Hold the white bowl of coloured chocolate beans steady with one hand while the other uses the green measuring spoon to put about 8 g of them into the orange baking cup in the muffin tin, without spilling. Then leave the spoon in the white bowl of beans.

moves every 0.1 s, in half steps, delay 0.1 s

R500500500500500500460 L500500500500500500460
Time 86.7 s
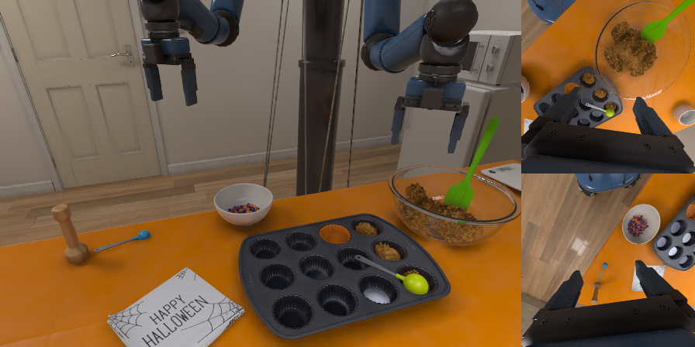C527 R452539425500600500587500451094e474504498 L584559399500600500587500451094e584521476

R506504498497496499460 L497502497499506498460
R517512494492492496460 L490508491499516496460
R536526488484482491500 L480518479499532490460
R555540482474472485460 L470526466499550484461
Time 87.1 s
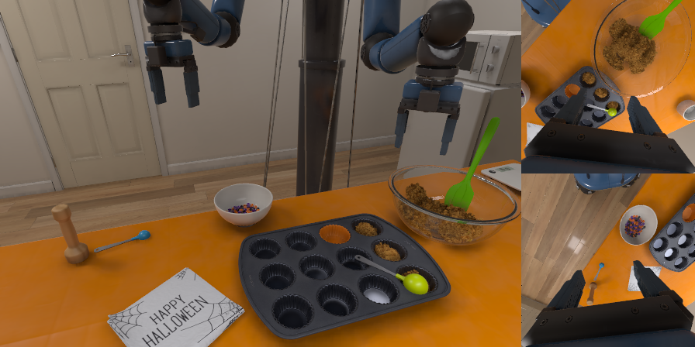C527 R455542424502600496589496455080e474505500 L582561397503600500582498443066e583521476

R573546480466466482460 L459530461498562482500
R587544482459464480467 L453532461500568481500
R596536485455466479500 L452530463499570479500
R601526492451468479500 L451528466499568477500
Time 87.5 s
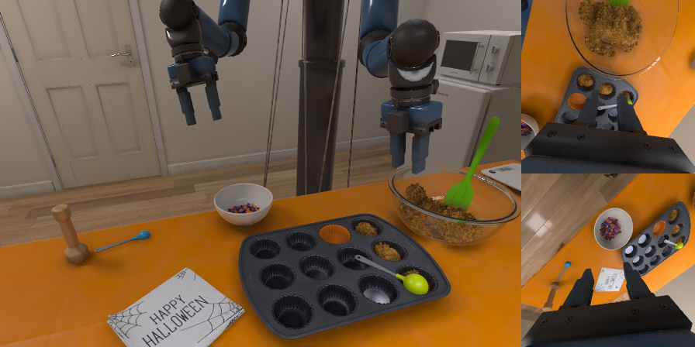C527 R472551420520594473595475483049e479513510 L573568388516599495545488412034e579519470

R603512499446472476500 L447524469501568477500
R606498507443476475500 L444522472503570478500
R596484514441482475500 L442520473503570478500
R582470523441490475500 L440520478504568475500
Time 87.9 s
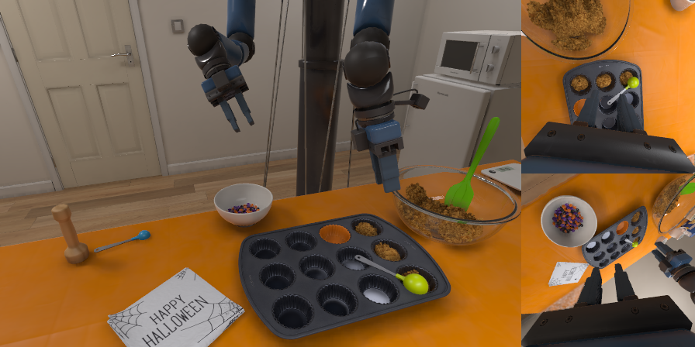C527 R495553420543571445589458516025e485520528 L561574381528595485491487401034e573517466

R557468525453498480500 L439516480504566475500
R532476521468502487500 L442514484505562477500
R516486511483502493500 L452510489503550482500
L468508492502534487500
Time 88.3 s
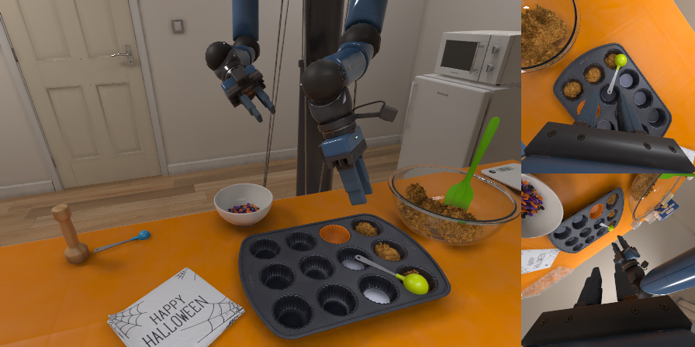C527 R505548425551546428584455531025e489524545 L548577377535590473444497417034e565514463

R502498499497500499500 L484504495502518493500
L493500498499506498500
hold
hold
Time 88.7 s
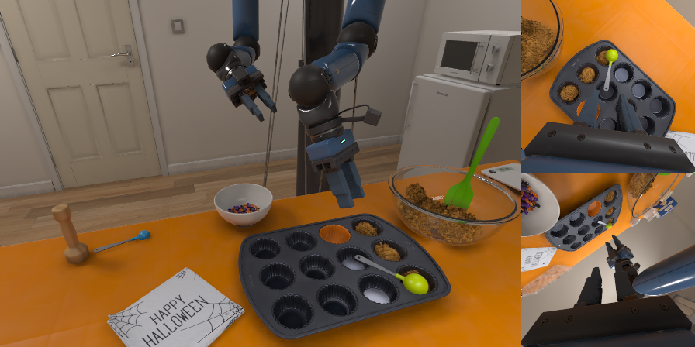C527 R506547425552544427583455532025e489524547 L545578376536588469434500425034e563514463

hold
hold
R500502500 L500502500
R500512500e500512500 L500512500e500510500
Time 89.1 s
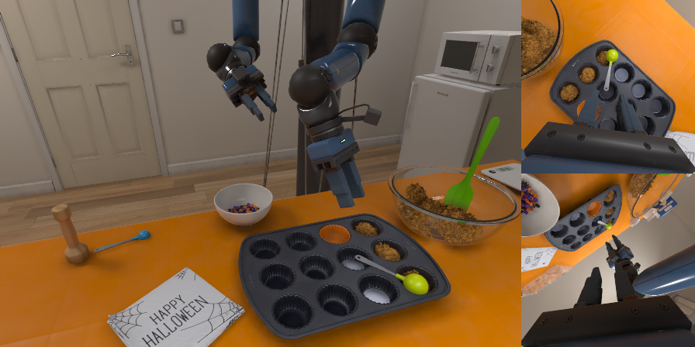C527 R506547425552544427583455532025e489524547 L545578377536588469434500424034e563514463

R500526500e500528500 L500526500e500528500
R500540500e500540500 L500540500e500540500
R500550500e500542500 L500550500e499542498
R500550500e500542500 L500550500e499540498
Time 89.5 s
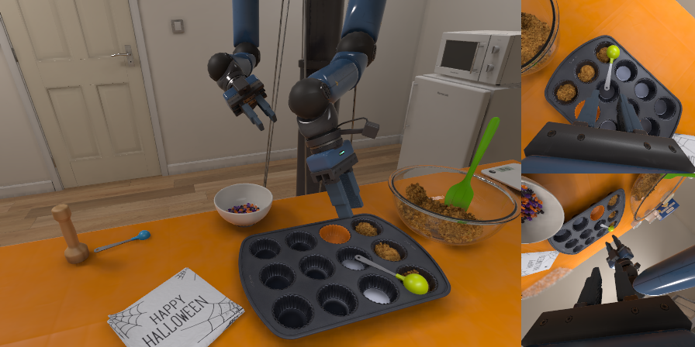C527 R506555425552544427583455532025e489529547 L545585376536588469435500424034e563519463

R500542500e500540500 L500542500e500540500
R500536500e500540500 L500536500e500540500
R501526502e500540500 L501528502e503542501
R501512502e500526500 Le503528501
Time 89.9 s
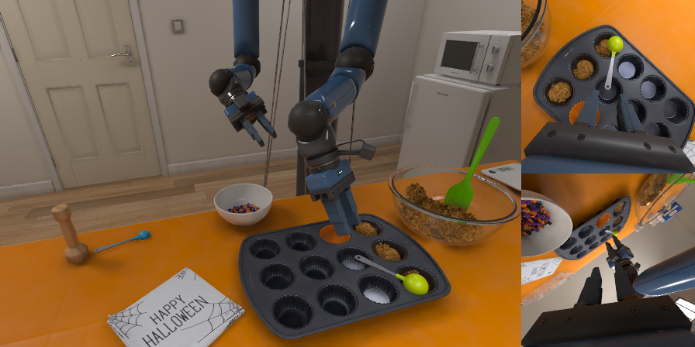C527 R505564425552544427583455532025e489538547 L545595376536588469435500424034e563528463

hold
hold
hold
hold
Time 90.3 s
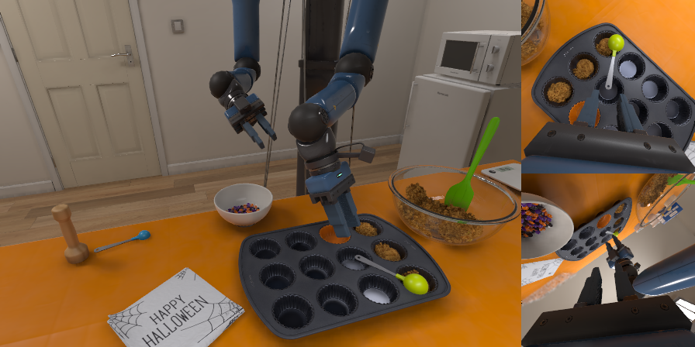C527 R506565425552544427583455532025e489541547 L545596377536588469435500424034e563532464

L503508497500500500488
L506520494
L511534490
L515544487500502500500
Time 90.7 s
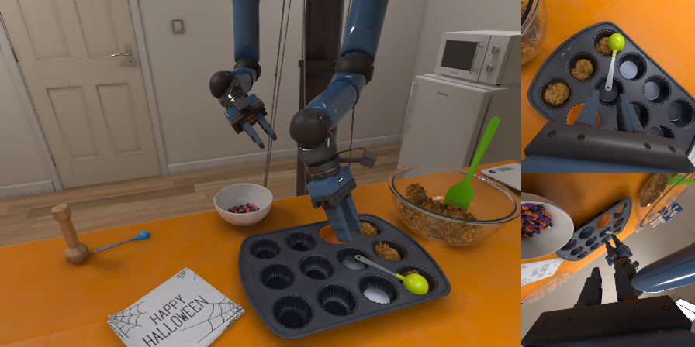C527 R506565425552544427583455532025e489541547 L546599376536588469435500424026e563531463

L515542487
L513536487
L510528492
L507518496
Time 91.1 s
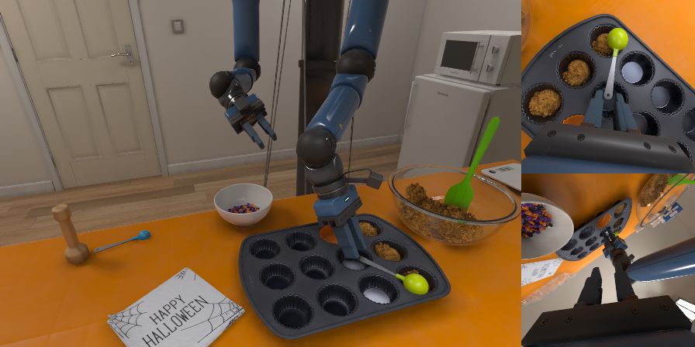C527 R506565425552544427583455532025e489541547 L549608373536588469434500425022e563529458

L505510496
L503506497
hold
hold
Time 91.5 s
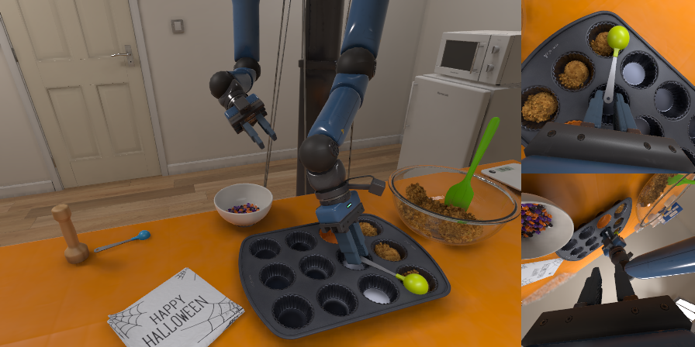C527 R506565425552544427583455532025e489541547 L550610372535588469434500425022e562528456

L500500500500500500478
hold
hold
hold
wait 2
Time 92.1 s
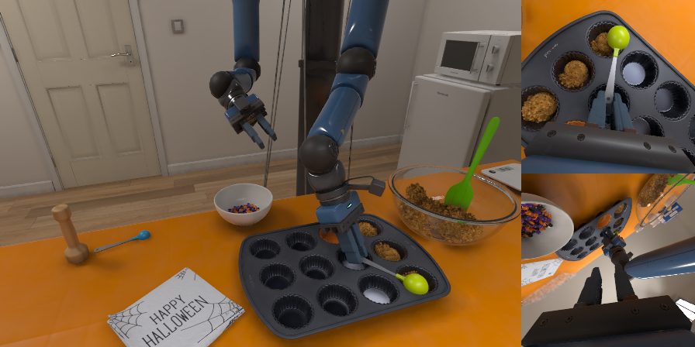C527 R506565425552544427583455532025e489541547 L550610372535588469434500425014e562528456

hold
hold
L501488502
L499474503
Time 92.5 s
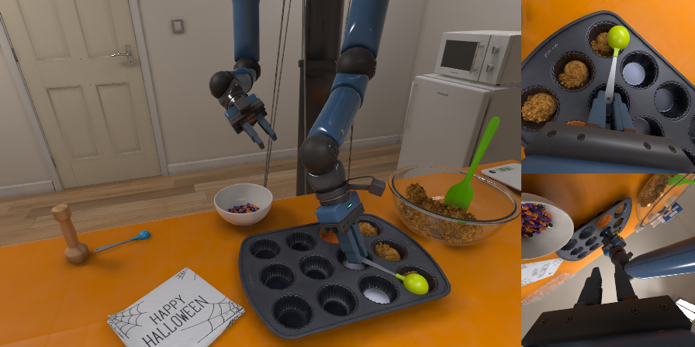C527 R506565425552544427583455532025e489541547 L550610372535588469434500425014e562528456

L497454503
L494438508501496502500
L480434522507482515500
L464440537513466527500
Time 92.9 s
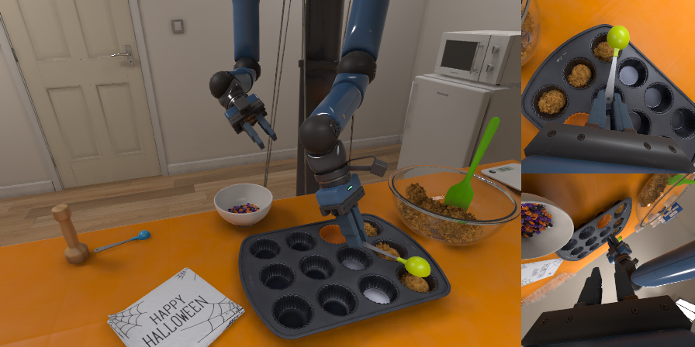C527 R506565425552544427583455532025e489541547 L549599373534589471436499423014e564530460

L453446548518454534500
L448452551522448539500
L446454552520446542500
L446454552520446542500
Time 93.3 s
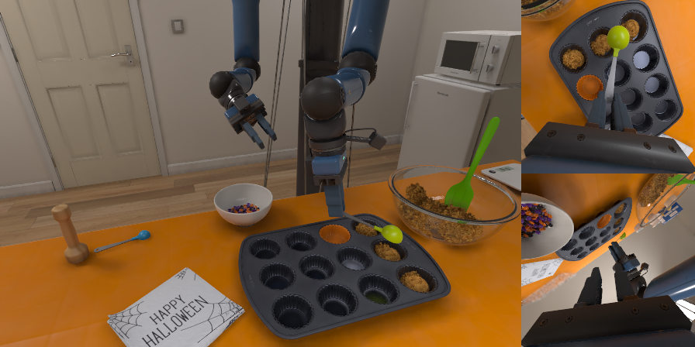C527 R505565425552544427583455532025e489541547 L538587384515599491468497405014e565531461

L446452552522446541500
L443450551522446541500
L443450549520446542500
L442450547520446542500
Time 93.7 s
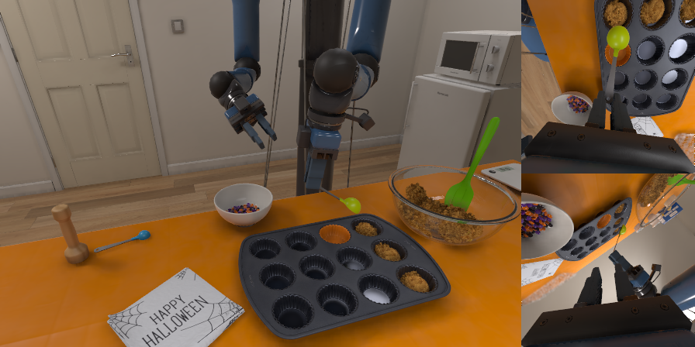C527 R506565425552544427583455532025e489541547 L526576395484598506507507401014e567532463

L442450547521446544500
L443448544521448544500
L446450541520450540500
L453454537518454536500
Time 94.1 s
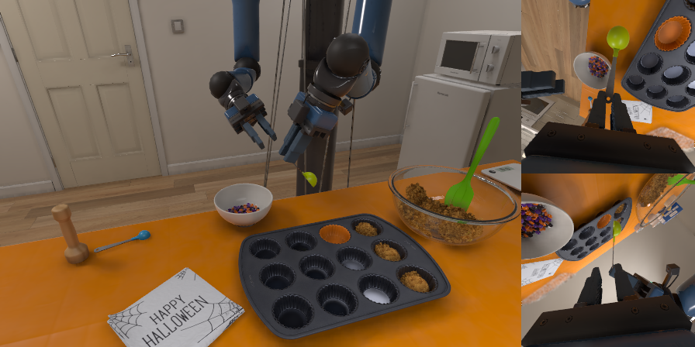C527 R506565425552544427583455532025e489541547 L513565405451587506540528413014e571536470

L465466527513466527500
L478478516508480518500
L490490508505490509500
hold
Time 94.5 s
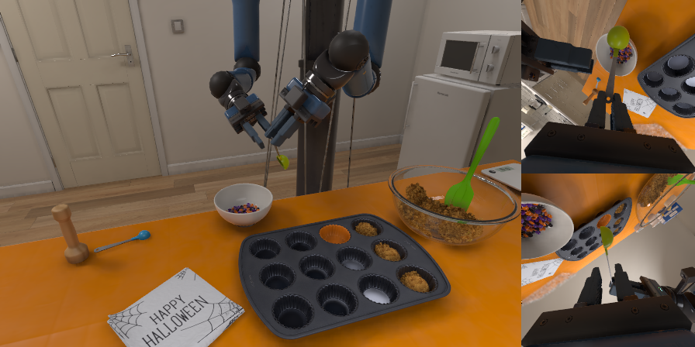C527 R506565425552544427583455532025e489541547 L507558410436577501552544426014e575539479

hold
R503502495
R509508489 L500498500
R519516481500498500500
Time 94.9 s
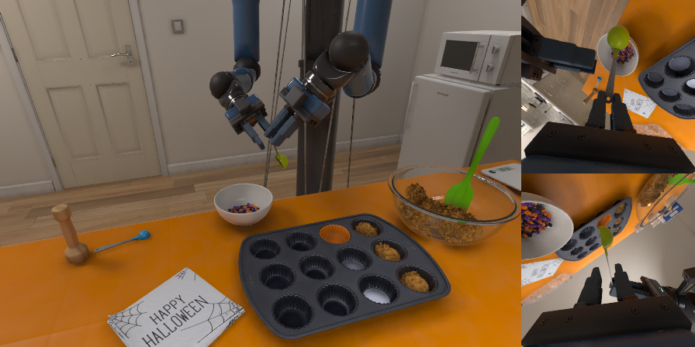C527 R506565424552544427583455532025e489541547 L506558410436576501552544427014e575539479

R523520473
R522518472
R519516475
R513510483
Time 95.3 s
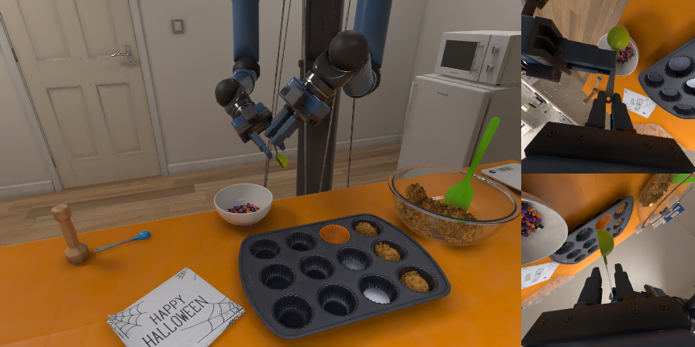C527 R511570419552544427583455532025e489541542 L506558410436576500552544427014e575539479

R508506491500500500474
hold
hold
hold
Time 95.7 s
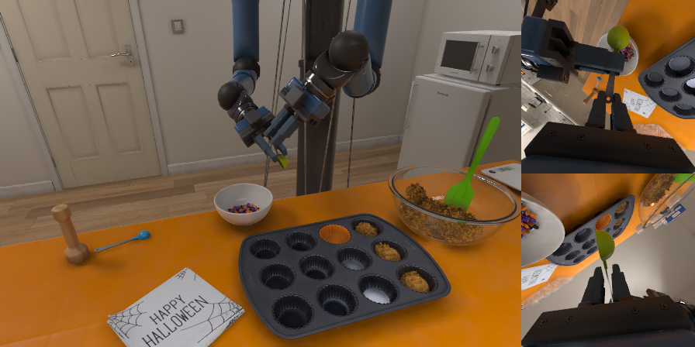C527 R512571417552544427583455532010e489541539 L506558410436576500552544427014e575539479

hold
hold
L500500500500500500514
hold
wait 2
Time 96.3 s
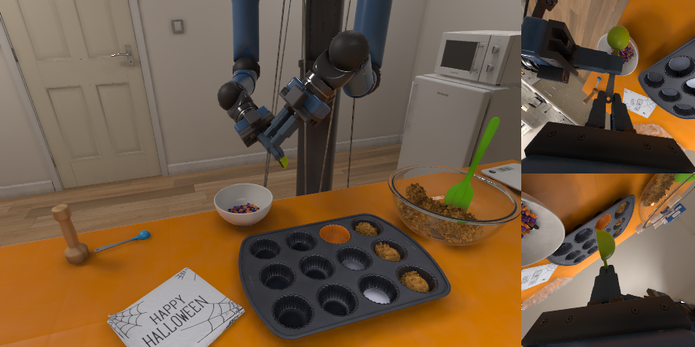C527 R512571417552544427583454532001e489541539 L507558410436576501552544427014e575539479

hold
hold
R500500500498498501500 L500498500
R496502499496496506500 L508490499496504499500
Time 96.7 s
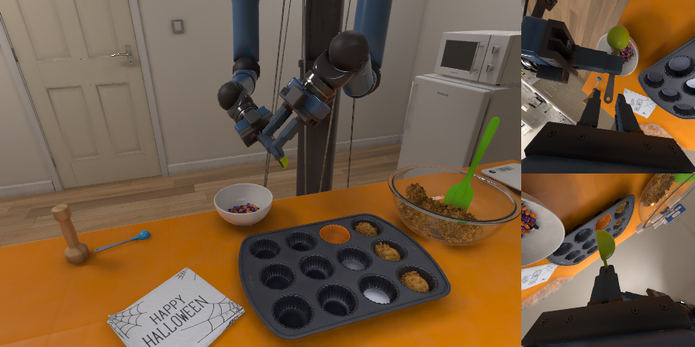C527 R512571417552544427583455532001e489541539 L506558410436576501552544427028e575539479

R491504497490492514500 L515482501490510501500
R485506492483486525500 L517482501479526501500
R477508489476480535500 L513484500464544499500
R472508486470476544500 L506490500451558499500
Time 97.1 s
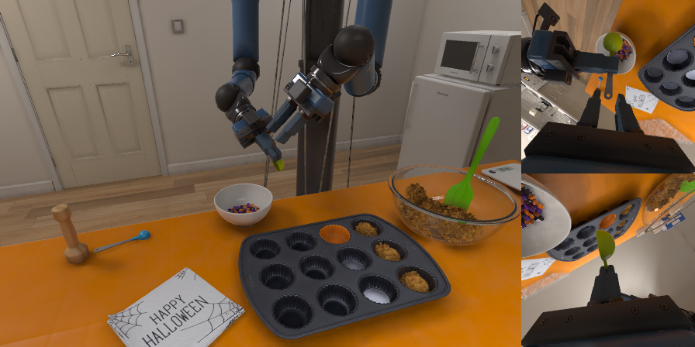C527 R510572416553544427585467541001e488540538 L509555410435576500544538418028e575539479

R471504482467472547500 L502498499443568500500
R470500479466470549500 L500500500437576500500
R472498478466472549500 L500500500433578501500
R477494480468474544500 L500500500437574502500
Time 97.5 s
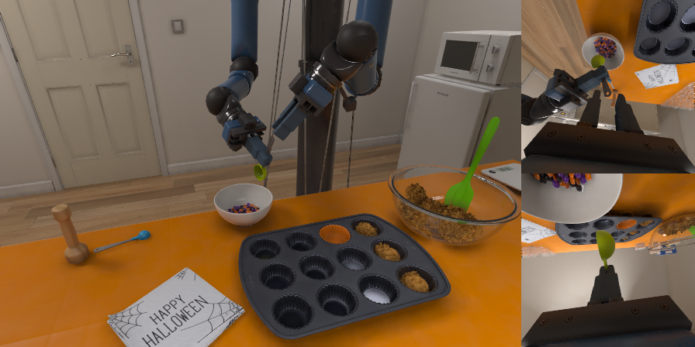C527 R504573412552544427578509562001e487539533 L510554410436577501496498400028e575539478

R482492483473478539500 L500500500444566502500
R485490486480484530500 L494506502456552500500
R491494492487490519500 L488514502468538500500
R496498495 L477526501483520499500
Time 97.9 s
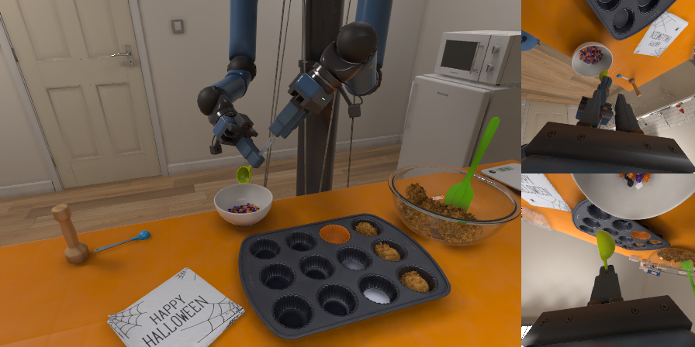C527 R499571408552544427560543568001e485538529 L509555410435576500451459423028e575539479

R499498498499498503500 L470534499494506500500
L473532501
L479524501500500500472
L490512501
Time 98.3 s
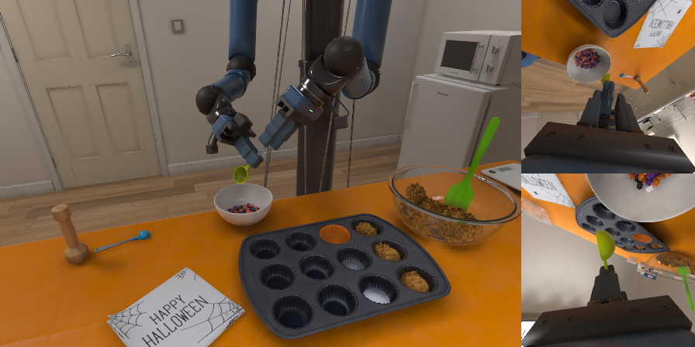C527 R499571407552544427556547568001e485538528 L504562410436577501444453432028e574539479

L496504501
hold
hold
hold
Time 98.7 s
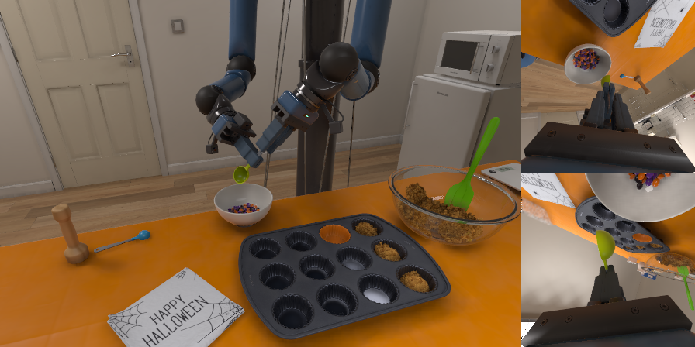C527 R499571407552544427556547568001e485538528 L502563410436577501444453432010e574539479

R500500500
hold
hold
R500500500500500500527
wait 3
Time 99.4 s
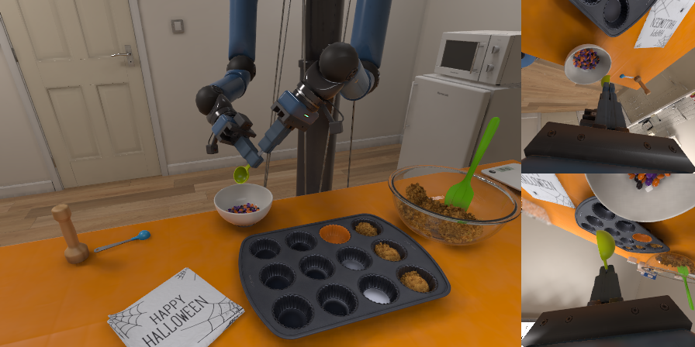C527 R499571407552544427556547568001e485538528 L502563410436577500444453432001e574539479

hold
hold
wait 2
R497496505
R492492513
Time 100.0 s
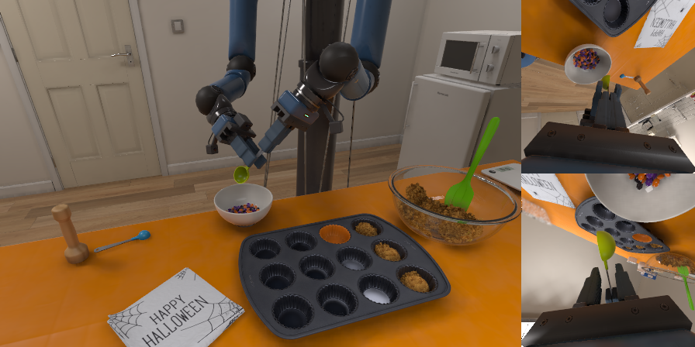C527 R499571407552544427556547568027e485538528 L502563410436577501444453432001e574539479

R482484527
R470474542500502500500
R461478542511510496500
R460492530533526491500
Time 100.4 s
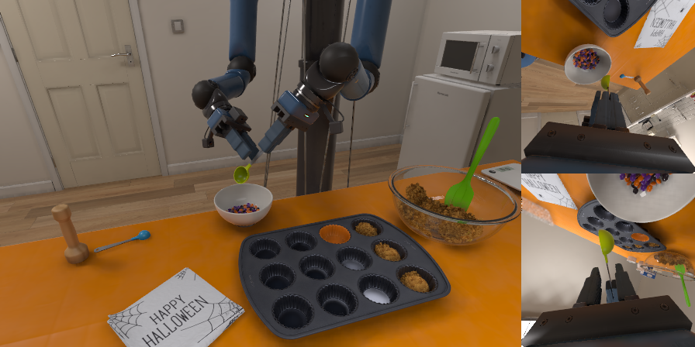C527 R495568413551544427556547568027e485539533 L502563410436577501444453432001e574539479

R461504515549538488500
R463514508554542486500
R463522504554542486500
R464530506556544485500
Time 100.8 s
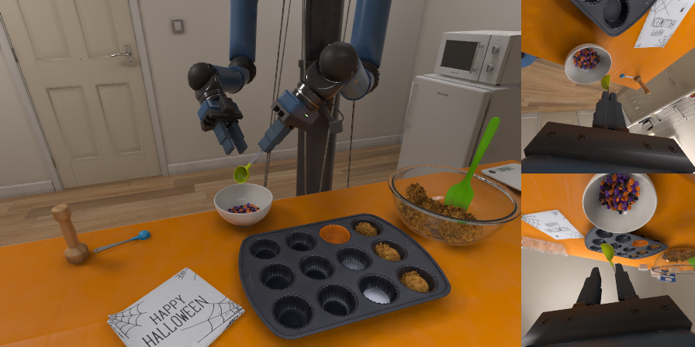C527 R486568418538564433576520562027e485539534 L502563410436577500444453432001e574539479

R465538510556544485500 L499496504499496498500
R466542511554544486500 L496492514497488497500
R468550511554544486500 L492492532494476494500
R468556511556544485500 L486494553492462488500
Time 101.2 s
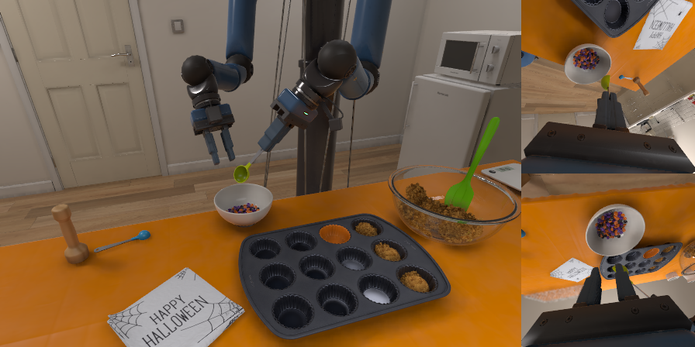C527 R478576419527585454593489535027e482536523 L502563411437577497446453430001e574539481

R470558512554542486500 L484506565490450484500
R472560511551540487500 L485526568489446485500
R478552510540532489500 L486544564489450487500
R485534507527522493500 L489556554490458489500
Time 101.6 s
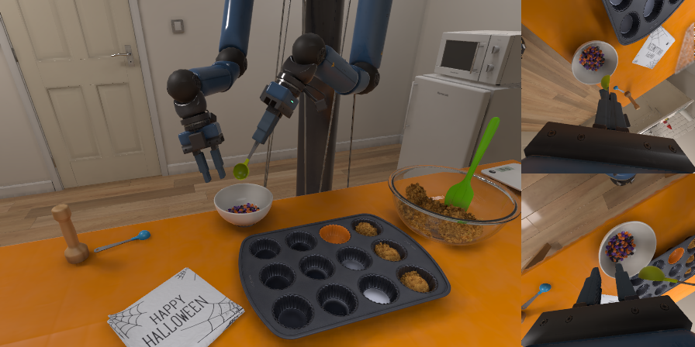C527 R471589421526595484596472495027e477529508 L499565424451582471468452418001e580541496

R493518504516512497500 L494550540493470492500
R496506501 L498534526496480495500
L498518513497488497500
R500498500500500500500 L500506506
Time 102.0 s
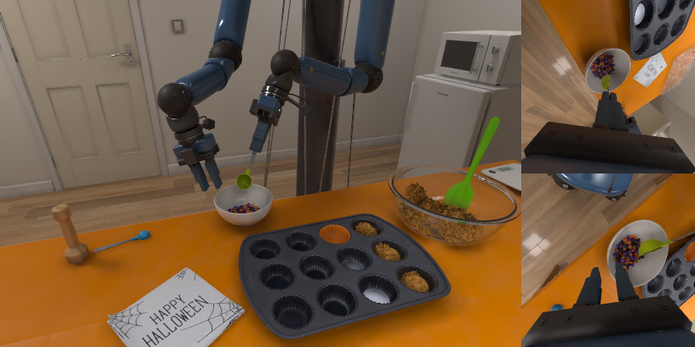C527 R469594422529596494594471481027e475524502 L497575434466583456485449415001e584541500

hold
L500500500
hold
R502504499
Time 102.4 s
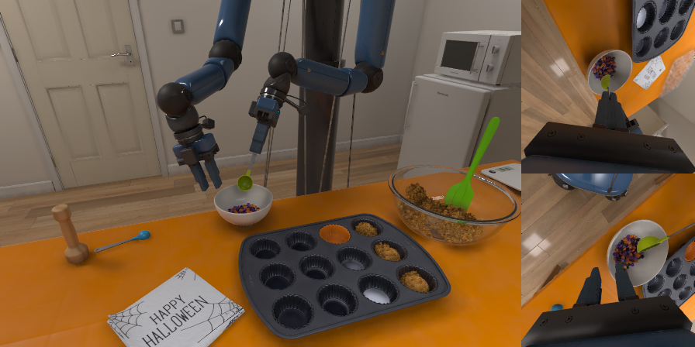C527 R469594422529596494594471481027e475524501 L497576434468583454486448416001e584541500

R504510499
R508516497
R509524497
R510528499
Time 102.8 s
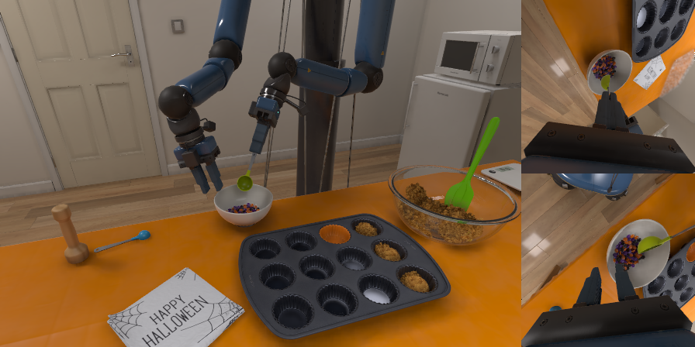C527 R470596422529596494594471481027e475524501 L497576434468583455486448416001e584541500

R508526499
R506522498
R506514498
R504508501
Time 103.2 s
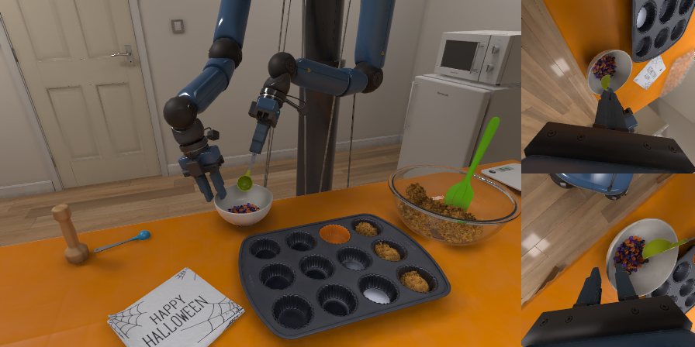C527 R472602422529596494594471481027e475522499 L497576434467583455486448416001e584542500

hold
hold
R500498500500500500472
hold
hold
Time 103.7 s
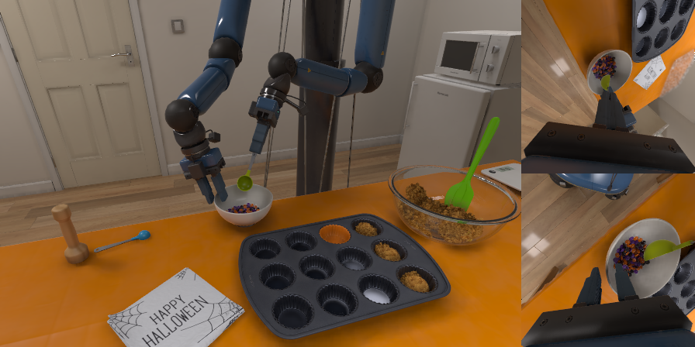C527 R472603422529596494594471481027e475522499 L497576434467583455486448416001e584541500

hold
hold
hold
hold
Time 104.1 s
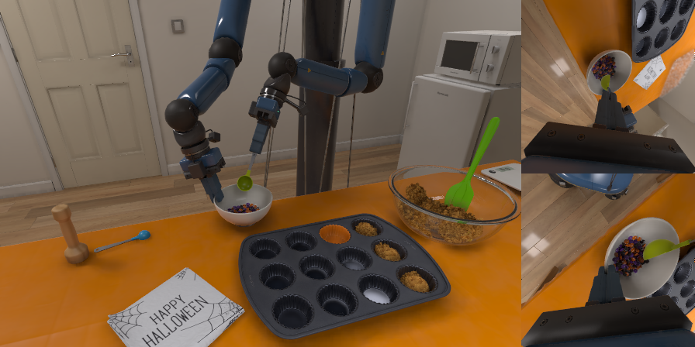C527 R472603422529596494594470481004e475522498 L497576434467583455486448416001e584541500

hold
L501508497504500501500
L501520496511500501500
L499534492519502500500
L499544490525502498500
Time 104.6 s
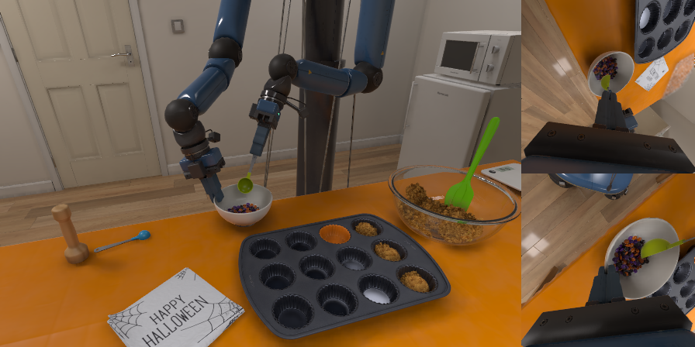C527 R472603422529595494594470481004e475522499 L497578434467585458486452414001e583542499

L500540487518500498500
L499528485510500499500
L498520488
L497516486
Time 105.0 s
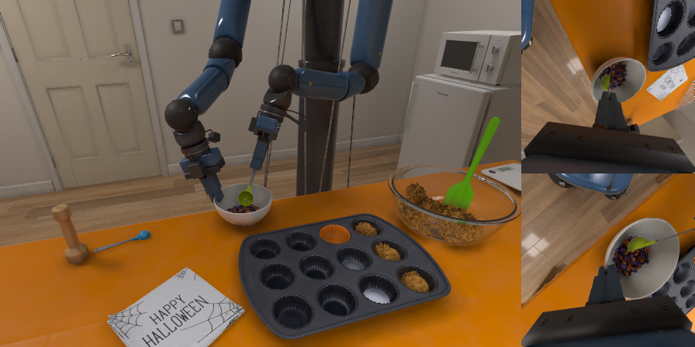C527 R472603422529595494593470481004e475522499 L497587431468590470485464408001e579541496

L499516484
L498514482
L496510480
L497508478
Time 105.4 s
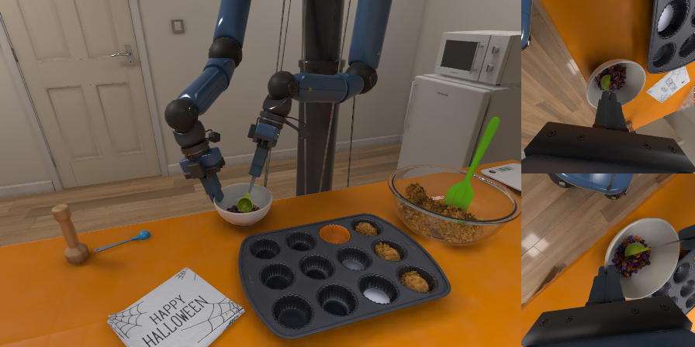C527 R472603422529595494593470481004e475522498 L496589427467590470485464408001e578541495

L496504476498500501500
L496504476496500499500
L496504480485498501500
L496506487475498502500
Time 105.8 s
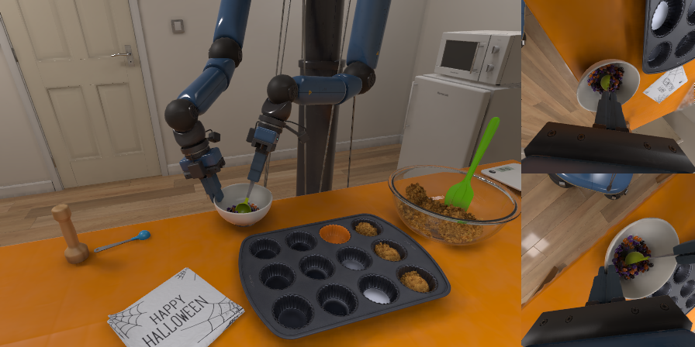C527 R472603422529595494593470481004e475522499 L495591423467589469485463408001e575541492

L499506496467498503500
L499504504465498501500
L499504504463498502500
L499506503461496504500
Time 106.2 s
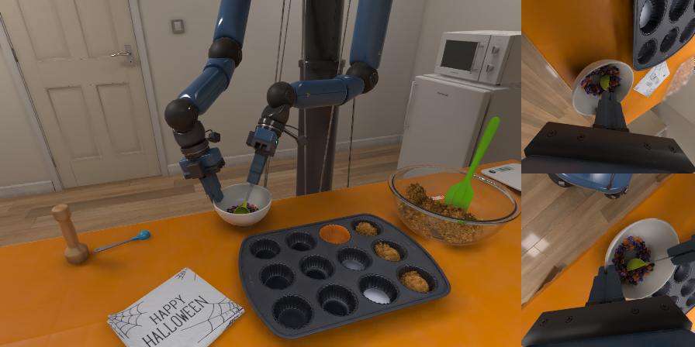C527 R472603421529596493593470480004e475522498 L495592422467580451486444418001e580541497

L499508504461496504500
L500508506461498504500
L501510508463498504500
L499510509463496504500
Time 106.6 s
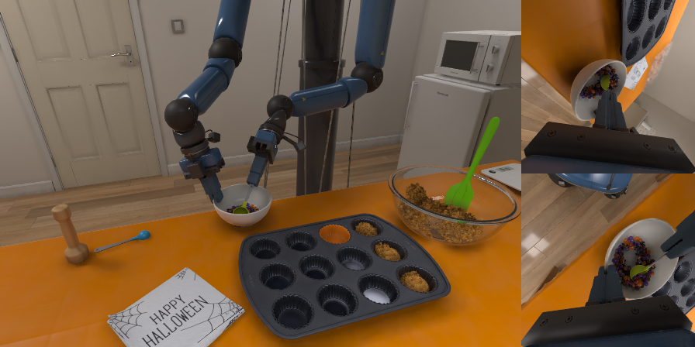C527 R472603421529595494593470480004e475522499 L494593423466562430490423437001e585542500

L499510509463496504500
L499506509465496503500
L501486515468498504500
L500468519472498505500
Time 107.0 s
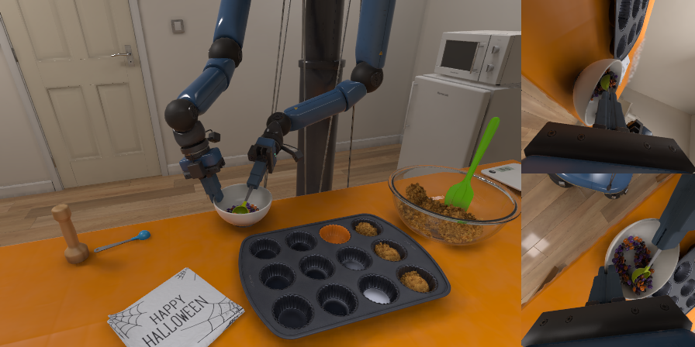C527 R472603421529595494593470480004e475522499 L494596425466540415493409459001e584542499

L501470516482498502500
L501478510490500501500
L501488504494500502500
hold
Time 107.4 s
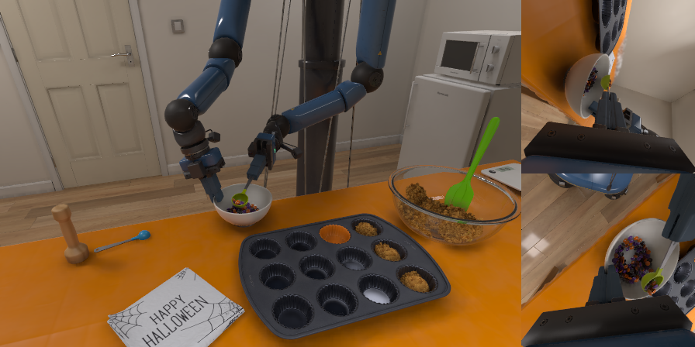C527 R472603422529595494593470480004e475522499 L494590429466526410495404473001e585541500

hold
hold
hold
hold
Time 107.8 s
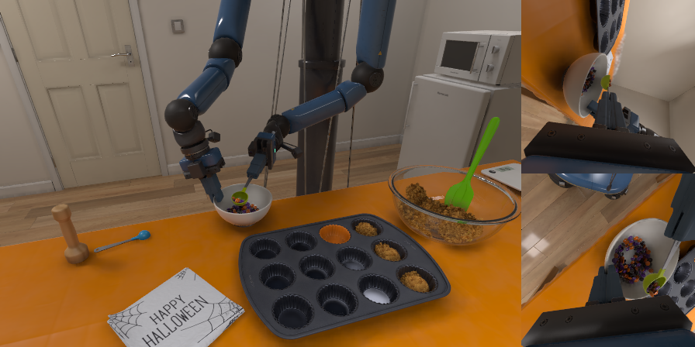C527 R472603422529595494593470480004e475522499 L494590429466525409496403475001e585541500

L501496504508500499500
L503492508518500498500
L505486509532502496500
L506482511546504493500
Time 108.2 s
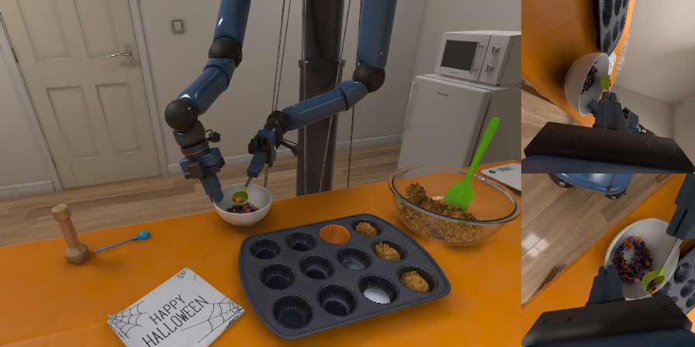C527 R472603422529595494593470480004e475522499 L495589430466532411495405468001e587541500

L506480511555506494500
L503482509555506494500
L501496502549504494500
L498510494543504496500
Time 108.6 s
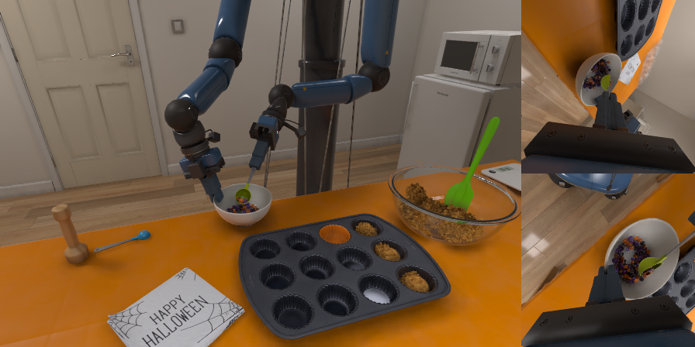C527 R472603422529595494593470480004e475522499 L496585432466564431490425435001e590541502

L499518490535504497500
L500522487528502497500
L501522489523500499500
L499518490515500499500
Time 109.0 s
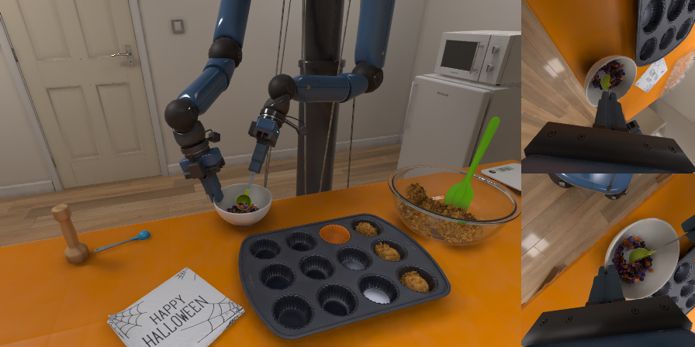C527 R472603422529595494593470480004e475522499 L496588430466582453486446417001e584542499

L497514486508500499500
L497508480
L499504477498500501500
L497502478494500500500
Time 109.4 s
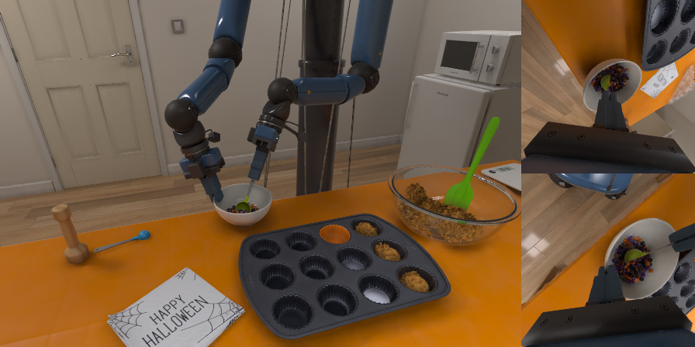C527 R472603422529595494593470480004e475522499 L495592426466585459486453413001e580541497

L496502480485500501500
L496502482475498502500
L497504492469496502500
L499508503465496501500
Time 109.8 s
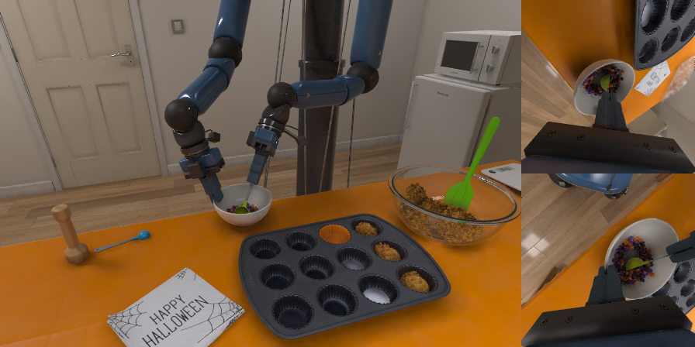C527 R472603421529596494593470480004e475522498 L494592422466580451487444418001e580541497

L501512510463498504500
L499512511463498504500
L500514513465496503500
L501514515463496504500
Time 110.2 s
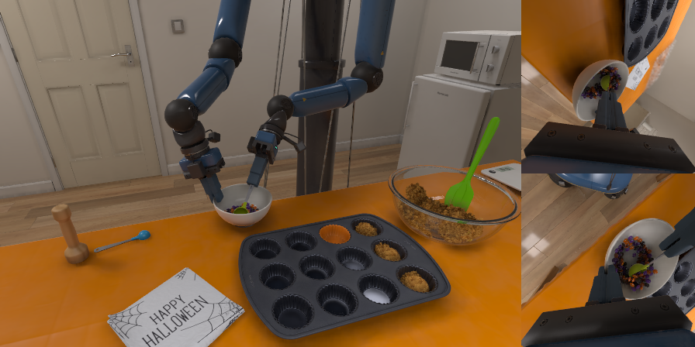C527 R472603421529596494593470480004e475522499 L494594424466564431489424436001e585542500

L501514515463498504500
L500508513465498503500
L499484511468498504500
L499462511470498506500
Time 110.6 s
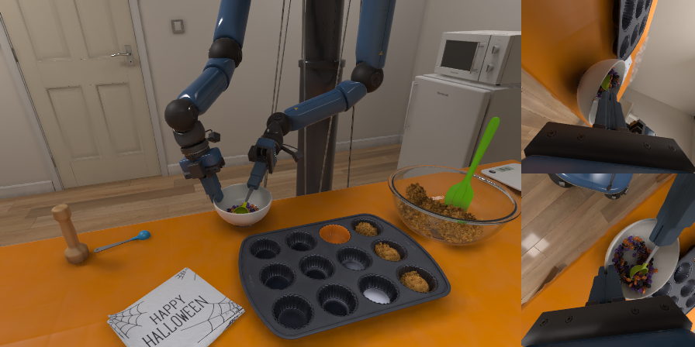C527 R472603421529595494593470480004e475522499 L494597427466542416493410458001e584542500

L501464508479498505500
L499474504486500503500
hold
L500496500
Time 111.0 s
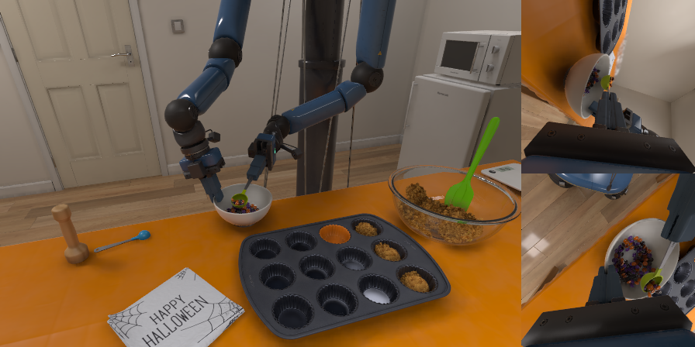C527 R472603422529595494593470480004e475522499 L494590429466526410496404474001e585541500

hold
hold
hold
hold
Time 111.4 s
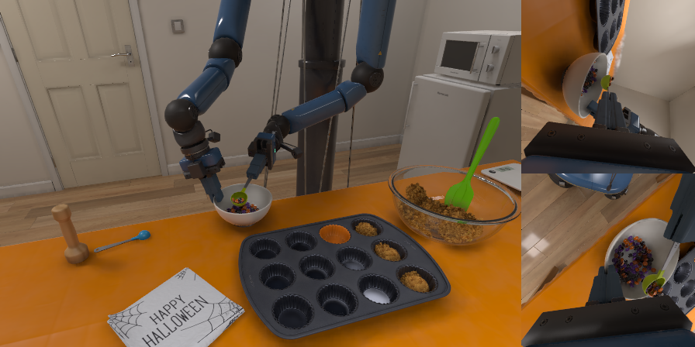C527 R472603422529595494593470480004e475522499 L494590429466525410496403474001e585541500

hold
hold
L509500520
L513500534
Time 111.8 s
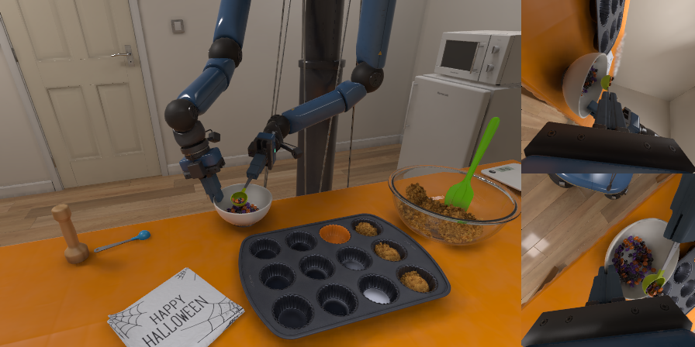C527 R472603422529595494593470480004e475522499 L494590429466525410496403474001e585541500

L504500507
L490498476
L497498491
L508500518
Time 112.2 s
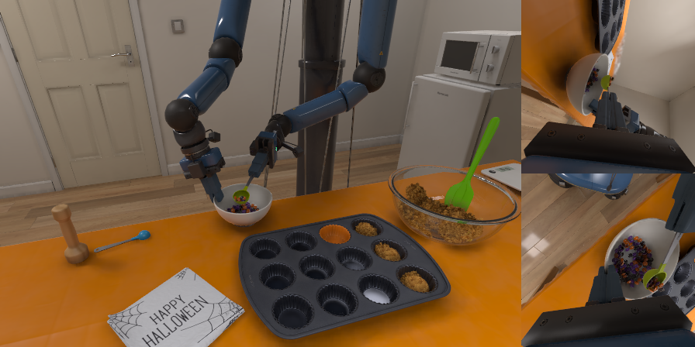C527 R472603422529596494593470480004e475522499 L495590430466525410496403474001e586541500

L509500520
hold
hold
L500500500
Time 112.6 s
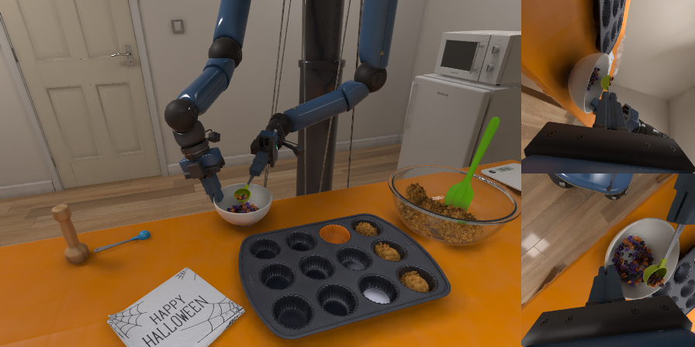C527 R472603422529595494593470481004e475522498 L496590433466525410496403474001e587541500

hold
hold
L511492496497496497500
L527486491496490495500
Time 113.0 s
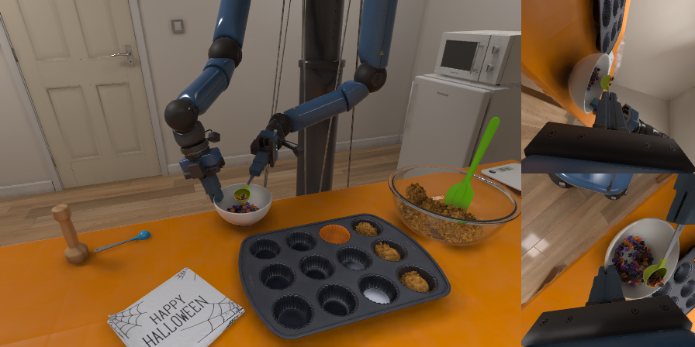C527 R472603422529595494593470481004e475522498 L496590433466525410496403474001e587541500

L549484482496478495500
L570488470494470496500
L581496464495464497500
L584502461497460499500
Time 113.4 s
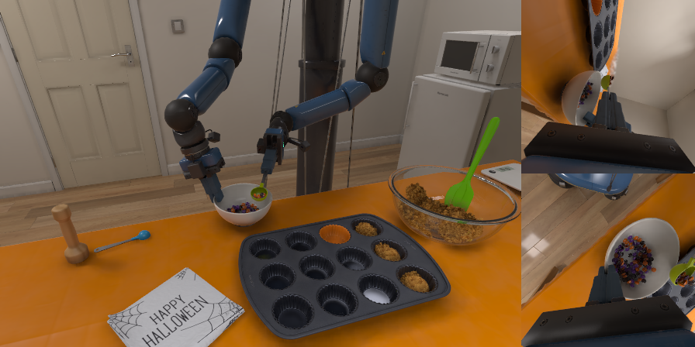C527 R472603422529595494593470481004e475522498 L506587429481524405496403477001e589541501

L583510458504460499500
L581518458508462499500
L573522461516470497500
L564522464522478490500
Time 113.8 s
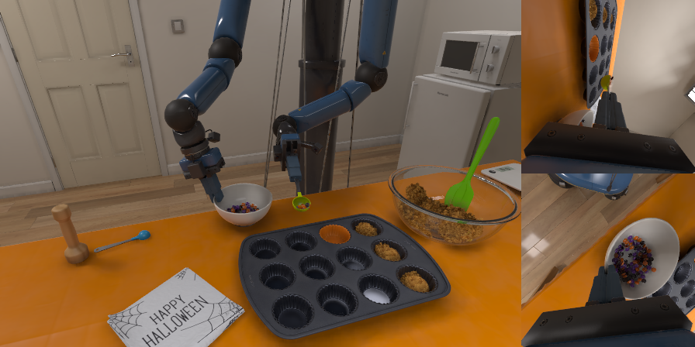C527 R472603422529595494593470481004e475522498 L524589420509526404502403474001e588541501

L551524468527490480500
L538524475530504469500
L527518485526516453500
L515512493522526440500
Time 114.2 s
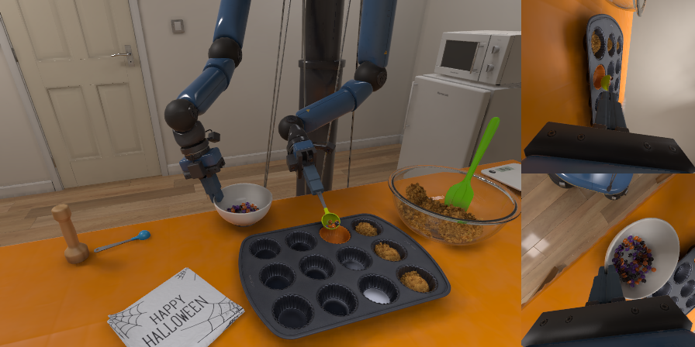C527 R472603422529595494593470481004e475522498 L536595412522542412490411455001e588541502

L505506496520532432500
L501500497518536429500
L500498500518538429500
L501500502518538429500
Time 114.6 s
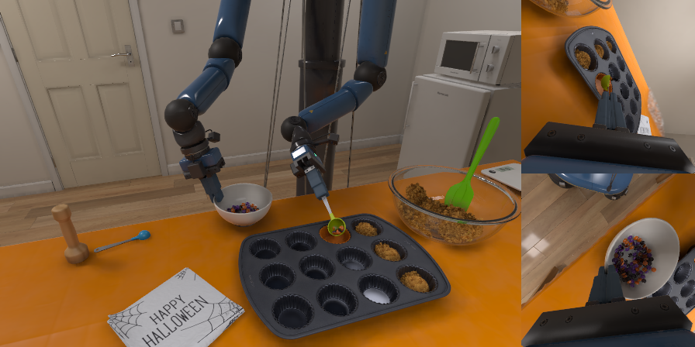C527 R472603422529595494593470481004e475522498 L538596411524545414440437451001e588541502

L500500500518538429500
L500498500518538429500
L500498500518536429500
L500500500517536431500
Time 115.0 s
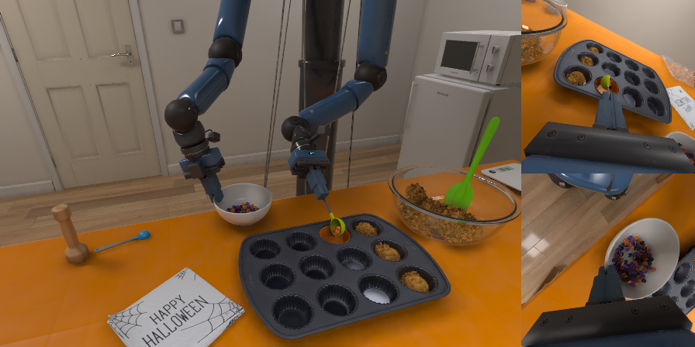C527 R472603422529595494593470481004e475522498 L538596411523545413406487468001e588541502

L500500500516534435500
L500500500516532440500
L500498500516532440500
L500498500516532440500
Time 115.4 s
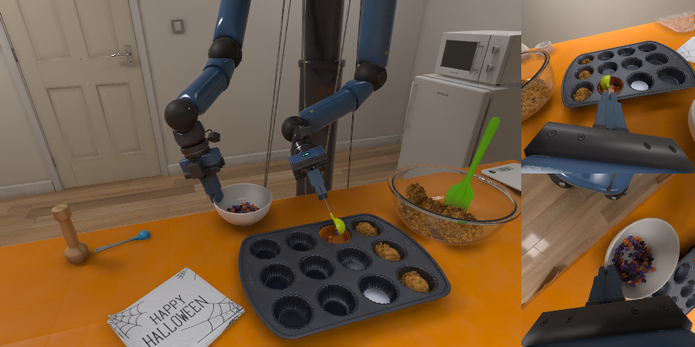C527 R472603422529595494593470481004e475522498 L538596411523545413407537495001e588541502

L501500502514530442500
L500500500514528447500
L500500500510522461500
L500498500506514475500
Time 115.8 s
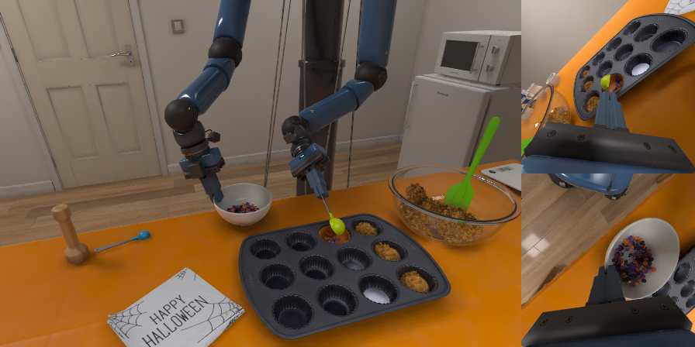C527 R472603422529595494593470481004e475522498 L538596411522545414434572521001e588541502

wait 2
L500500500500500500500
hold
L500498500
L495492504497496511500
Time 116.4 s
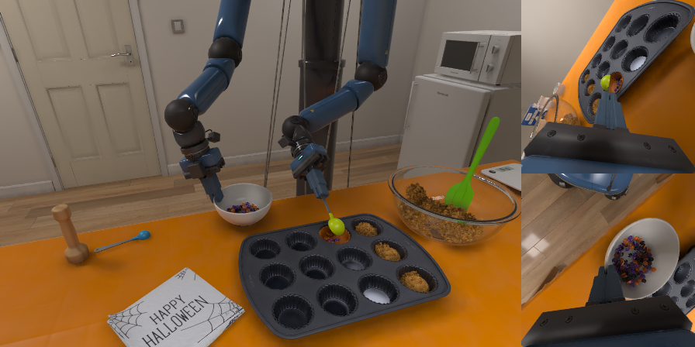C527 R472603422529595494593470481004e475522498 L538596411522545414444579527001e588541502

L488482508494490527500
L475468515489480548500
L463458521485474568500
L453460529485474581500
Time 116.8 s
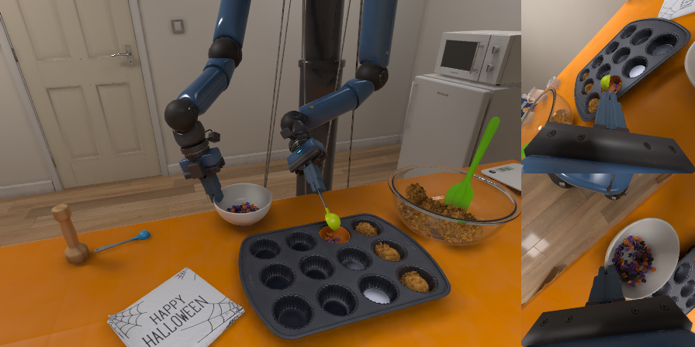C527 R472603422529595494593470481004e475522498 L535592413520545413427566518001e589541503

L448466532486476589500
L444474534488478590500
L443482536490480590500
L441488537491482592500
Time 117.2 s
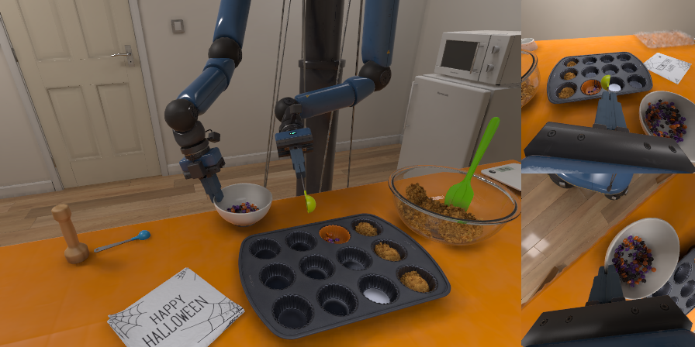C527 R472603422529595494593470481004e475522498 L524585420506545411400508497001e592541503

L441496537493484593500
L443504536497486592500
L442506534501488592500
L441506532508490592500
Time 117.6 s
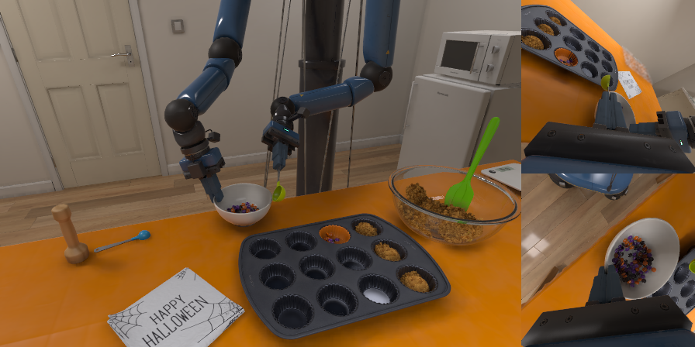C527 R472603422529595494593470481004e475522498 L510584428488537408420441486001e592541502

L444508529515490588500
L453512524526490571500
L461518517537492553500
L478538510536496526500
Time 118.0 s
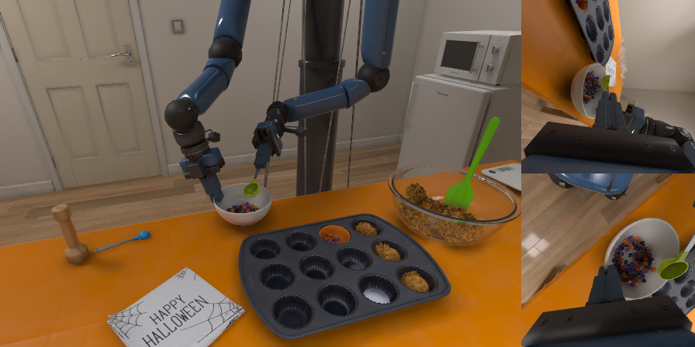C527 R472603422529595494593470481004e475522498 L498586435473535410472408473001e589541500

L493558504528500503500
L501550502516500497500
L500530500506500498500
L500516500502500499500
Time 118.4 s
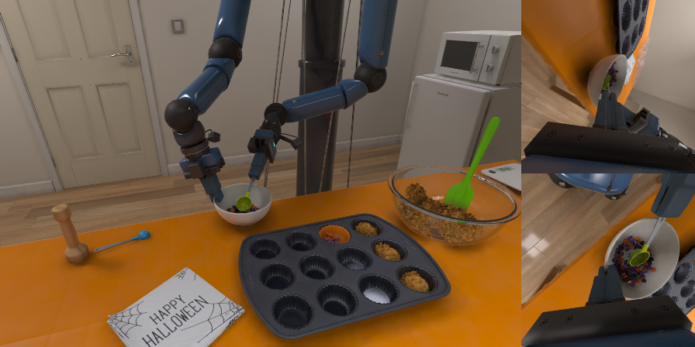C527 R472603422529595494593470481004e475522498 L495596436471550418482413453001e587541500

L500508500
hold
hold
L503502501
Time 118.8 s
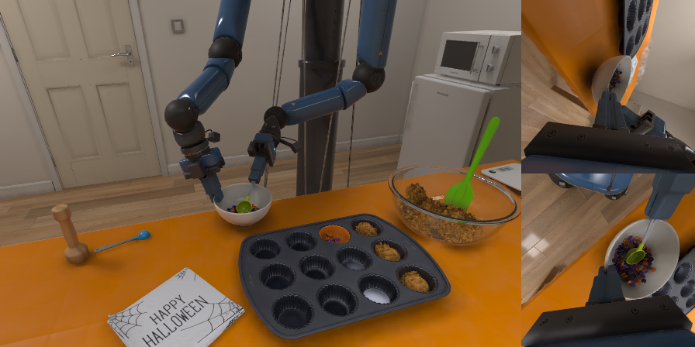C527 R472603422529595494593470481004e475522498 L495598436471550419482413453001e586541500

hold
hold
hold
hold
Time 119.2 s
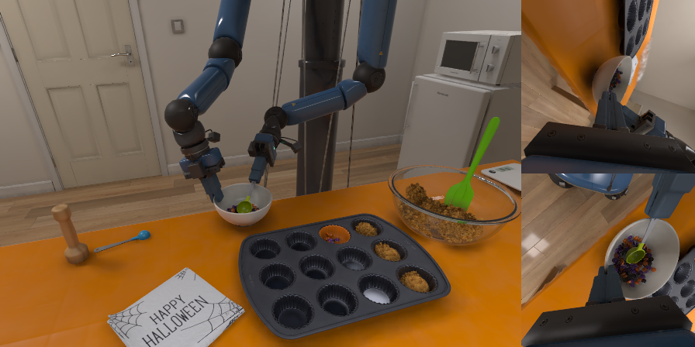C527 R472603422529595494593470481004e475522498 L495598436470550419482413453001e586541500

hold
hold
hold
hold
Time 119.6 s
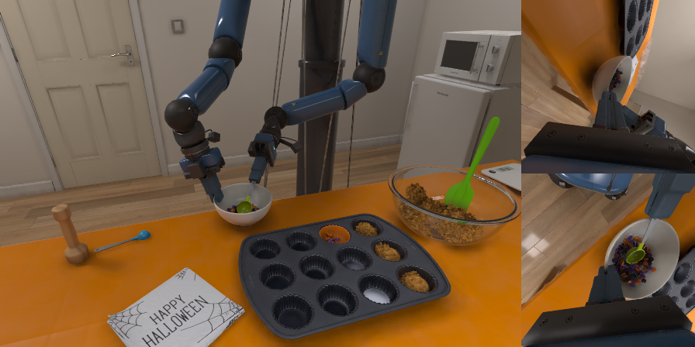C527 R472603422529595494593470481004e475522498 L495598436470550419482414453001e586541500

hold
R500500500501500502522 L500502500502500499517
hold
hold
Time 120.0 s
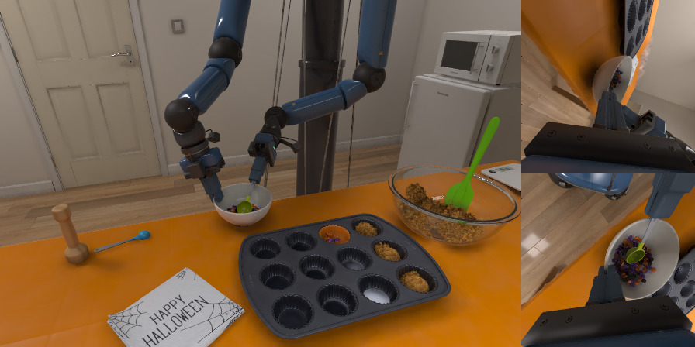C527 R472603422529596494594470481004e475522498 L495598436470550419482414453001e586541500

hold
hold
R500500500
R500498500 L500498500
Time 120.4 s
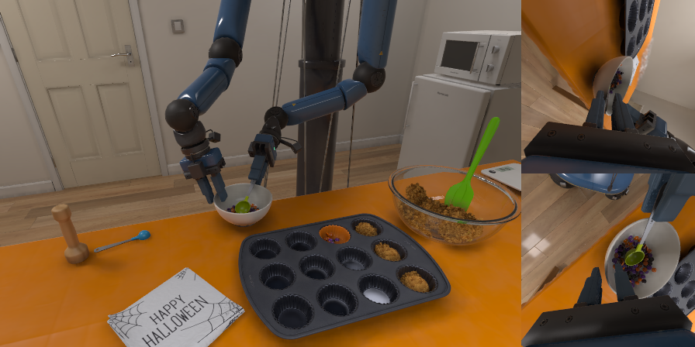C527 R472603422528596494594471481026e475522498 L495598436471551419482414452018e586541500

R496490501 L503494508
R494480502 L505490515
R488462502 L510482528
R484444503 L515472539
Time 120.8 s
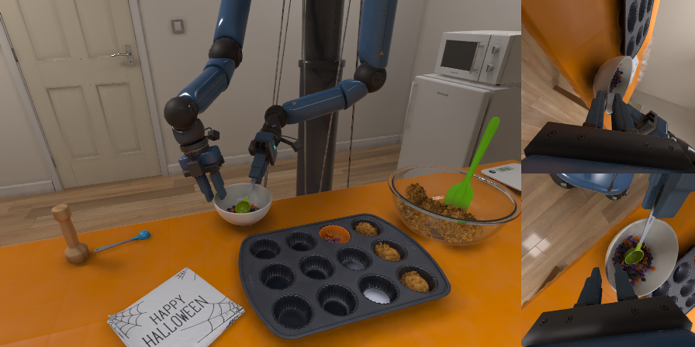C527 R472601422528596494594471481026e475523499 L496597438470551419482414452018e587541500

R480430504 L517458543
R479426505 L515444537
R482440504 L511434526
R489464504 L506432517
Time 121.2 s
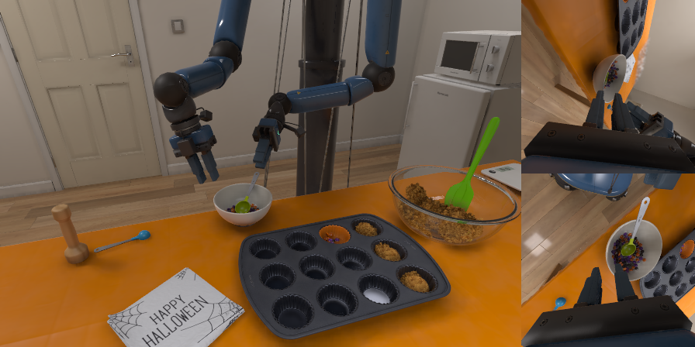C527 R467587423528596494594471481026e474525502 L499588446470551419482414452018e594541500

R494484500 L503448509
L502468506
L501484502
hold
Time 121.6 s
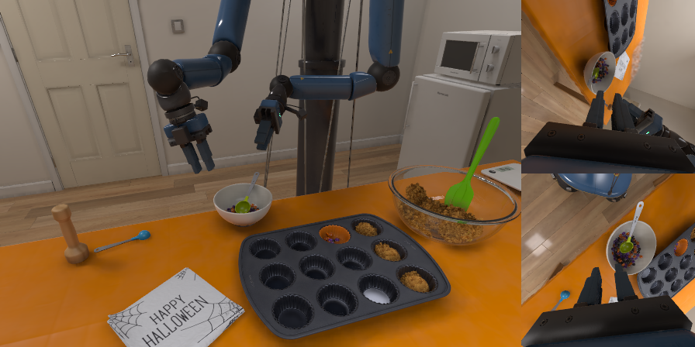C527 R466582423528596494594471481026e474525502 L500577449471551419482414452018e597541500

hold
hold
hold
hold
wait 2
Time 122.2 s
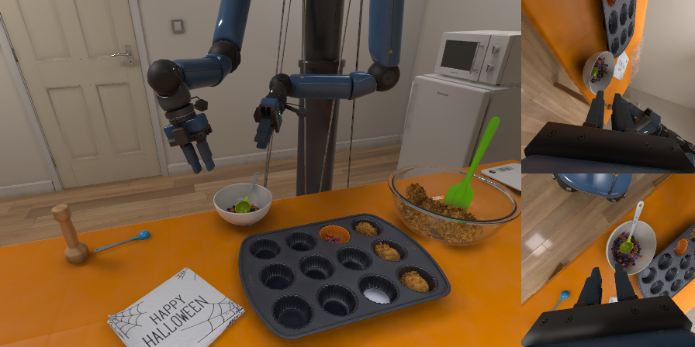C527 R466582423528596494594471481026e474525502 L500576449471551419482414452018e597541500

hold
hold
hold
hold
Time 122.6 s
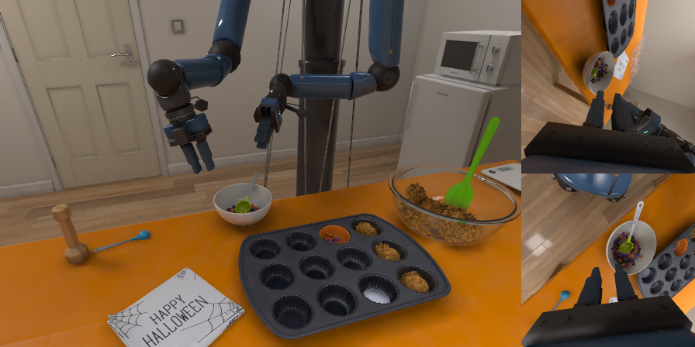C527 R466582423528596494594471481026e474525502 L500576449471551419482414452018e597541500

hold
hold
hold
hold
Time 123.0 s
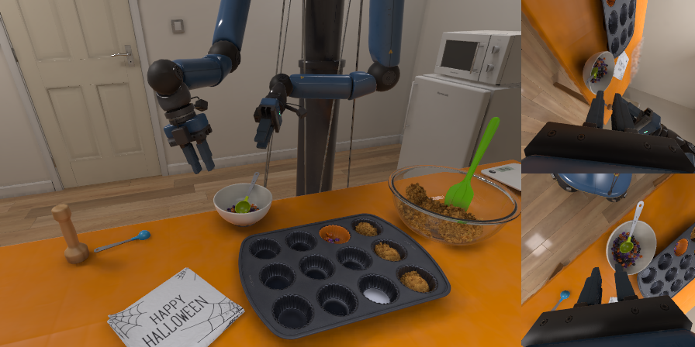C527 R466582423528596494594471481026e474525502 L500576449471551419482414452018e597541500

done
